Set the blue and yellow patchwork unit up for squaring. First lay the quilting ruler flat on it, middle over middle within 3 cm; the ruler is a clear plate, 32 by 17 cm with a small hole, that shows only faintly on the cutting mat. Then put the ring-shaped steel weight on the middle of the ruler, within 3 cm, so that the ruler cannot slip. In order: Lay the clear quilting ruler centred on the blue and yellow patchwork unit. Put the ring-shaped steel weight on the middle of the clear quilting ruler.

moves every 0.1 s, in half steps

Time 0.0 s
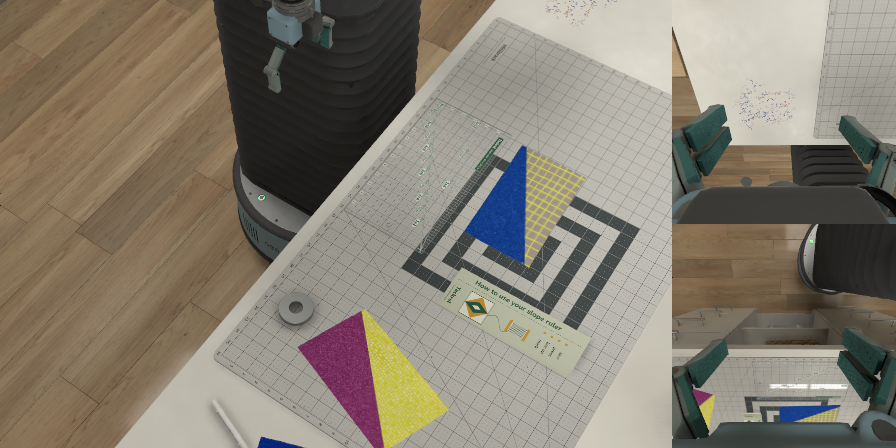C557 R477819539500600500557500582120e417767544 L625819610500600500443500418120e577772644

hold
R501500499500502500500
R506504492497508497500
R512510480496518493500
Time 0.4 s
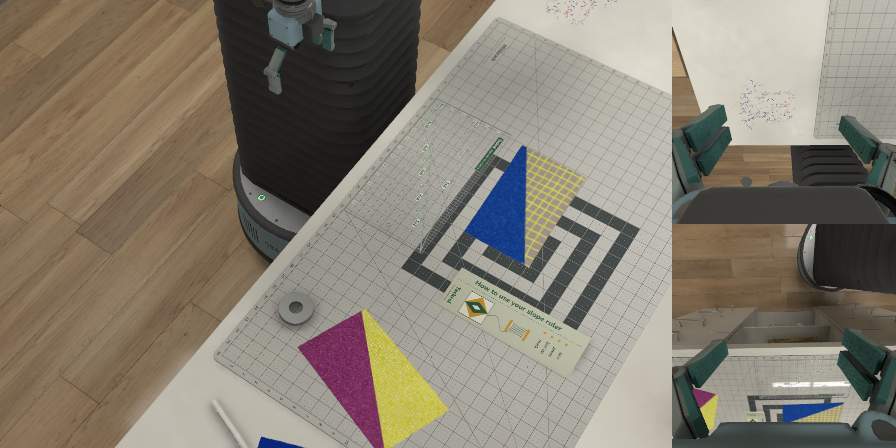C557 R478820538502600499561500579120e418767544 L625819610500600500443500418120e577772644

R521516467493530487500
R532522453493542481500
R544528444494554476500
R554532438494568470500
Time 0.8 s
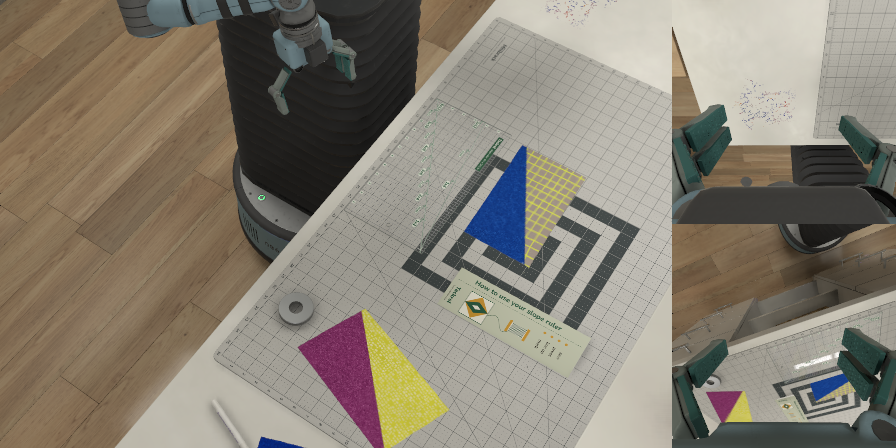C557 R486825527515599492584491553120e419781537 L625819610500600500443500418120e577772644

R564536436498578466500e529608467
R575540434504590460500e542626471
R582542435508596456500e557628479
R589544443517602454500e570628489
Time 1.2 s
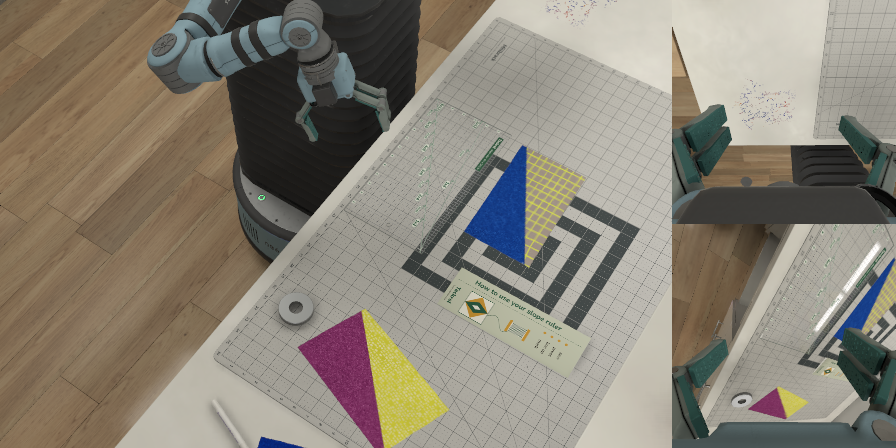C557 R502835513534592481592463487120e428807531 L625819610500600500443500418120e577772644

R593546453525606451500e579624502
R591548465529606453500
R588546479534604454500
R586544492538600456500
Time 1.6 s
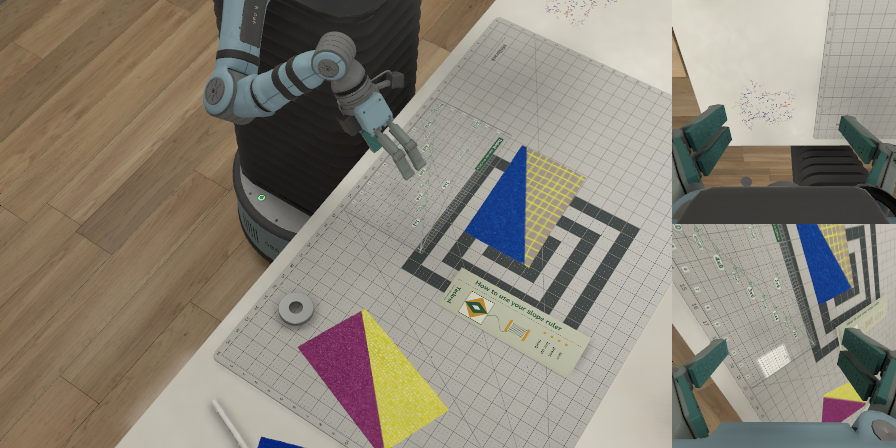C557 R521846506546584472536454419120e448833534 L625819610500600500443500418120e577773644

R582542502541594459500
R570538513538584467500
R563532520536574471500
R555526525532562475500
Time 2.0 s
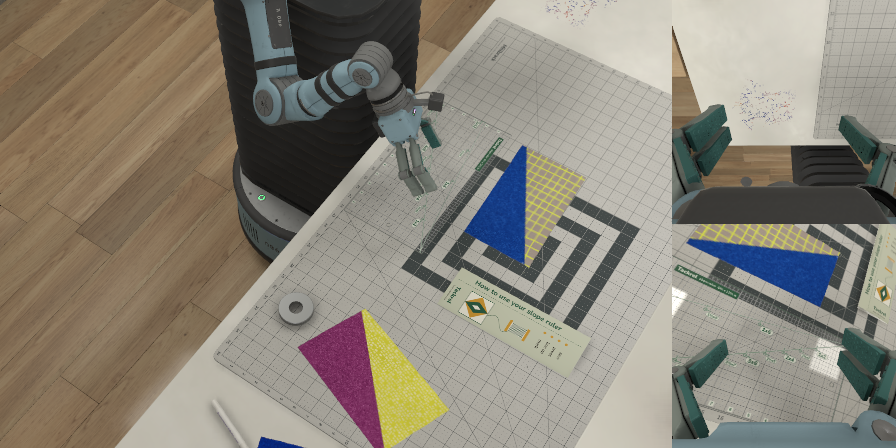C557 R537854508547582468472480406120e468847544 L625819610500600500443500418120e577773644

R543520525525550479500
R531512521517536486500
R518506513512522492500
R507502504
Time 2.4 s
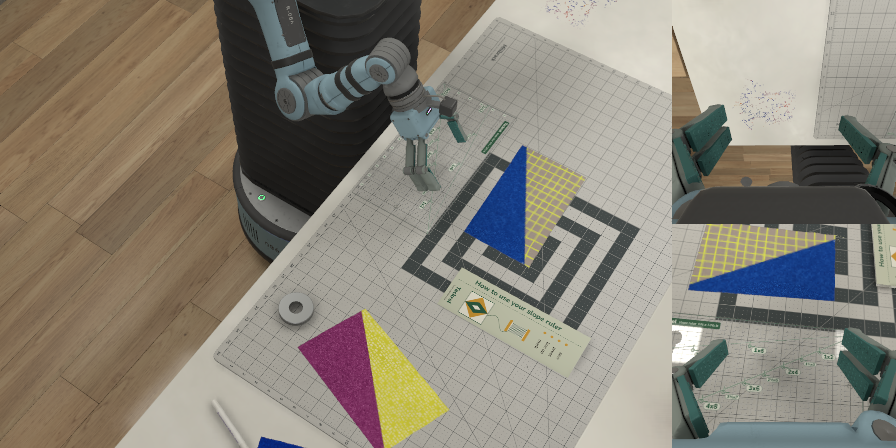C557 R542856512547582467449494414120e477851551 L625819610500600500443500418120e577773644

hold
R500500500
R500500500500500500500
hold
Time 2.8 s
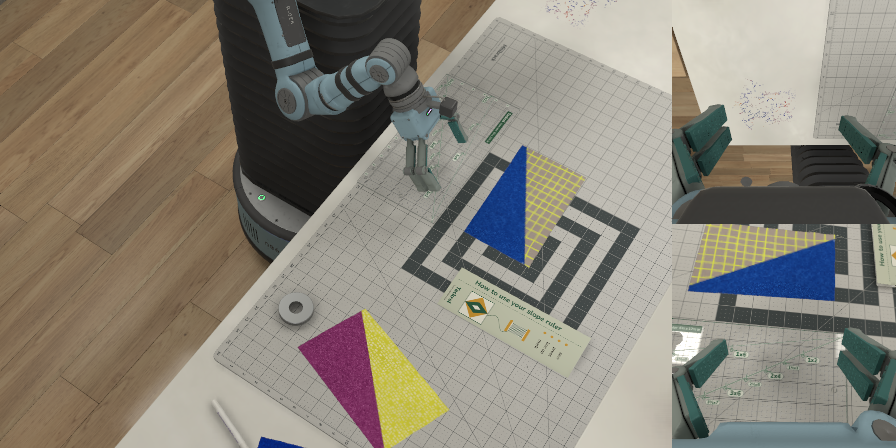C557 R542856512547582467449494414120e477851551 L625819610500600500443500418120e577773644

R505500514500494500500
R512500533500484500500
R517500547500478500500
R520498556500472500500
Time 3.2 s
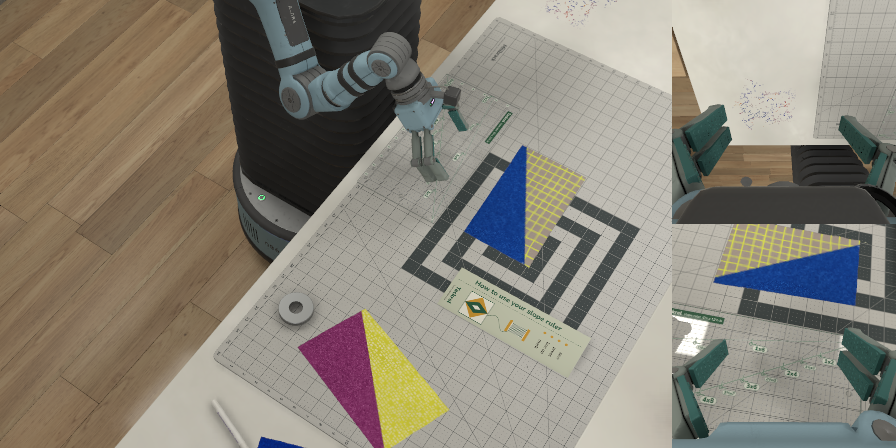C557 R545856520551582473461494408120e479853554 L625819610500600500443500418120e577773644

R519500551500474500500
R516500543500478500500
R509500527503486500500
R503500511503494500500
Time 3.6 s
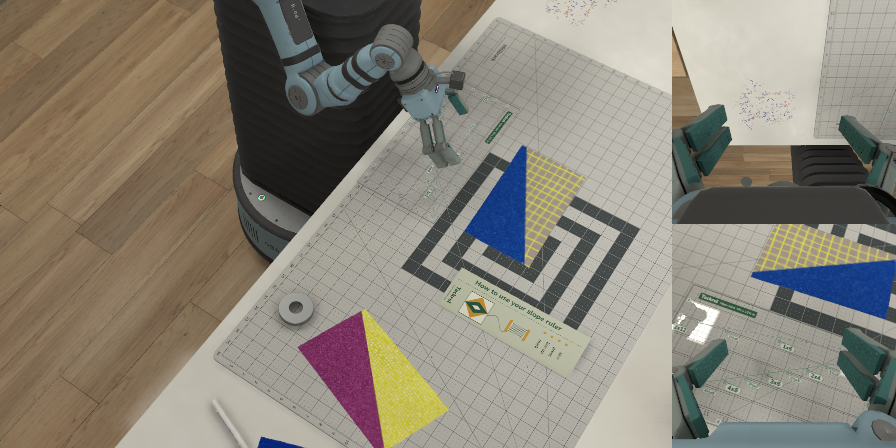C557 R548856528554582480473494404120e482855557 L625819610500600500443500418120e577773644

hold
hold
R500522500
R500542500
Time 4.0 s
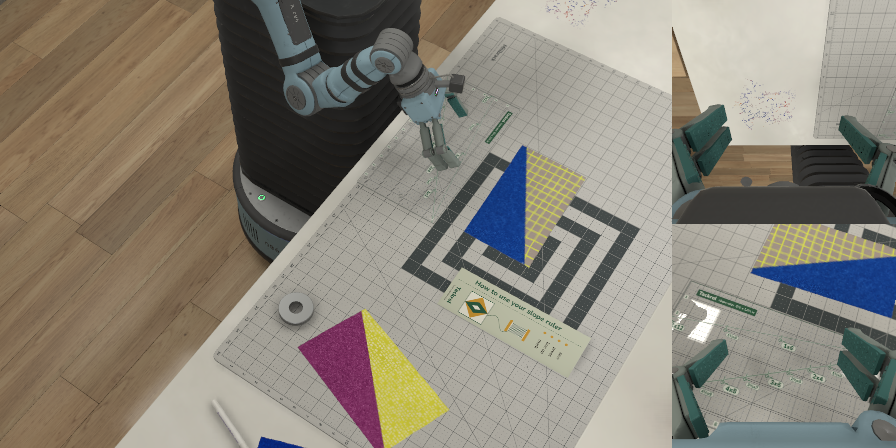C557 R548860528554582481473495404120e481855558 L625819610500600500443500418120e577773644

R500546500
R497540503
R481524512
R465512525
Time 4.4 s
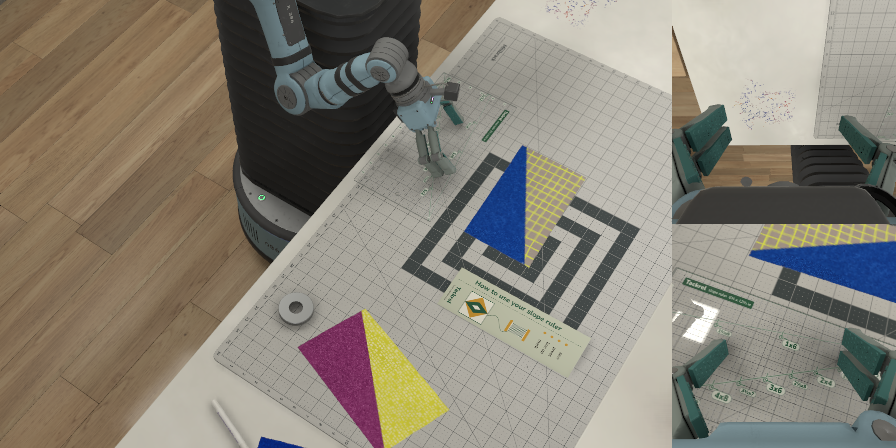C557 R546865529554581480473494404120e476859561 L625819611500600500443500418120e577773644

R455512529
R453512531
R451512533
R458512529
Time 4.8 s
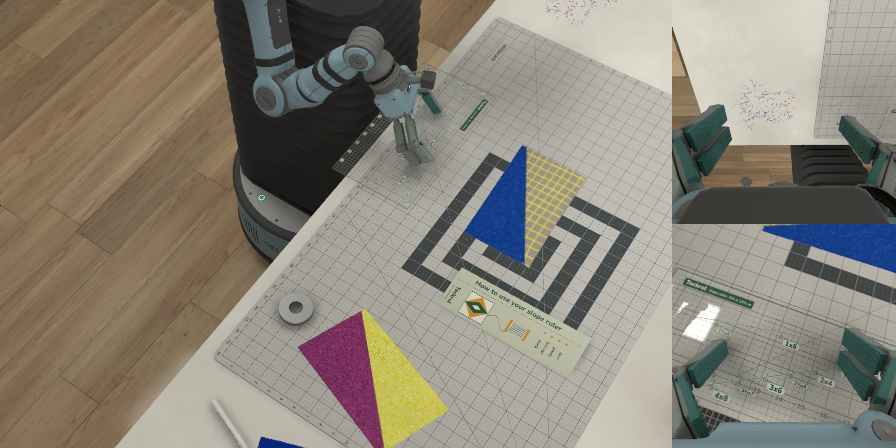C557 R536865536555581479473494404120e466861562 L625819611500600500443500418120e577773644

R476512515
hold
hold
hold
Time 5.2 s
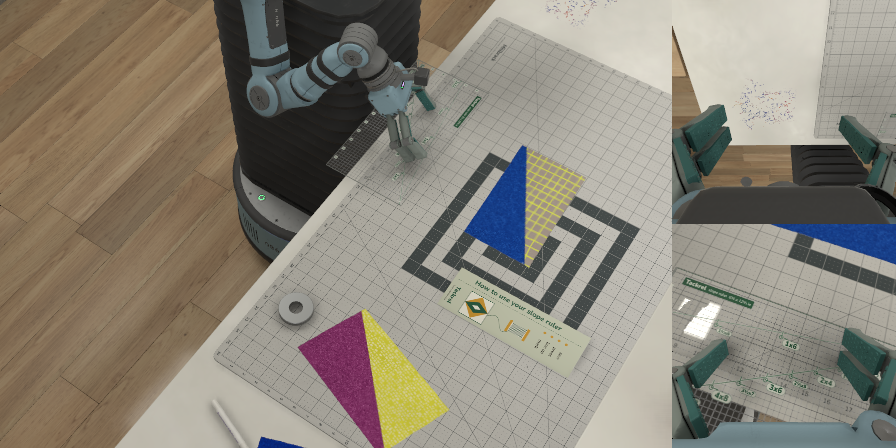C557 R534865538554581480473494404120e463861561 L625819611500600500443500418120e577773644

R499494499
R499480499501500499500
R510474493500506489500
R520478489501512477500
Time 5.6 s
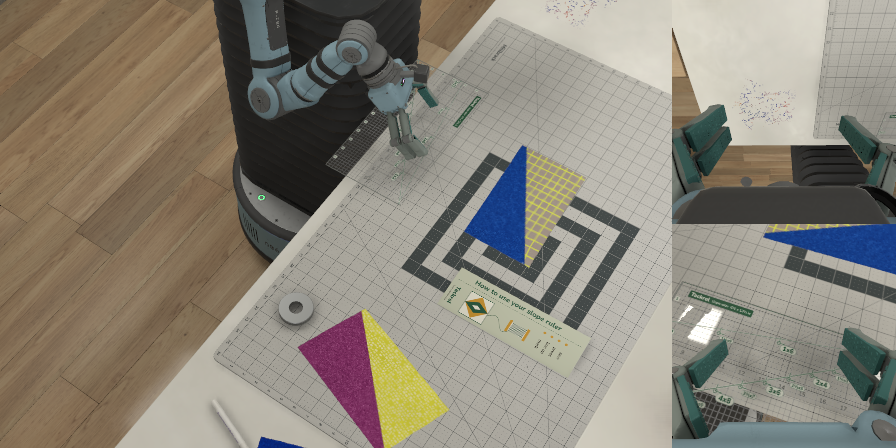C557 R535862537556580479471495404120e463860560 L625819610500600500443500418120e577773644

R524480491501512469500
R524480494502510465500
R523480501502508462500
R520480509504506460500
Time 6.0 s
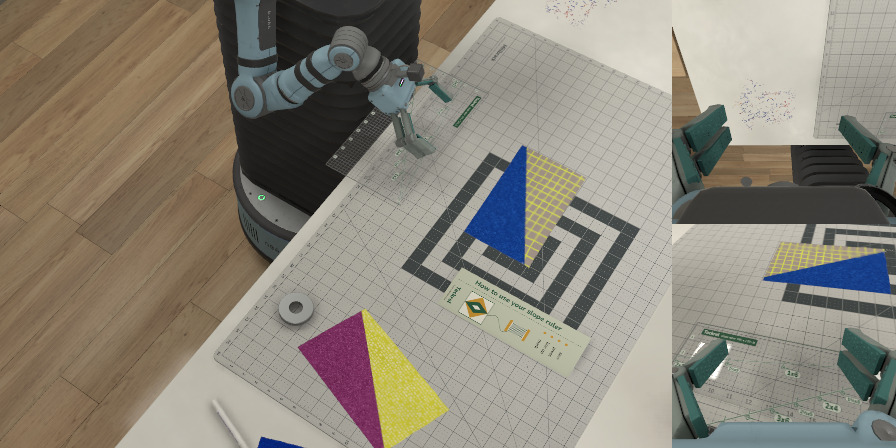C557 R540858535572565475464505407120e455861560 L625819610500600500443500418120e577773644

R517480517507502461500
R512480524508498462500
R506480530509496461500
R501480535509496461500
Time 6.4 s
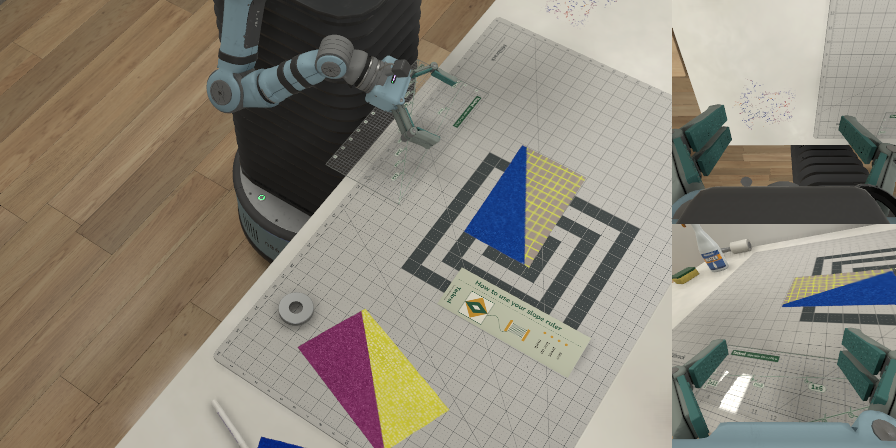C557 R543853541589541479468523408120e443861564 L625819610500600500443500418120e577773644

R495480538511496462500
R489480541514494462460
R482480542515494464460
R475480540516496465460
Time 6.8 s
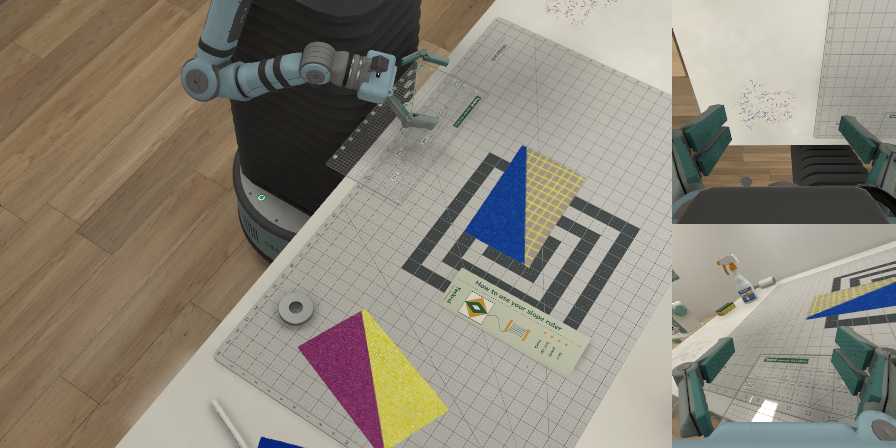C557 R540849550597517485480539410101e430860571 L625819610500600500443500418120e577773644

R468478536516498465460
R461478532518502466460
R454480524519506468469
R449482519522508468500
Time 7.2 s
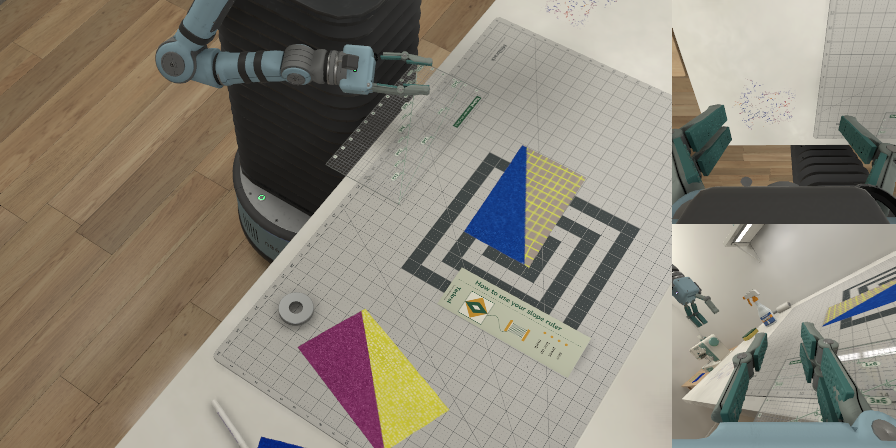C557 R531844556599495484489555417040e418855579 L625819610500600500443500418120e577773644

R443486510522510471500
R436488503523514472500
R432490496523518475500
R431496488523522478500
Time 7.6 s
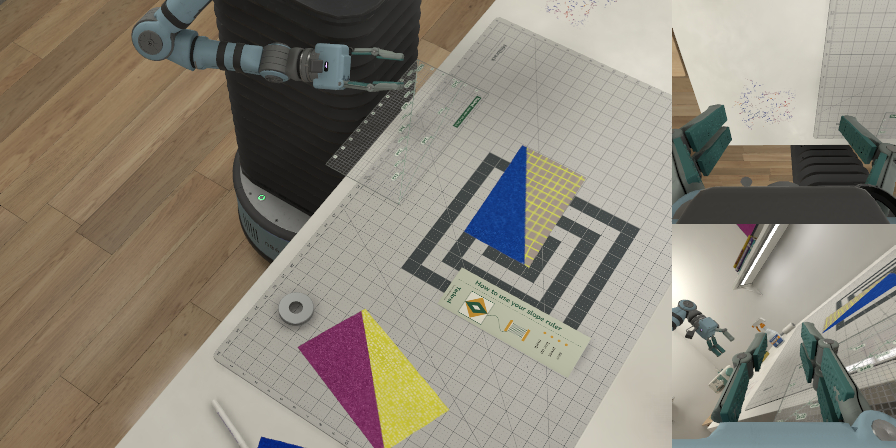C557 R519843557595482473492569428040e406848588 L625819610500600500443500418120e577773644

R430504484524524482500
R431512483526524484500
R433520481527524485500
R437528483530524488500
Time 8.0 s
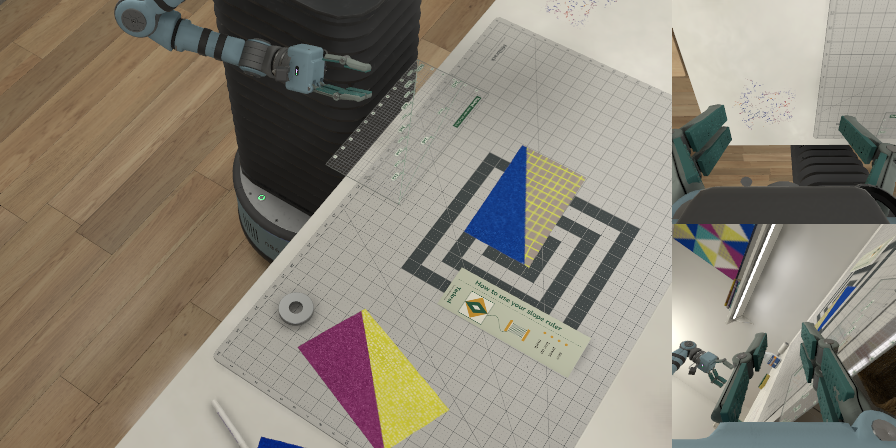C557 R502846553585479451490584447040e399839596 L625819610500600500443500418120e577773644

R448536486533518491500
R459544489534514489500
R473550492536508491500
R490552496537502492500
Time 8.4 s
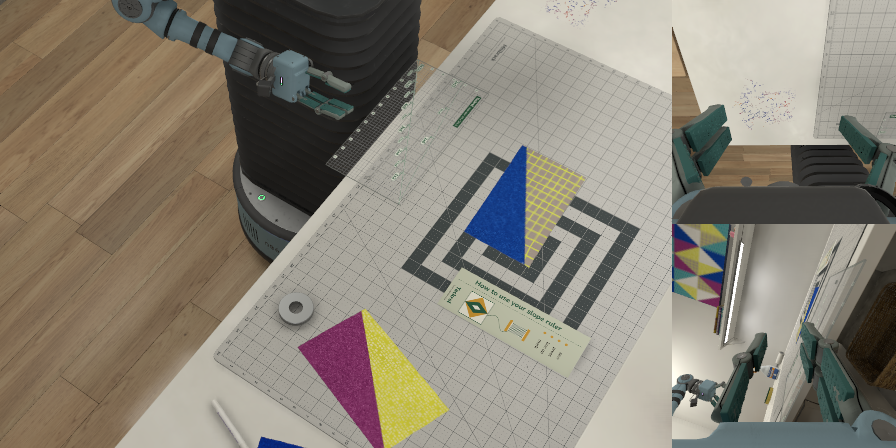C557 R494856551580488441493595471040e397837603 L625819610500600500443500418120e577773644

R504552499537498492500
R513550499536496491500
R517544500533494494500
R518534502527494496500
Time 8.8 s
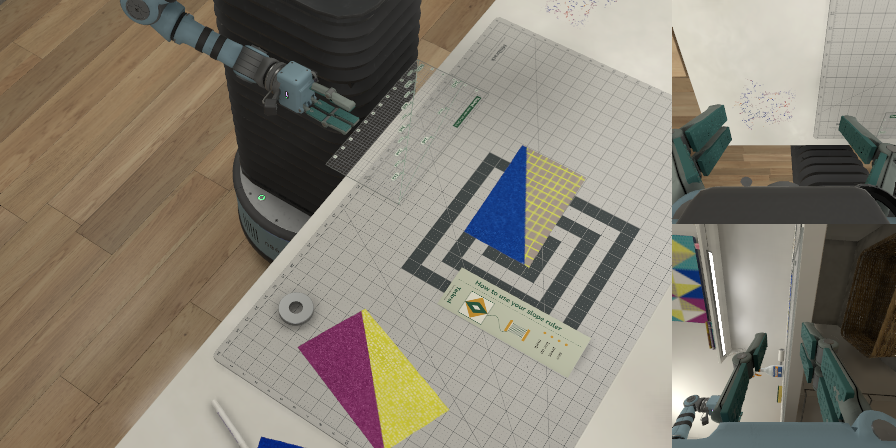C557 R497866551581498441500600496040e400841605 L625819610500600500443500418120e577773644

R513520502516496499500
hold
R499500501
hold
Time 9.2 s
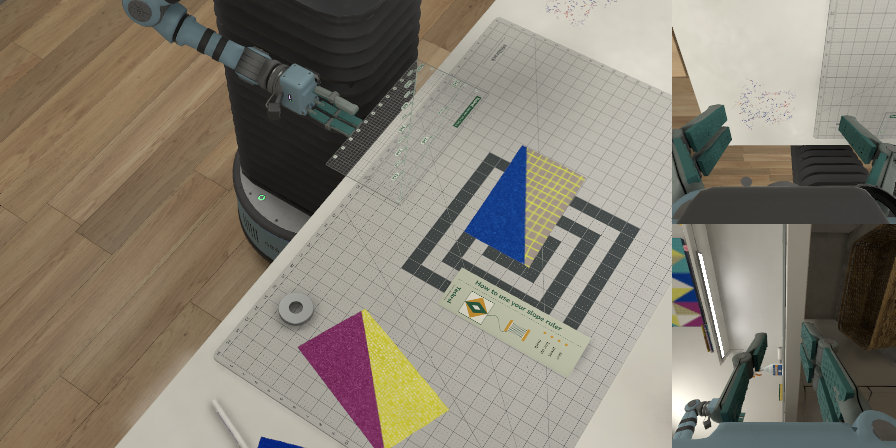C557 R498868551582500442500600500040e401842605 L625819610500600500443500418120e577773644

hold
hold
R519500488
R536500474
R542500471
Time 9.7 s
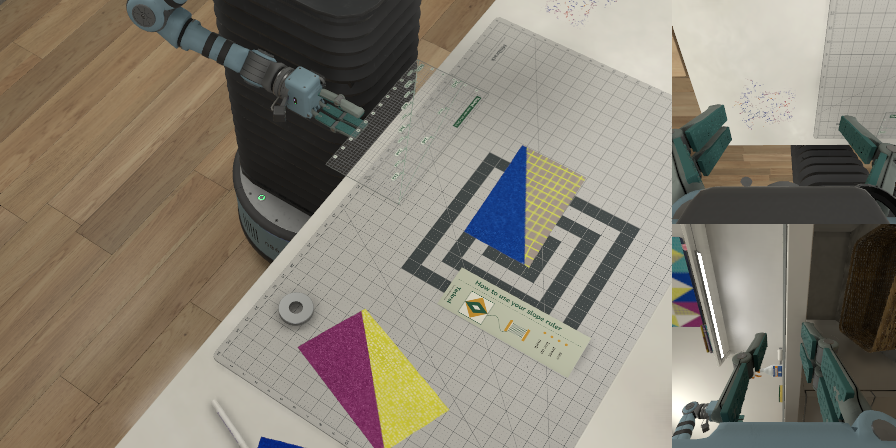C557 R502867548582500442500600500040e404845603 L625819610500600500443500418120e577773644

R539500474
R523500484
R507500496500500500500
hold
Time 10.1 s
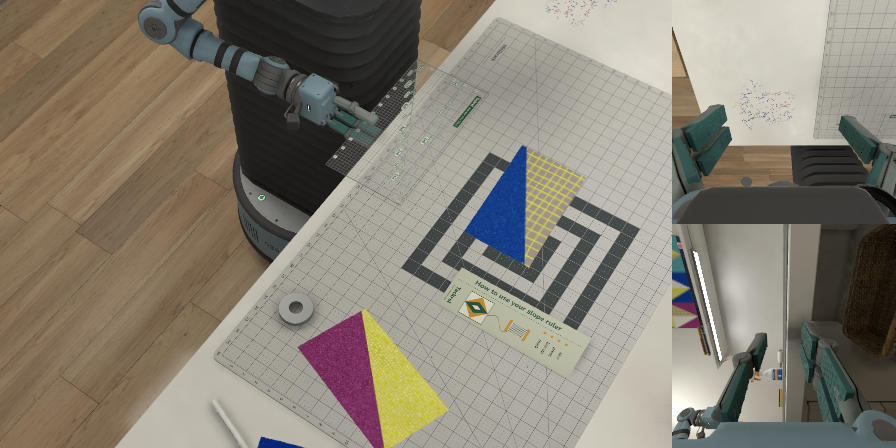C557 R508867544582500442500600500040e408850601 L625819610500600500443500418120e577773644

R499500501500500500460
hold
hold
hold
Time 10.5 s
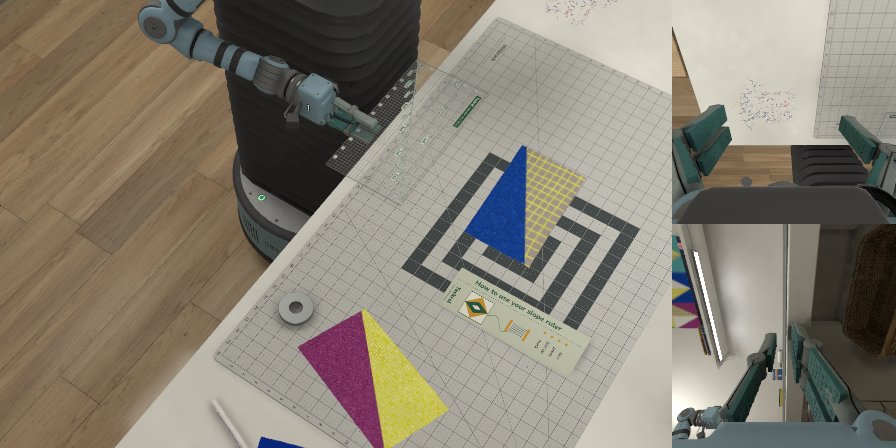C557 R507867544582500442500600500008e408850601 L625819610500600500443500418120e577773644

hold
hold
hold
hold
R501486499
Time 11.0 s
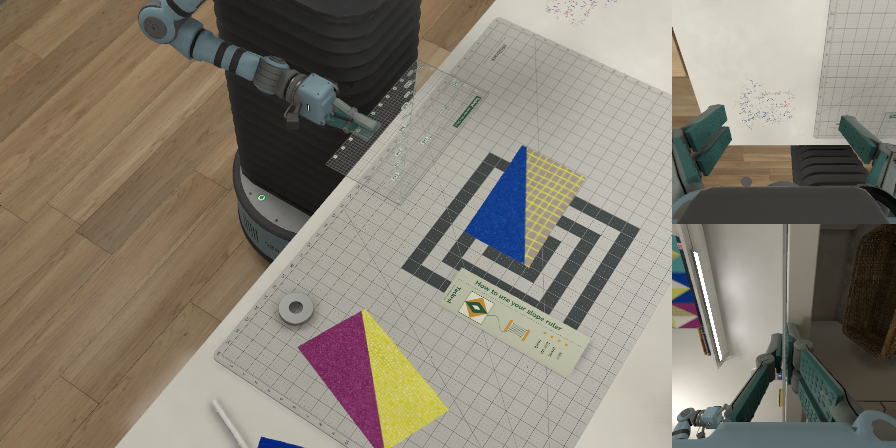C557 R507867544582500442500600500003e408850601 L625819610500600500443500418120e577773644

R504470496501500501500
R507464493503500503500
R510462490
R517460486501500501500
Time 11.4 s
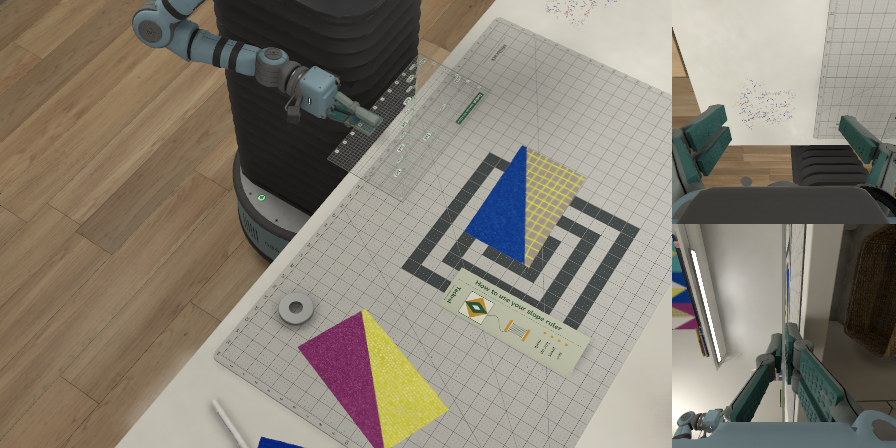C557 R509861543582503443497600502003e406848596 L625819610500600500443500418120e577773644

R523462481501500501500
R532462475501498501500
R540464467503498503500
R552464459503500503500
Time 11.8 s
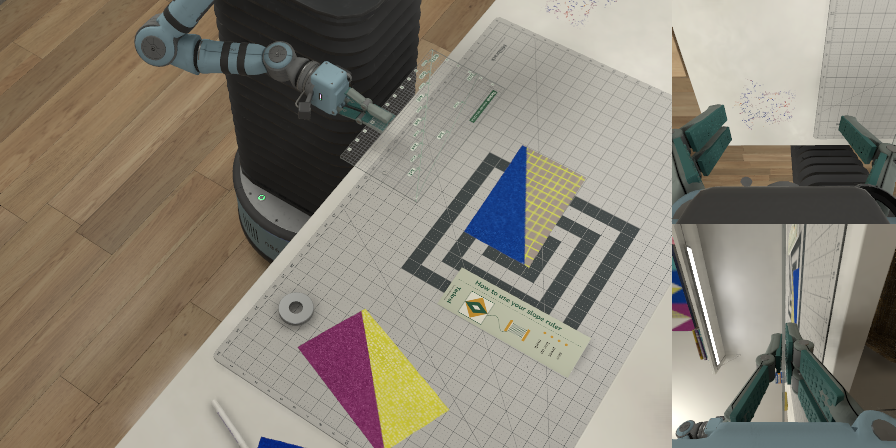C557 R515853537582507444493600504003e409849582 L625819610500600500443500418120e577773644

R559466452503500503500
R566470442506500503500
R571476438504500504500
R571482438503500503500
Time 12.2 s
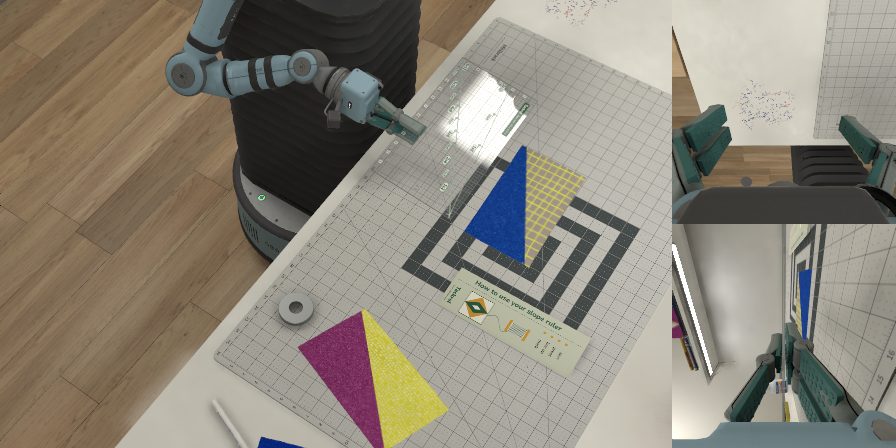C557 R530848524582513444489599507003e426857570 L625819610500600500443500418120e577772644

R572486437504498502500
R574492435506498503500
R569500437504500504500
R569508437504502504500
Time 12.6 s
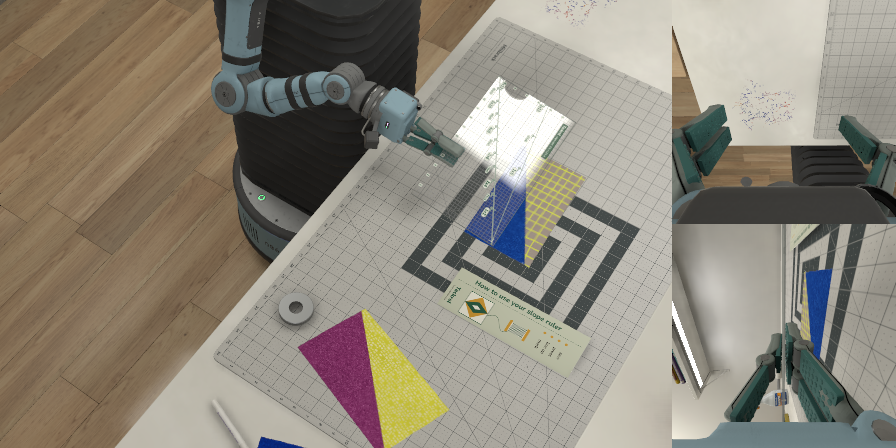C557 R544846512582517446485598509003e448861563 L625819610500600500443500418120e577772644

R568516441506500506500
R555524453506500506500
R539530466504500504500
R520532481504502502500
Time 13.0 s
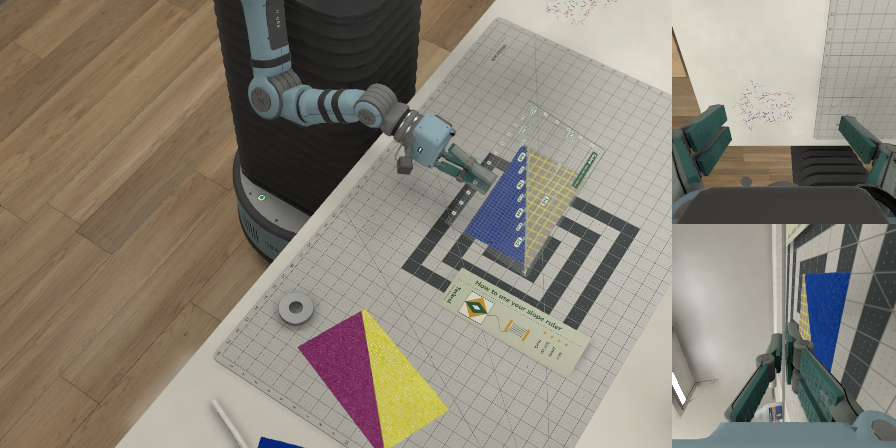C557 R558851499581524447480597512003e464860560 L625819610500600500443500418120e577773644

R504530493
R499528501
R497526503
R499516501
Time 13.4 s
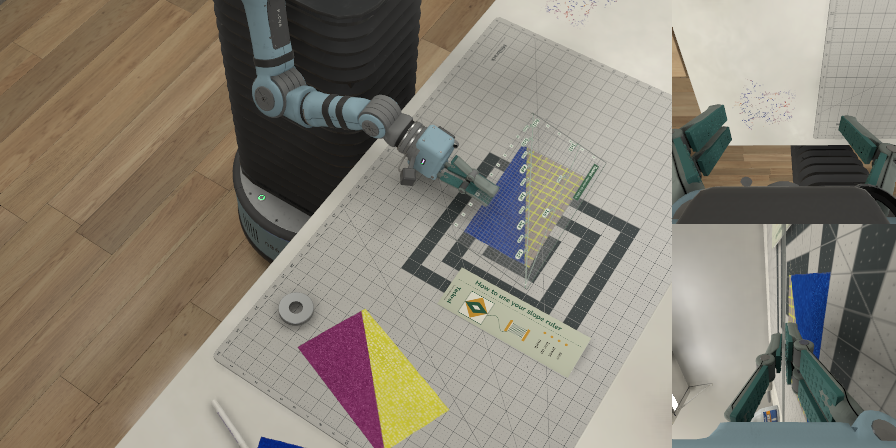C557 R559858499581525446480597514003e465862562 L625819610500600500443500418120e577773644

hold
hold
hold
R500500500500500500522
hold
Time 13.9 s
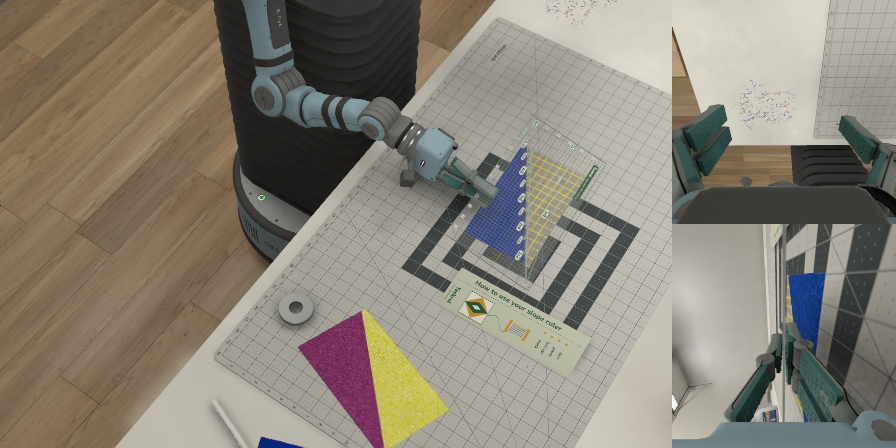C557 R559858499581524446480597513003e465862562 L625819610500600500443500418120e577773644

hold
hold
hold
hold
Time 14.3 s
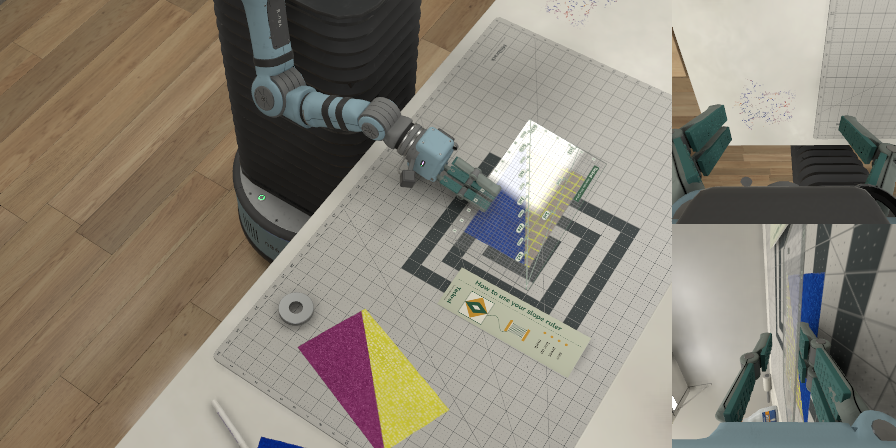C557 R559858499581524446480597513028e465862562 L625819610500600500443500418120e577773644

R500498500504500504500
R500500500510500513500
R501500499514500520500
R504502499516500526500
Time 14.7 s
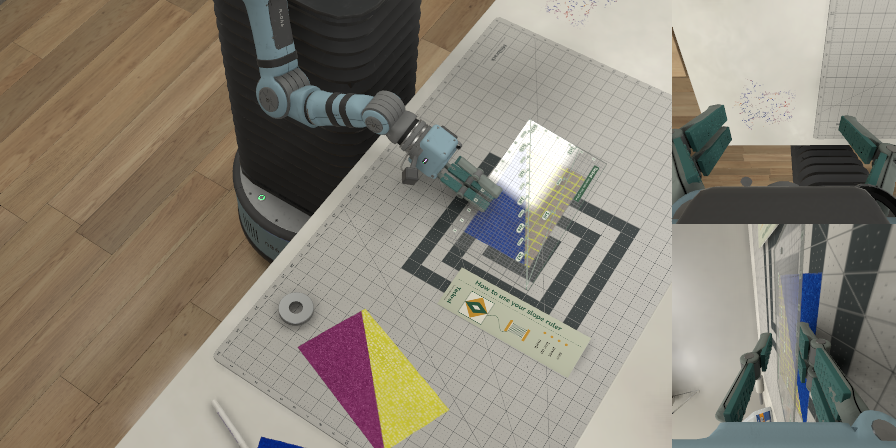C557 R559859498577537449469593521028e467860560 L625819610500600500443500418120e577773644

R504500499519500529500
R503500497520500530500
R501500499519500529500
R501500501516500523500
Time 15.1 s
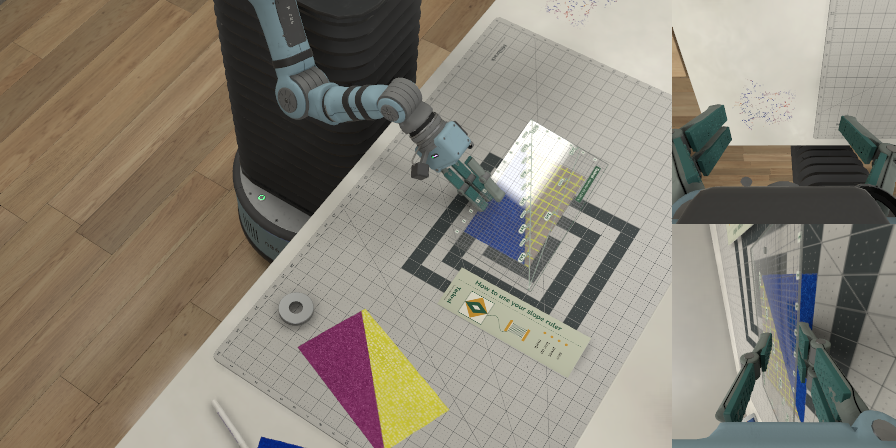C557 R560859498567560456450580533028e477854555 L625819610500600500443500418120e577773644

R496500504510500516500
R486500511504500507500
R477498516
R474498516
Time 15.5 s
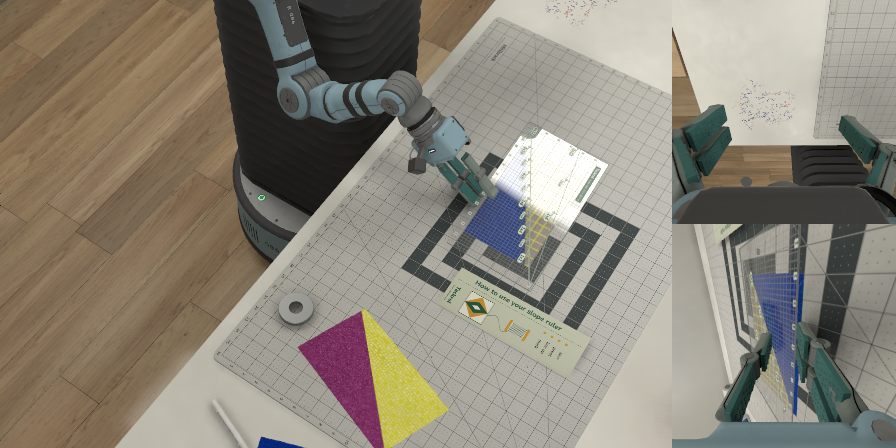C557 R556859501564564457446576536028e478853554 L625819610500600500443500418120e577773644

R476500515
R476500515
R480492514
R484478512
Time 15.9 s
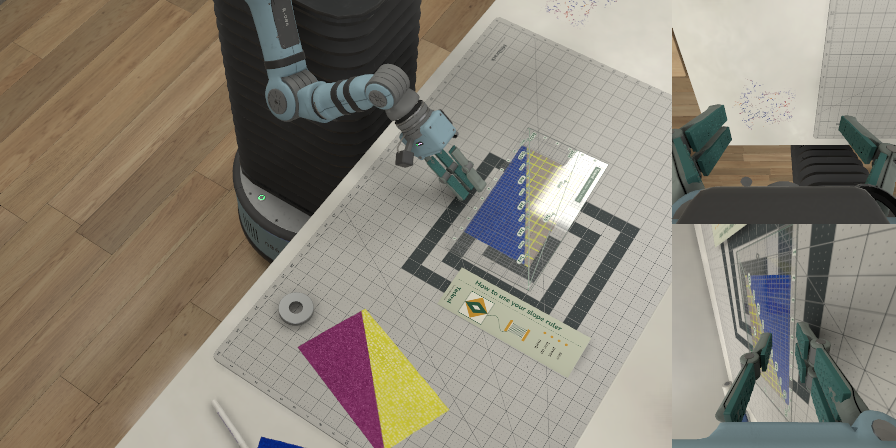C557 R551858504564564457446577536028e473855554 L625819610500600500443500418120e577773644

R490476507
R496486501
hold
hold
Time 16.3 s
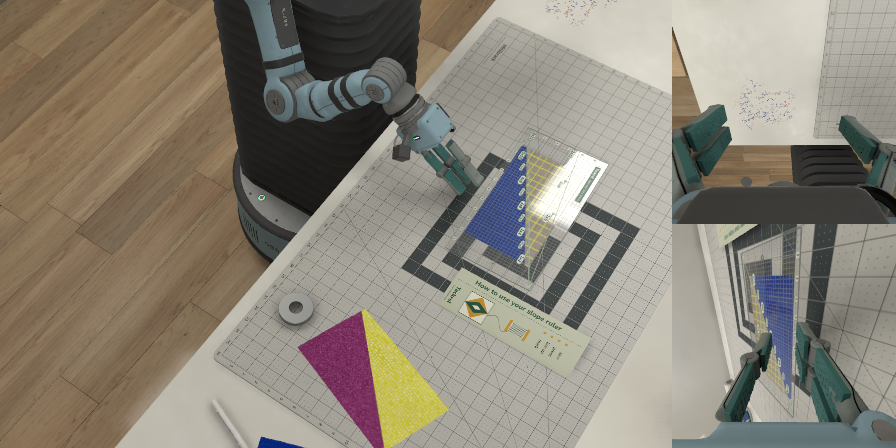C557 R550855504564564458446576536028e472854552 L625819610500600500443500418120e577773644

R485484484496496510500
R467470465492492521500
R450470454489488529500
R440472446488488534540
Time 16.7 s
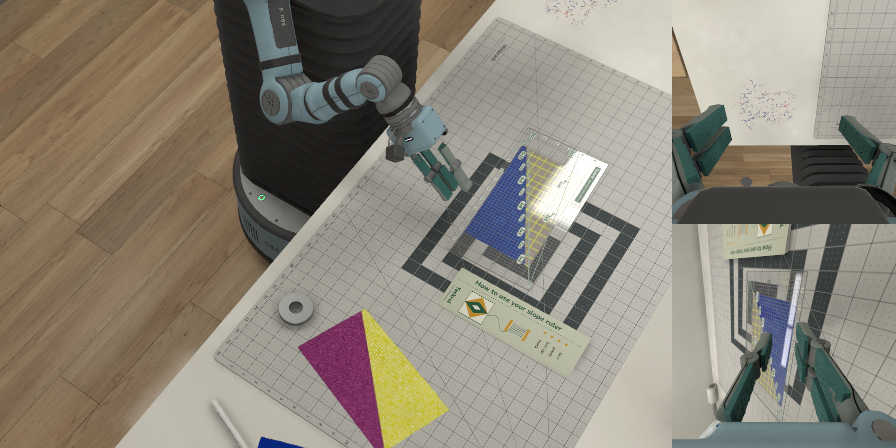C557 R542850496555572457432568527028e471848545 L625819610500600500443500418120e577773644

R429478443489490535540
R422486442489490535540
R417494439488492536540
R412500437486492535534
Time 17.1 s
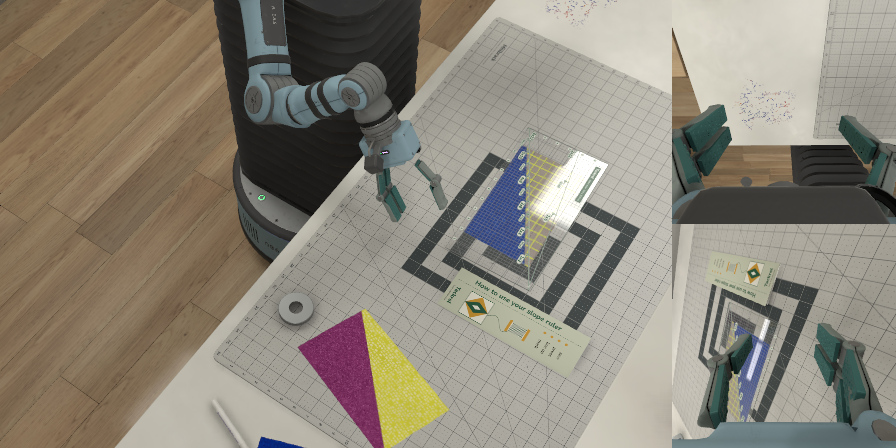C557 R525847483538580455415550516085e465839537 L625819610500600500443500418120e577773644

R410504437486492535500
R410508437488494534500
R408512438488494534500
R407516437486494535500
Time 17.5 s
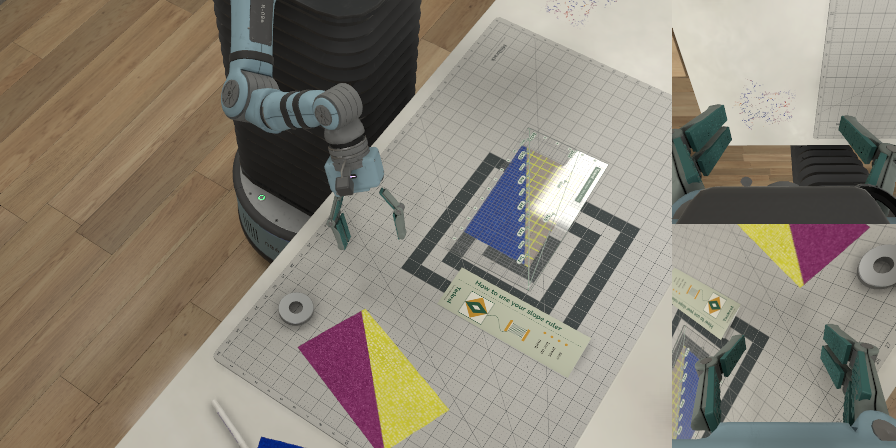C557 R505849469521584449404528507088e455832533 L625819610500600500443500418120e577773644

R409516440486494535500
R408516438485494536500
R411516438484494535500
R415516440484492532500
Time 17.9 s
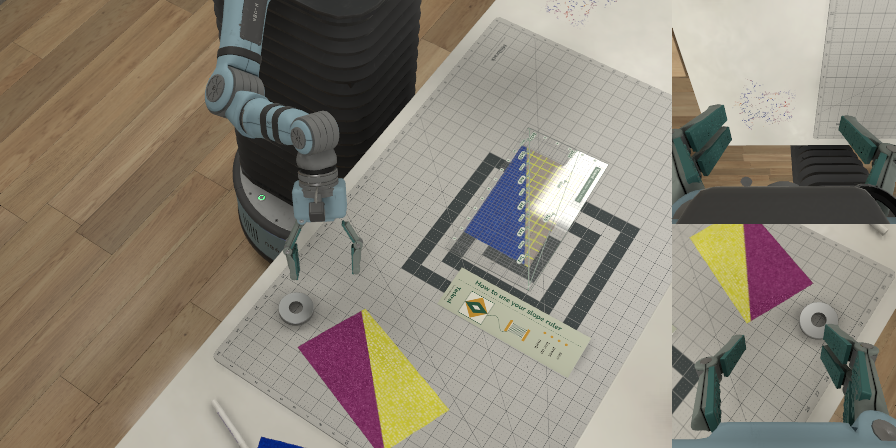C557 R486853456503581442400503499088e449829532 L625819610500600500443500418120e577773644

R429514449484492529500
R446512461487494524500
R472506480493496513500
hold
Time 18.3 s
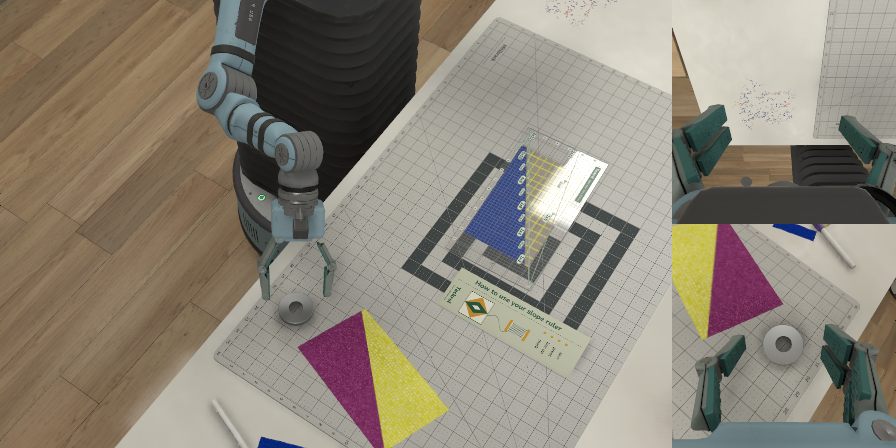C557 R476855448495577437401490495088e445828532 L625819610500600500443500418120e577773644

hold
R501500501499502501500
hold
hold
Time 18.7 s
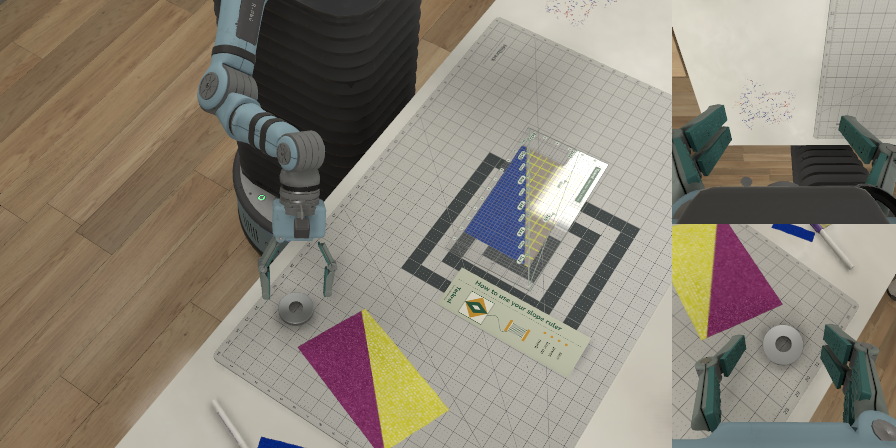C557 R476855449494577436401489495088e446828532 L625819610500600500443500418120e577773644

R499514493
R499528487
R500532486
R502530487
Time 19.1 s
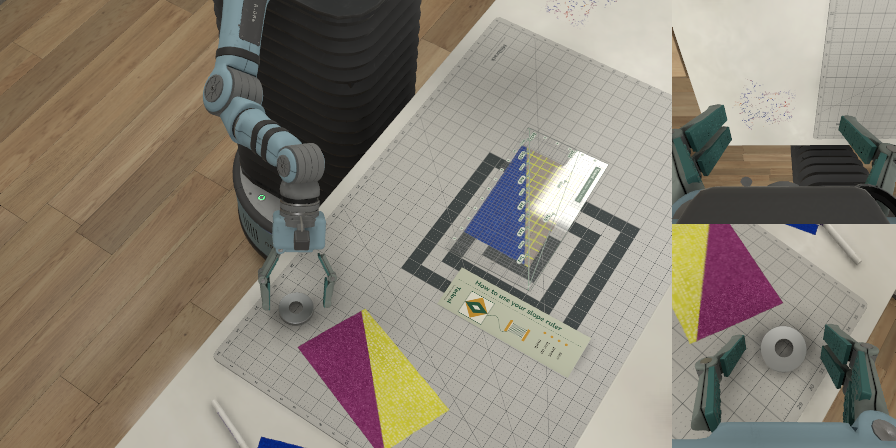C557 R476860446494577436401489496088e448830532 L625819610500600500443500418120e577773644

R500516492
hold
hold
R500500503500500500460
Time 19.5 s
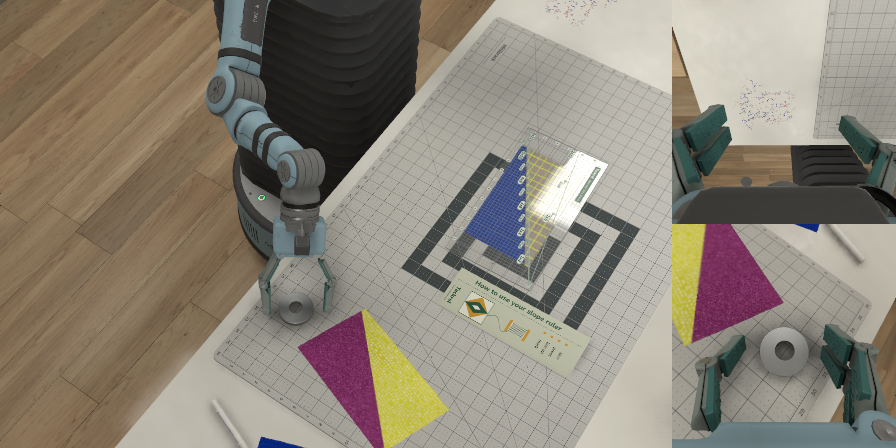C557 R476862445494577436401489496088e449830532 L625819610500600500443500418120e577773644

R500500500500500500460
R500500500500500500460
R500500500500500500460
R500500500500500500460
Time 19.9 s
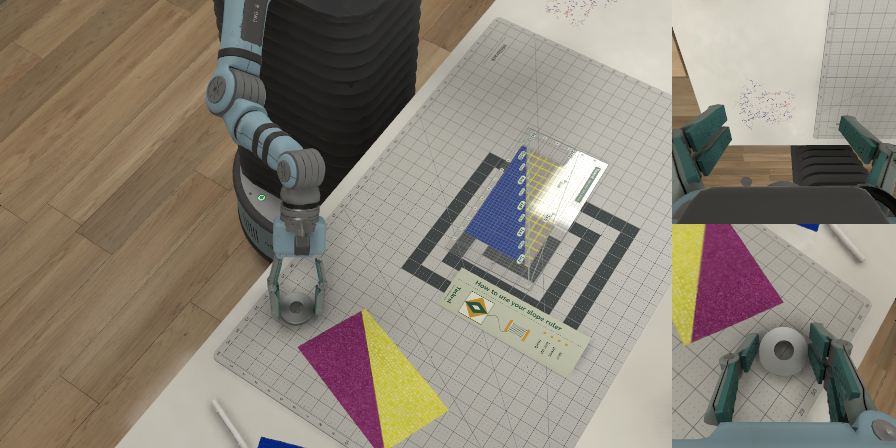C557 R476862445494577436401489496059e449830532 L625819610500600500443500418120e577773644

R500500500500500500490
R500500500500500500490
R500500500500500500490
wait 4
R515482507500496500500
R536466518500492500500
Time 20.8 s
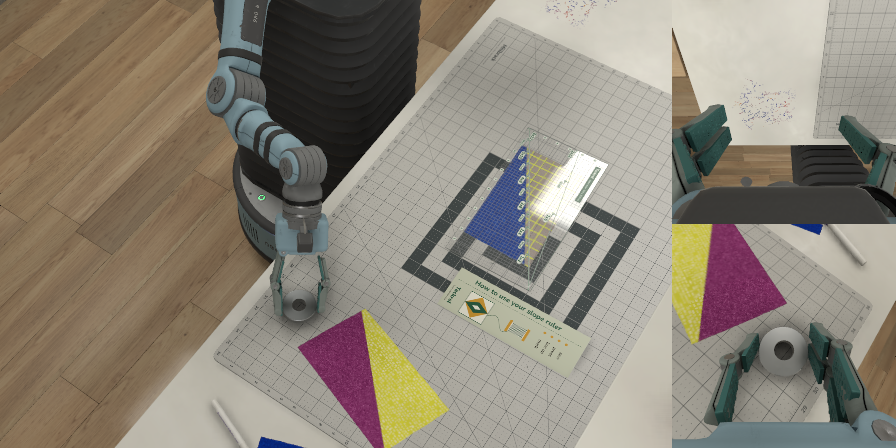C557 R478860446495577436401489494058e449830532 L625819610500600500443500418120e577773644

R560462531500492500500
R581462542500492500500
R592470547500492500500
R595478548500494500500
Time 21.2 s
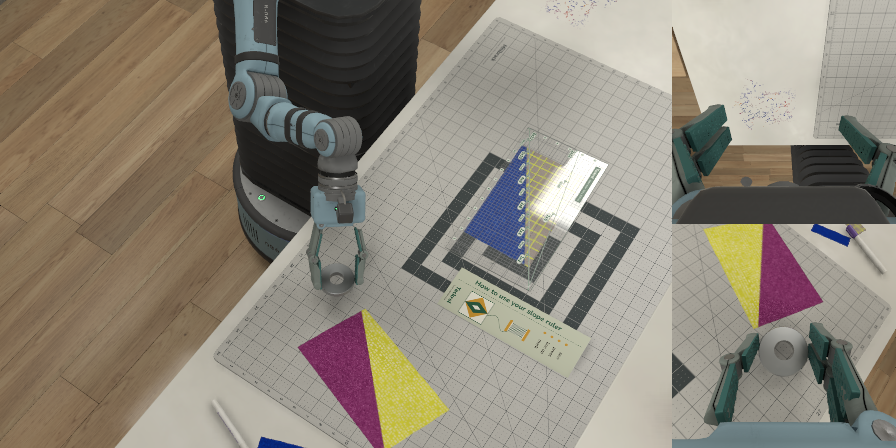C557 R493853454498577436401488489058e459833533 L625819610500600500443500418120e577773644

R597482546499494499500
R595486548500494497500
R596488549501494499500
R596490549500494500500
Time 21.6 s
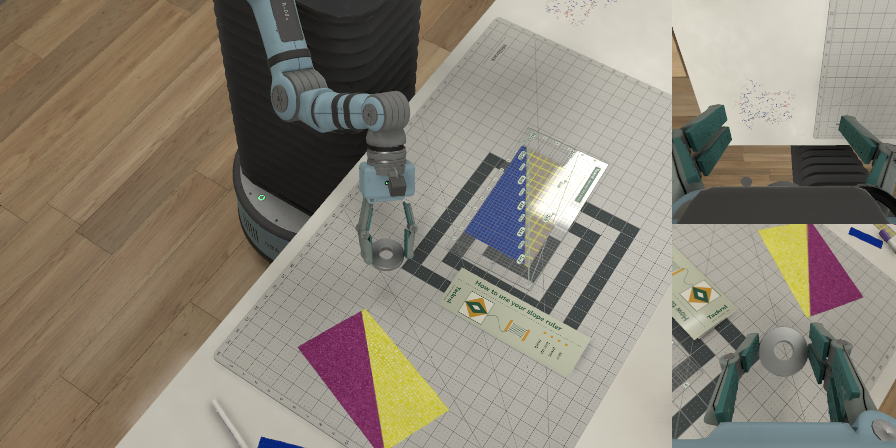C557 R517850466501577436402488484058e477837538 L625819610500600500443500418120e577773644

R594494549500494500500
R596496549
R596496549500494497500
R595498550500492497500
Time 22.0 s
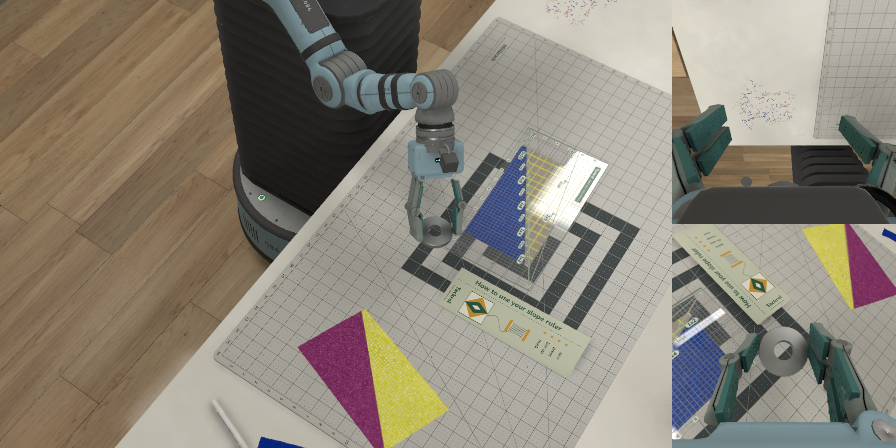C557 R538850476504577436403489481058e495836546 L625819610500600500443500418120e577773644

R595500550
R594502549499494499500
R594504549499492499500
R592508547500492497500
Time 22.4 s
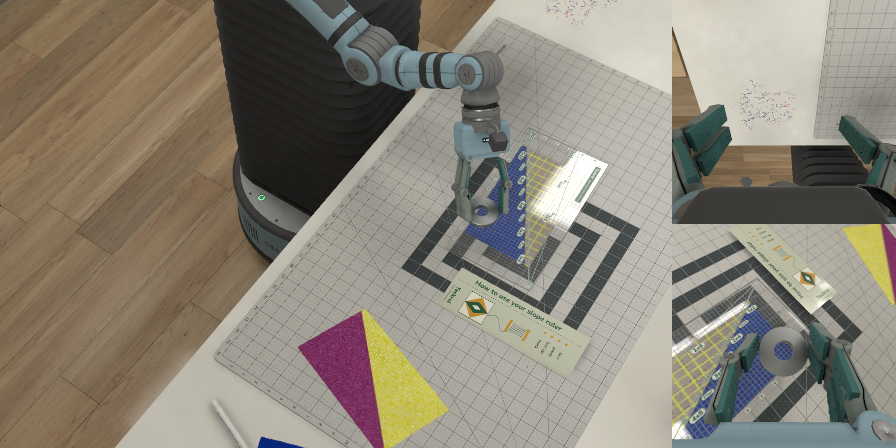C557 R559851487506576436403488477058e509832556 L625819610500600500443500418120e577773644

R594512549501492499500
R589516547501492499500
R575522541500492497500
R556528530500490497500
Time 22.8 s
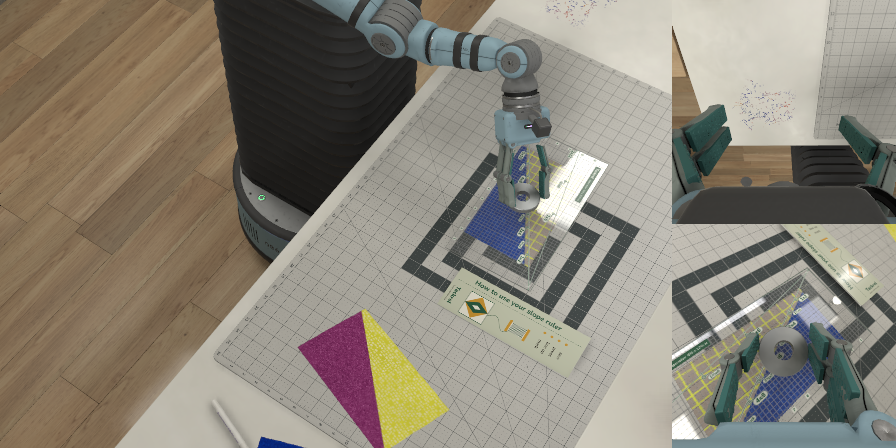C557 R577855496509576436405488472058e519821563 L625819610500600500443500418120e577773644

R531526515
R508520503
R499518499
R496516498
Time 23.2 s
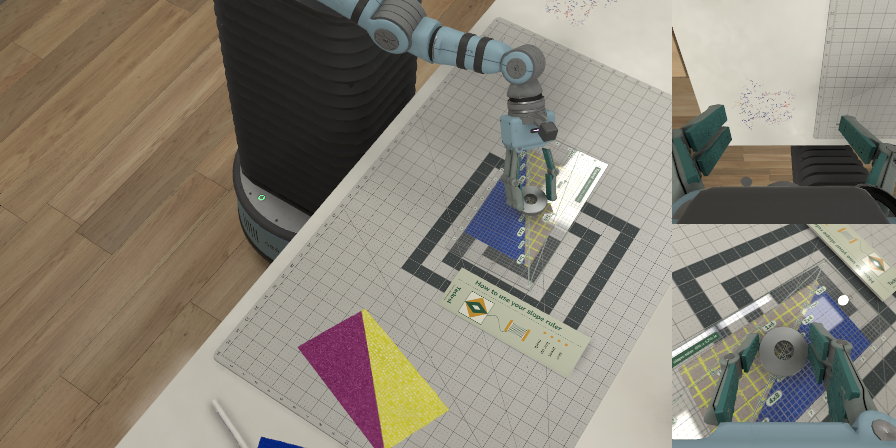C557 R579860498511577437405489470058e521819564 L625819610500600500443500418120e577773644

R497508500
hold
hold
hold
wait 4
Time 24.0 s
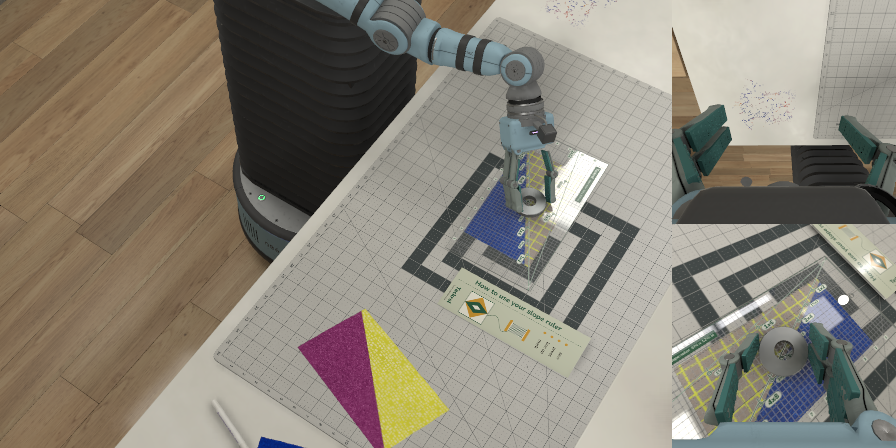C557 R579861497511577437405489470058e520820564 L625819610500600500443500418120e577773644

R500498500500500500530
hold
hold
hold
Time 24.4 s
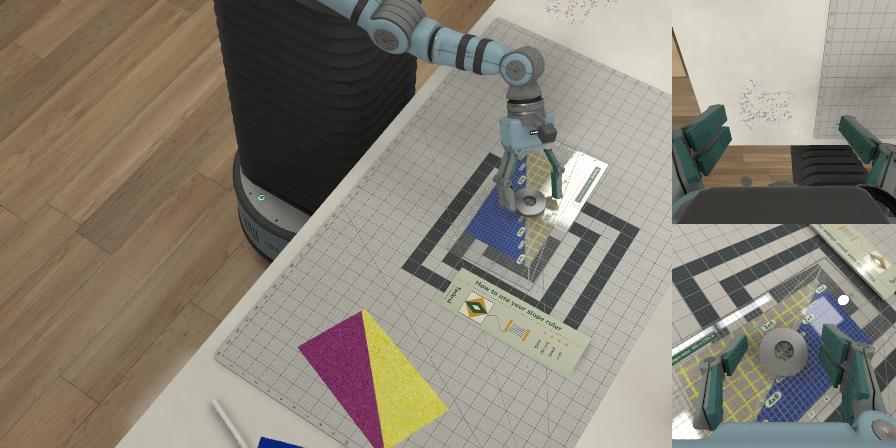C557 R579861497511577437405489470089e521819564 L625819610500600500443500418120e577773644

hold
hold
R497490503
R494470506
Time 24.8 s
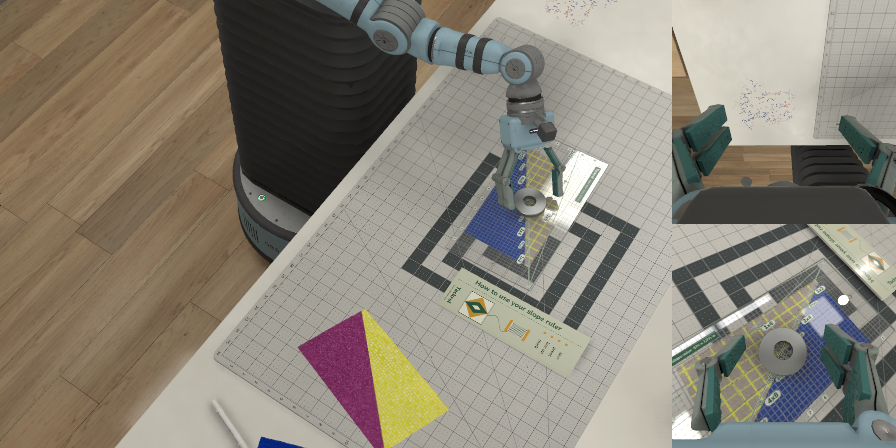C557 R579859498511577437405489470089e520820564 L625819610500600500443500418120e577773644

R490448512
R482432522
R475428532
R471430539
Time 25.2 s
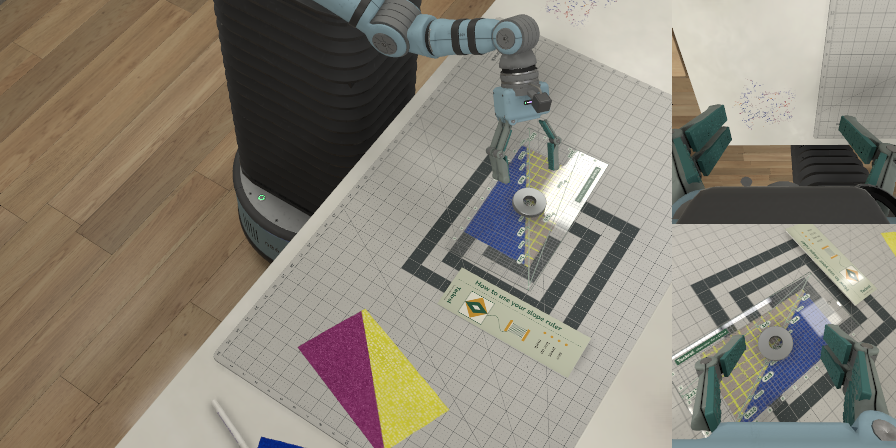C557 R576846502512577437405490469089e520824566 L625819610500600500443500418120e577773644

R468440539
R472456532
R482472522
R493488510
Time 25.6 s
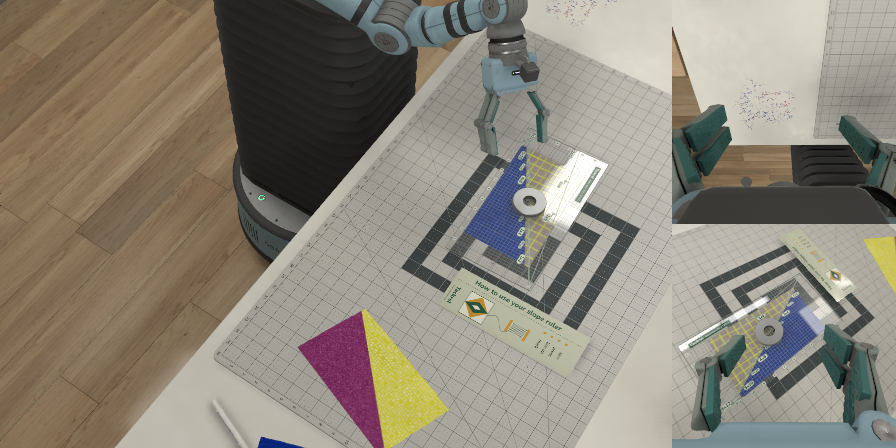C557 R570836509512576437405489469089e521827570 L625819610500600500443500418120e577773644

R499498501
hold
hold
hold
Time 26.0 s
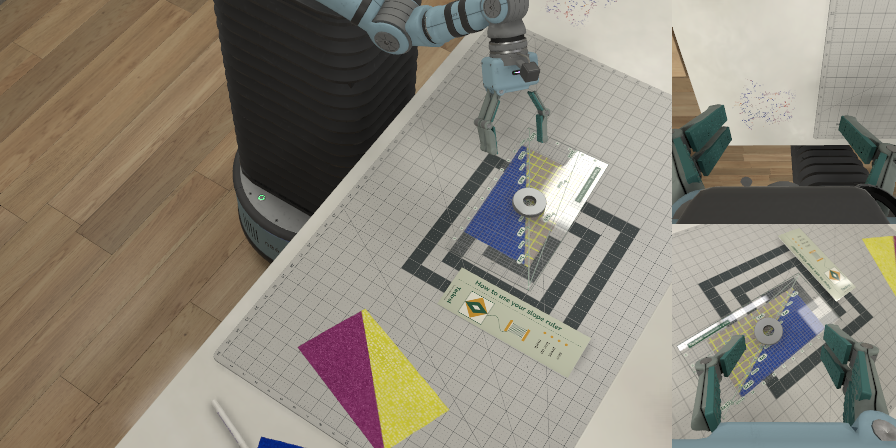C557 R570836509511577437405489470089e521827570 L625819610500600500443500418120e577773644

hold
hold
hold
hold
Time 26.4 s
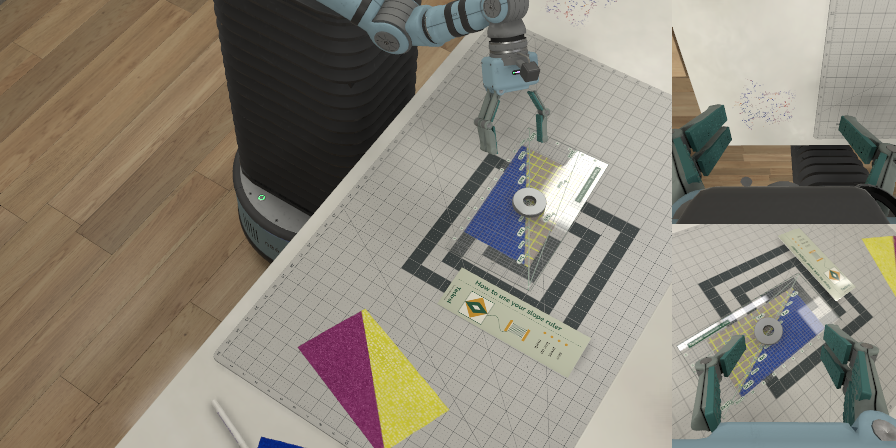C557 R570836509511577437405489470089e521827570 L625819610500600500443500418120e577773644

hold
hold
hold
hold
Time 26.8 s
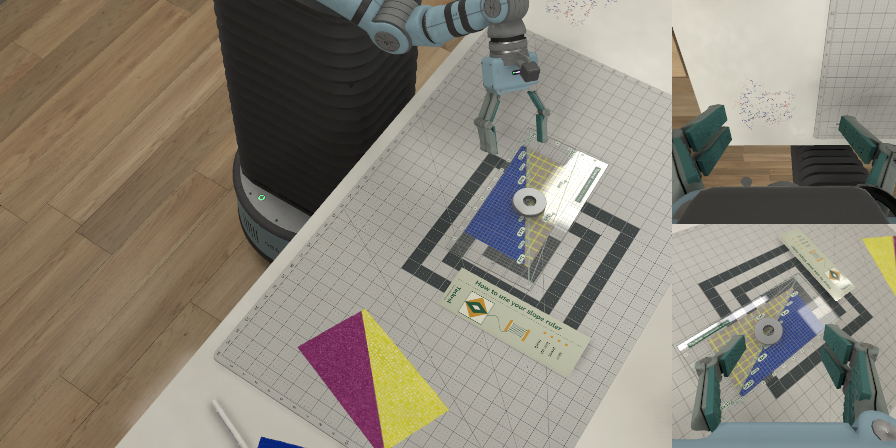C557 R570836509511577437405489470089e521827570 L625819610500600500443500418120e577773644

done
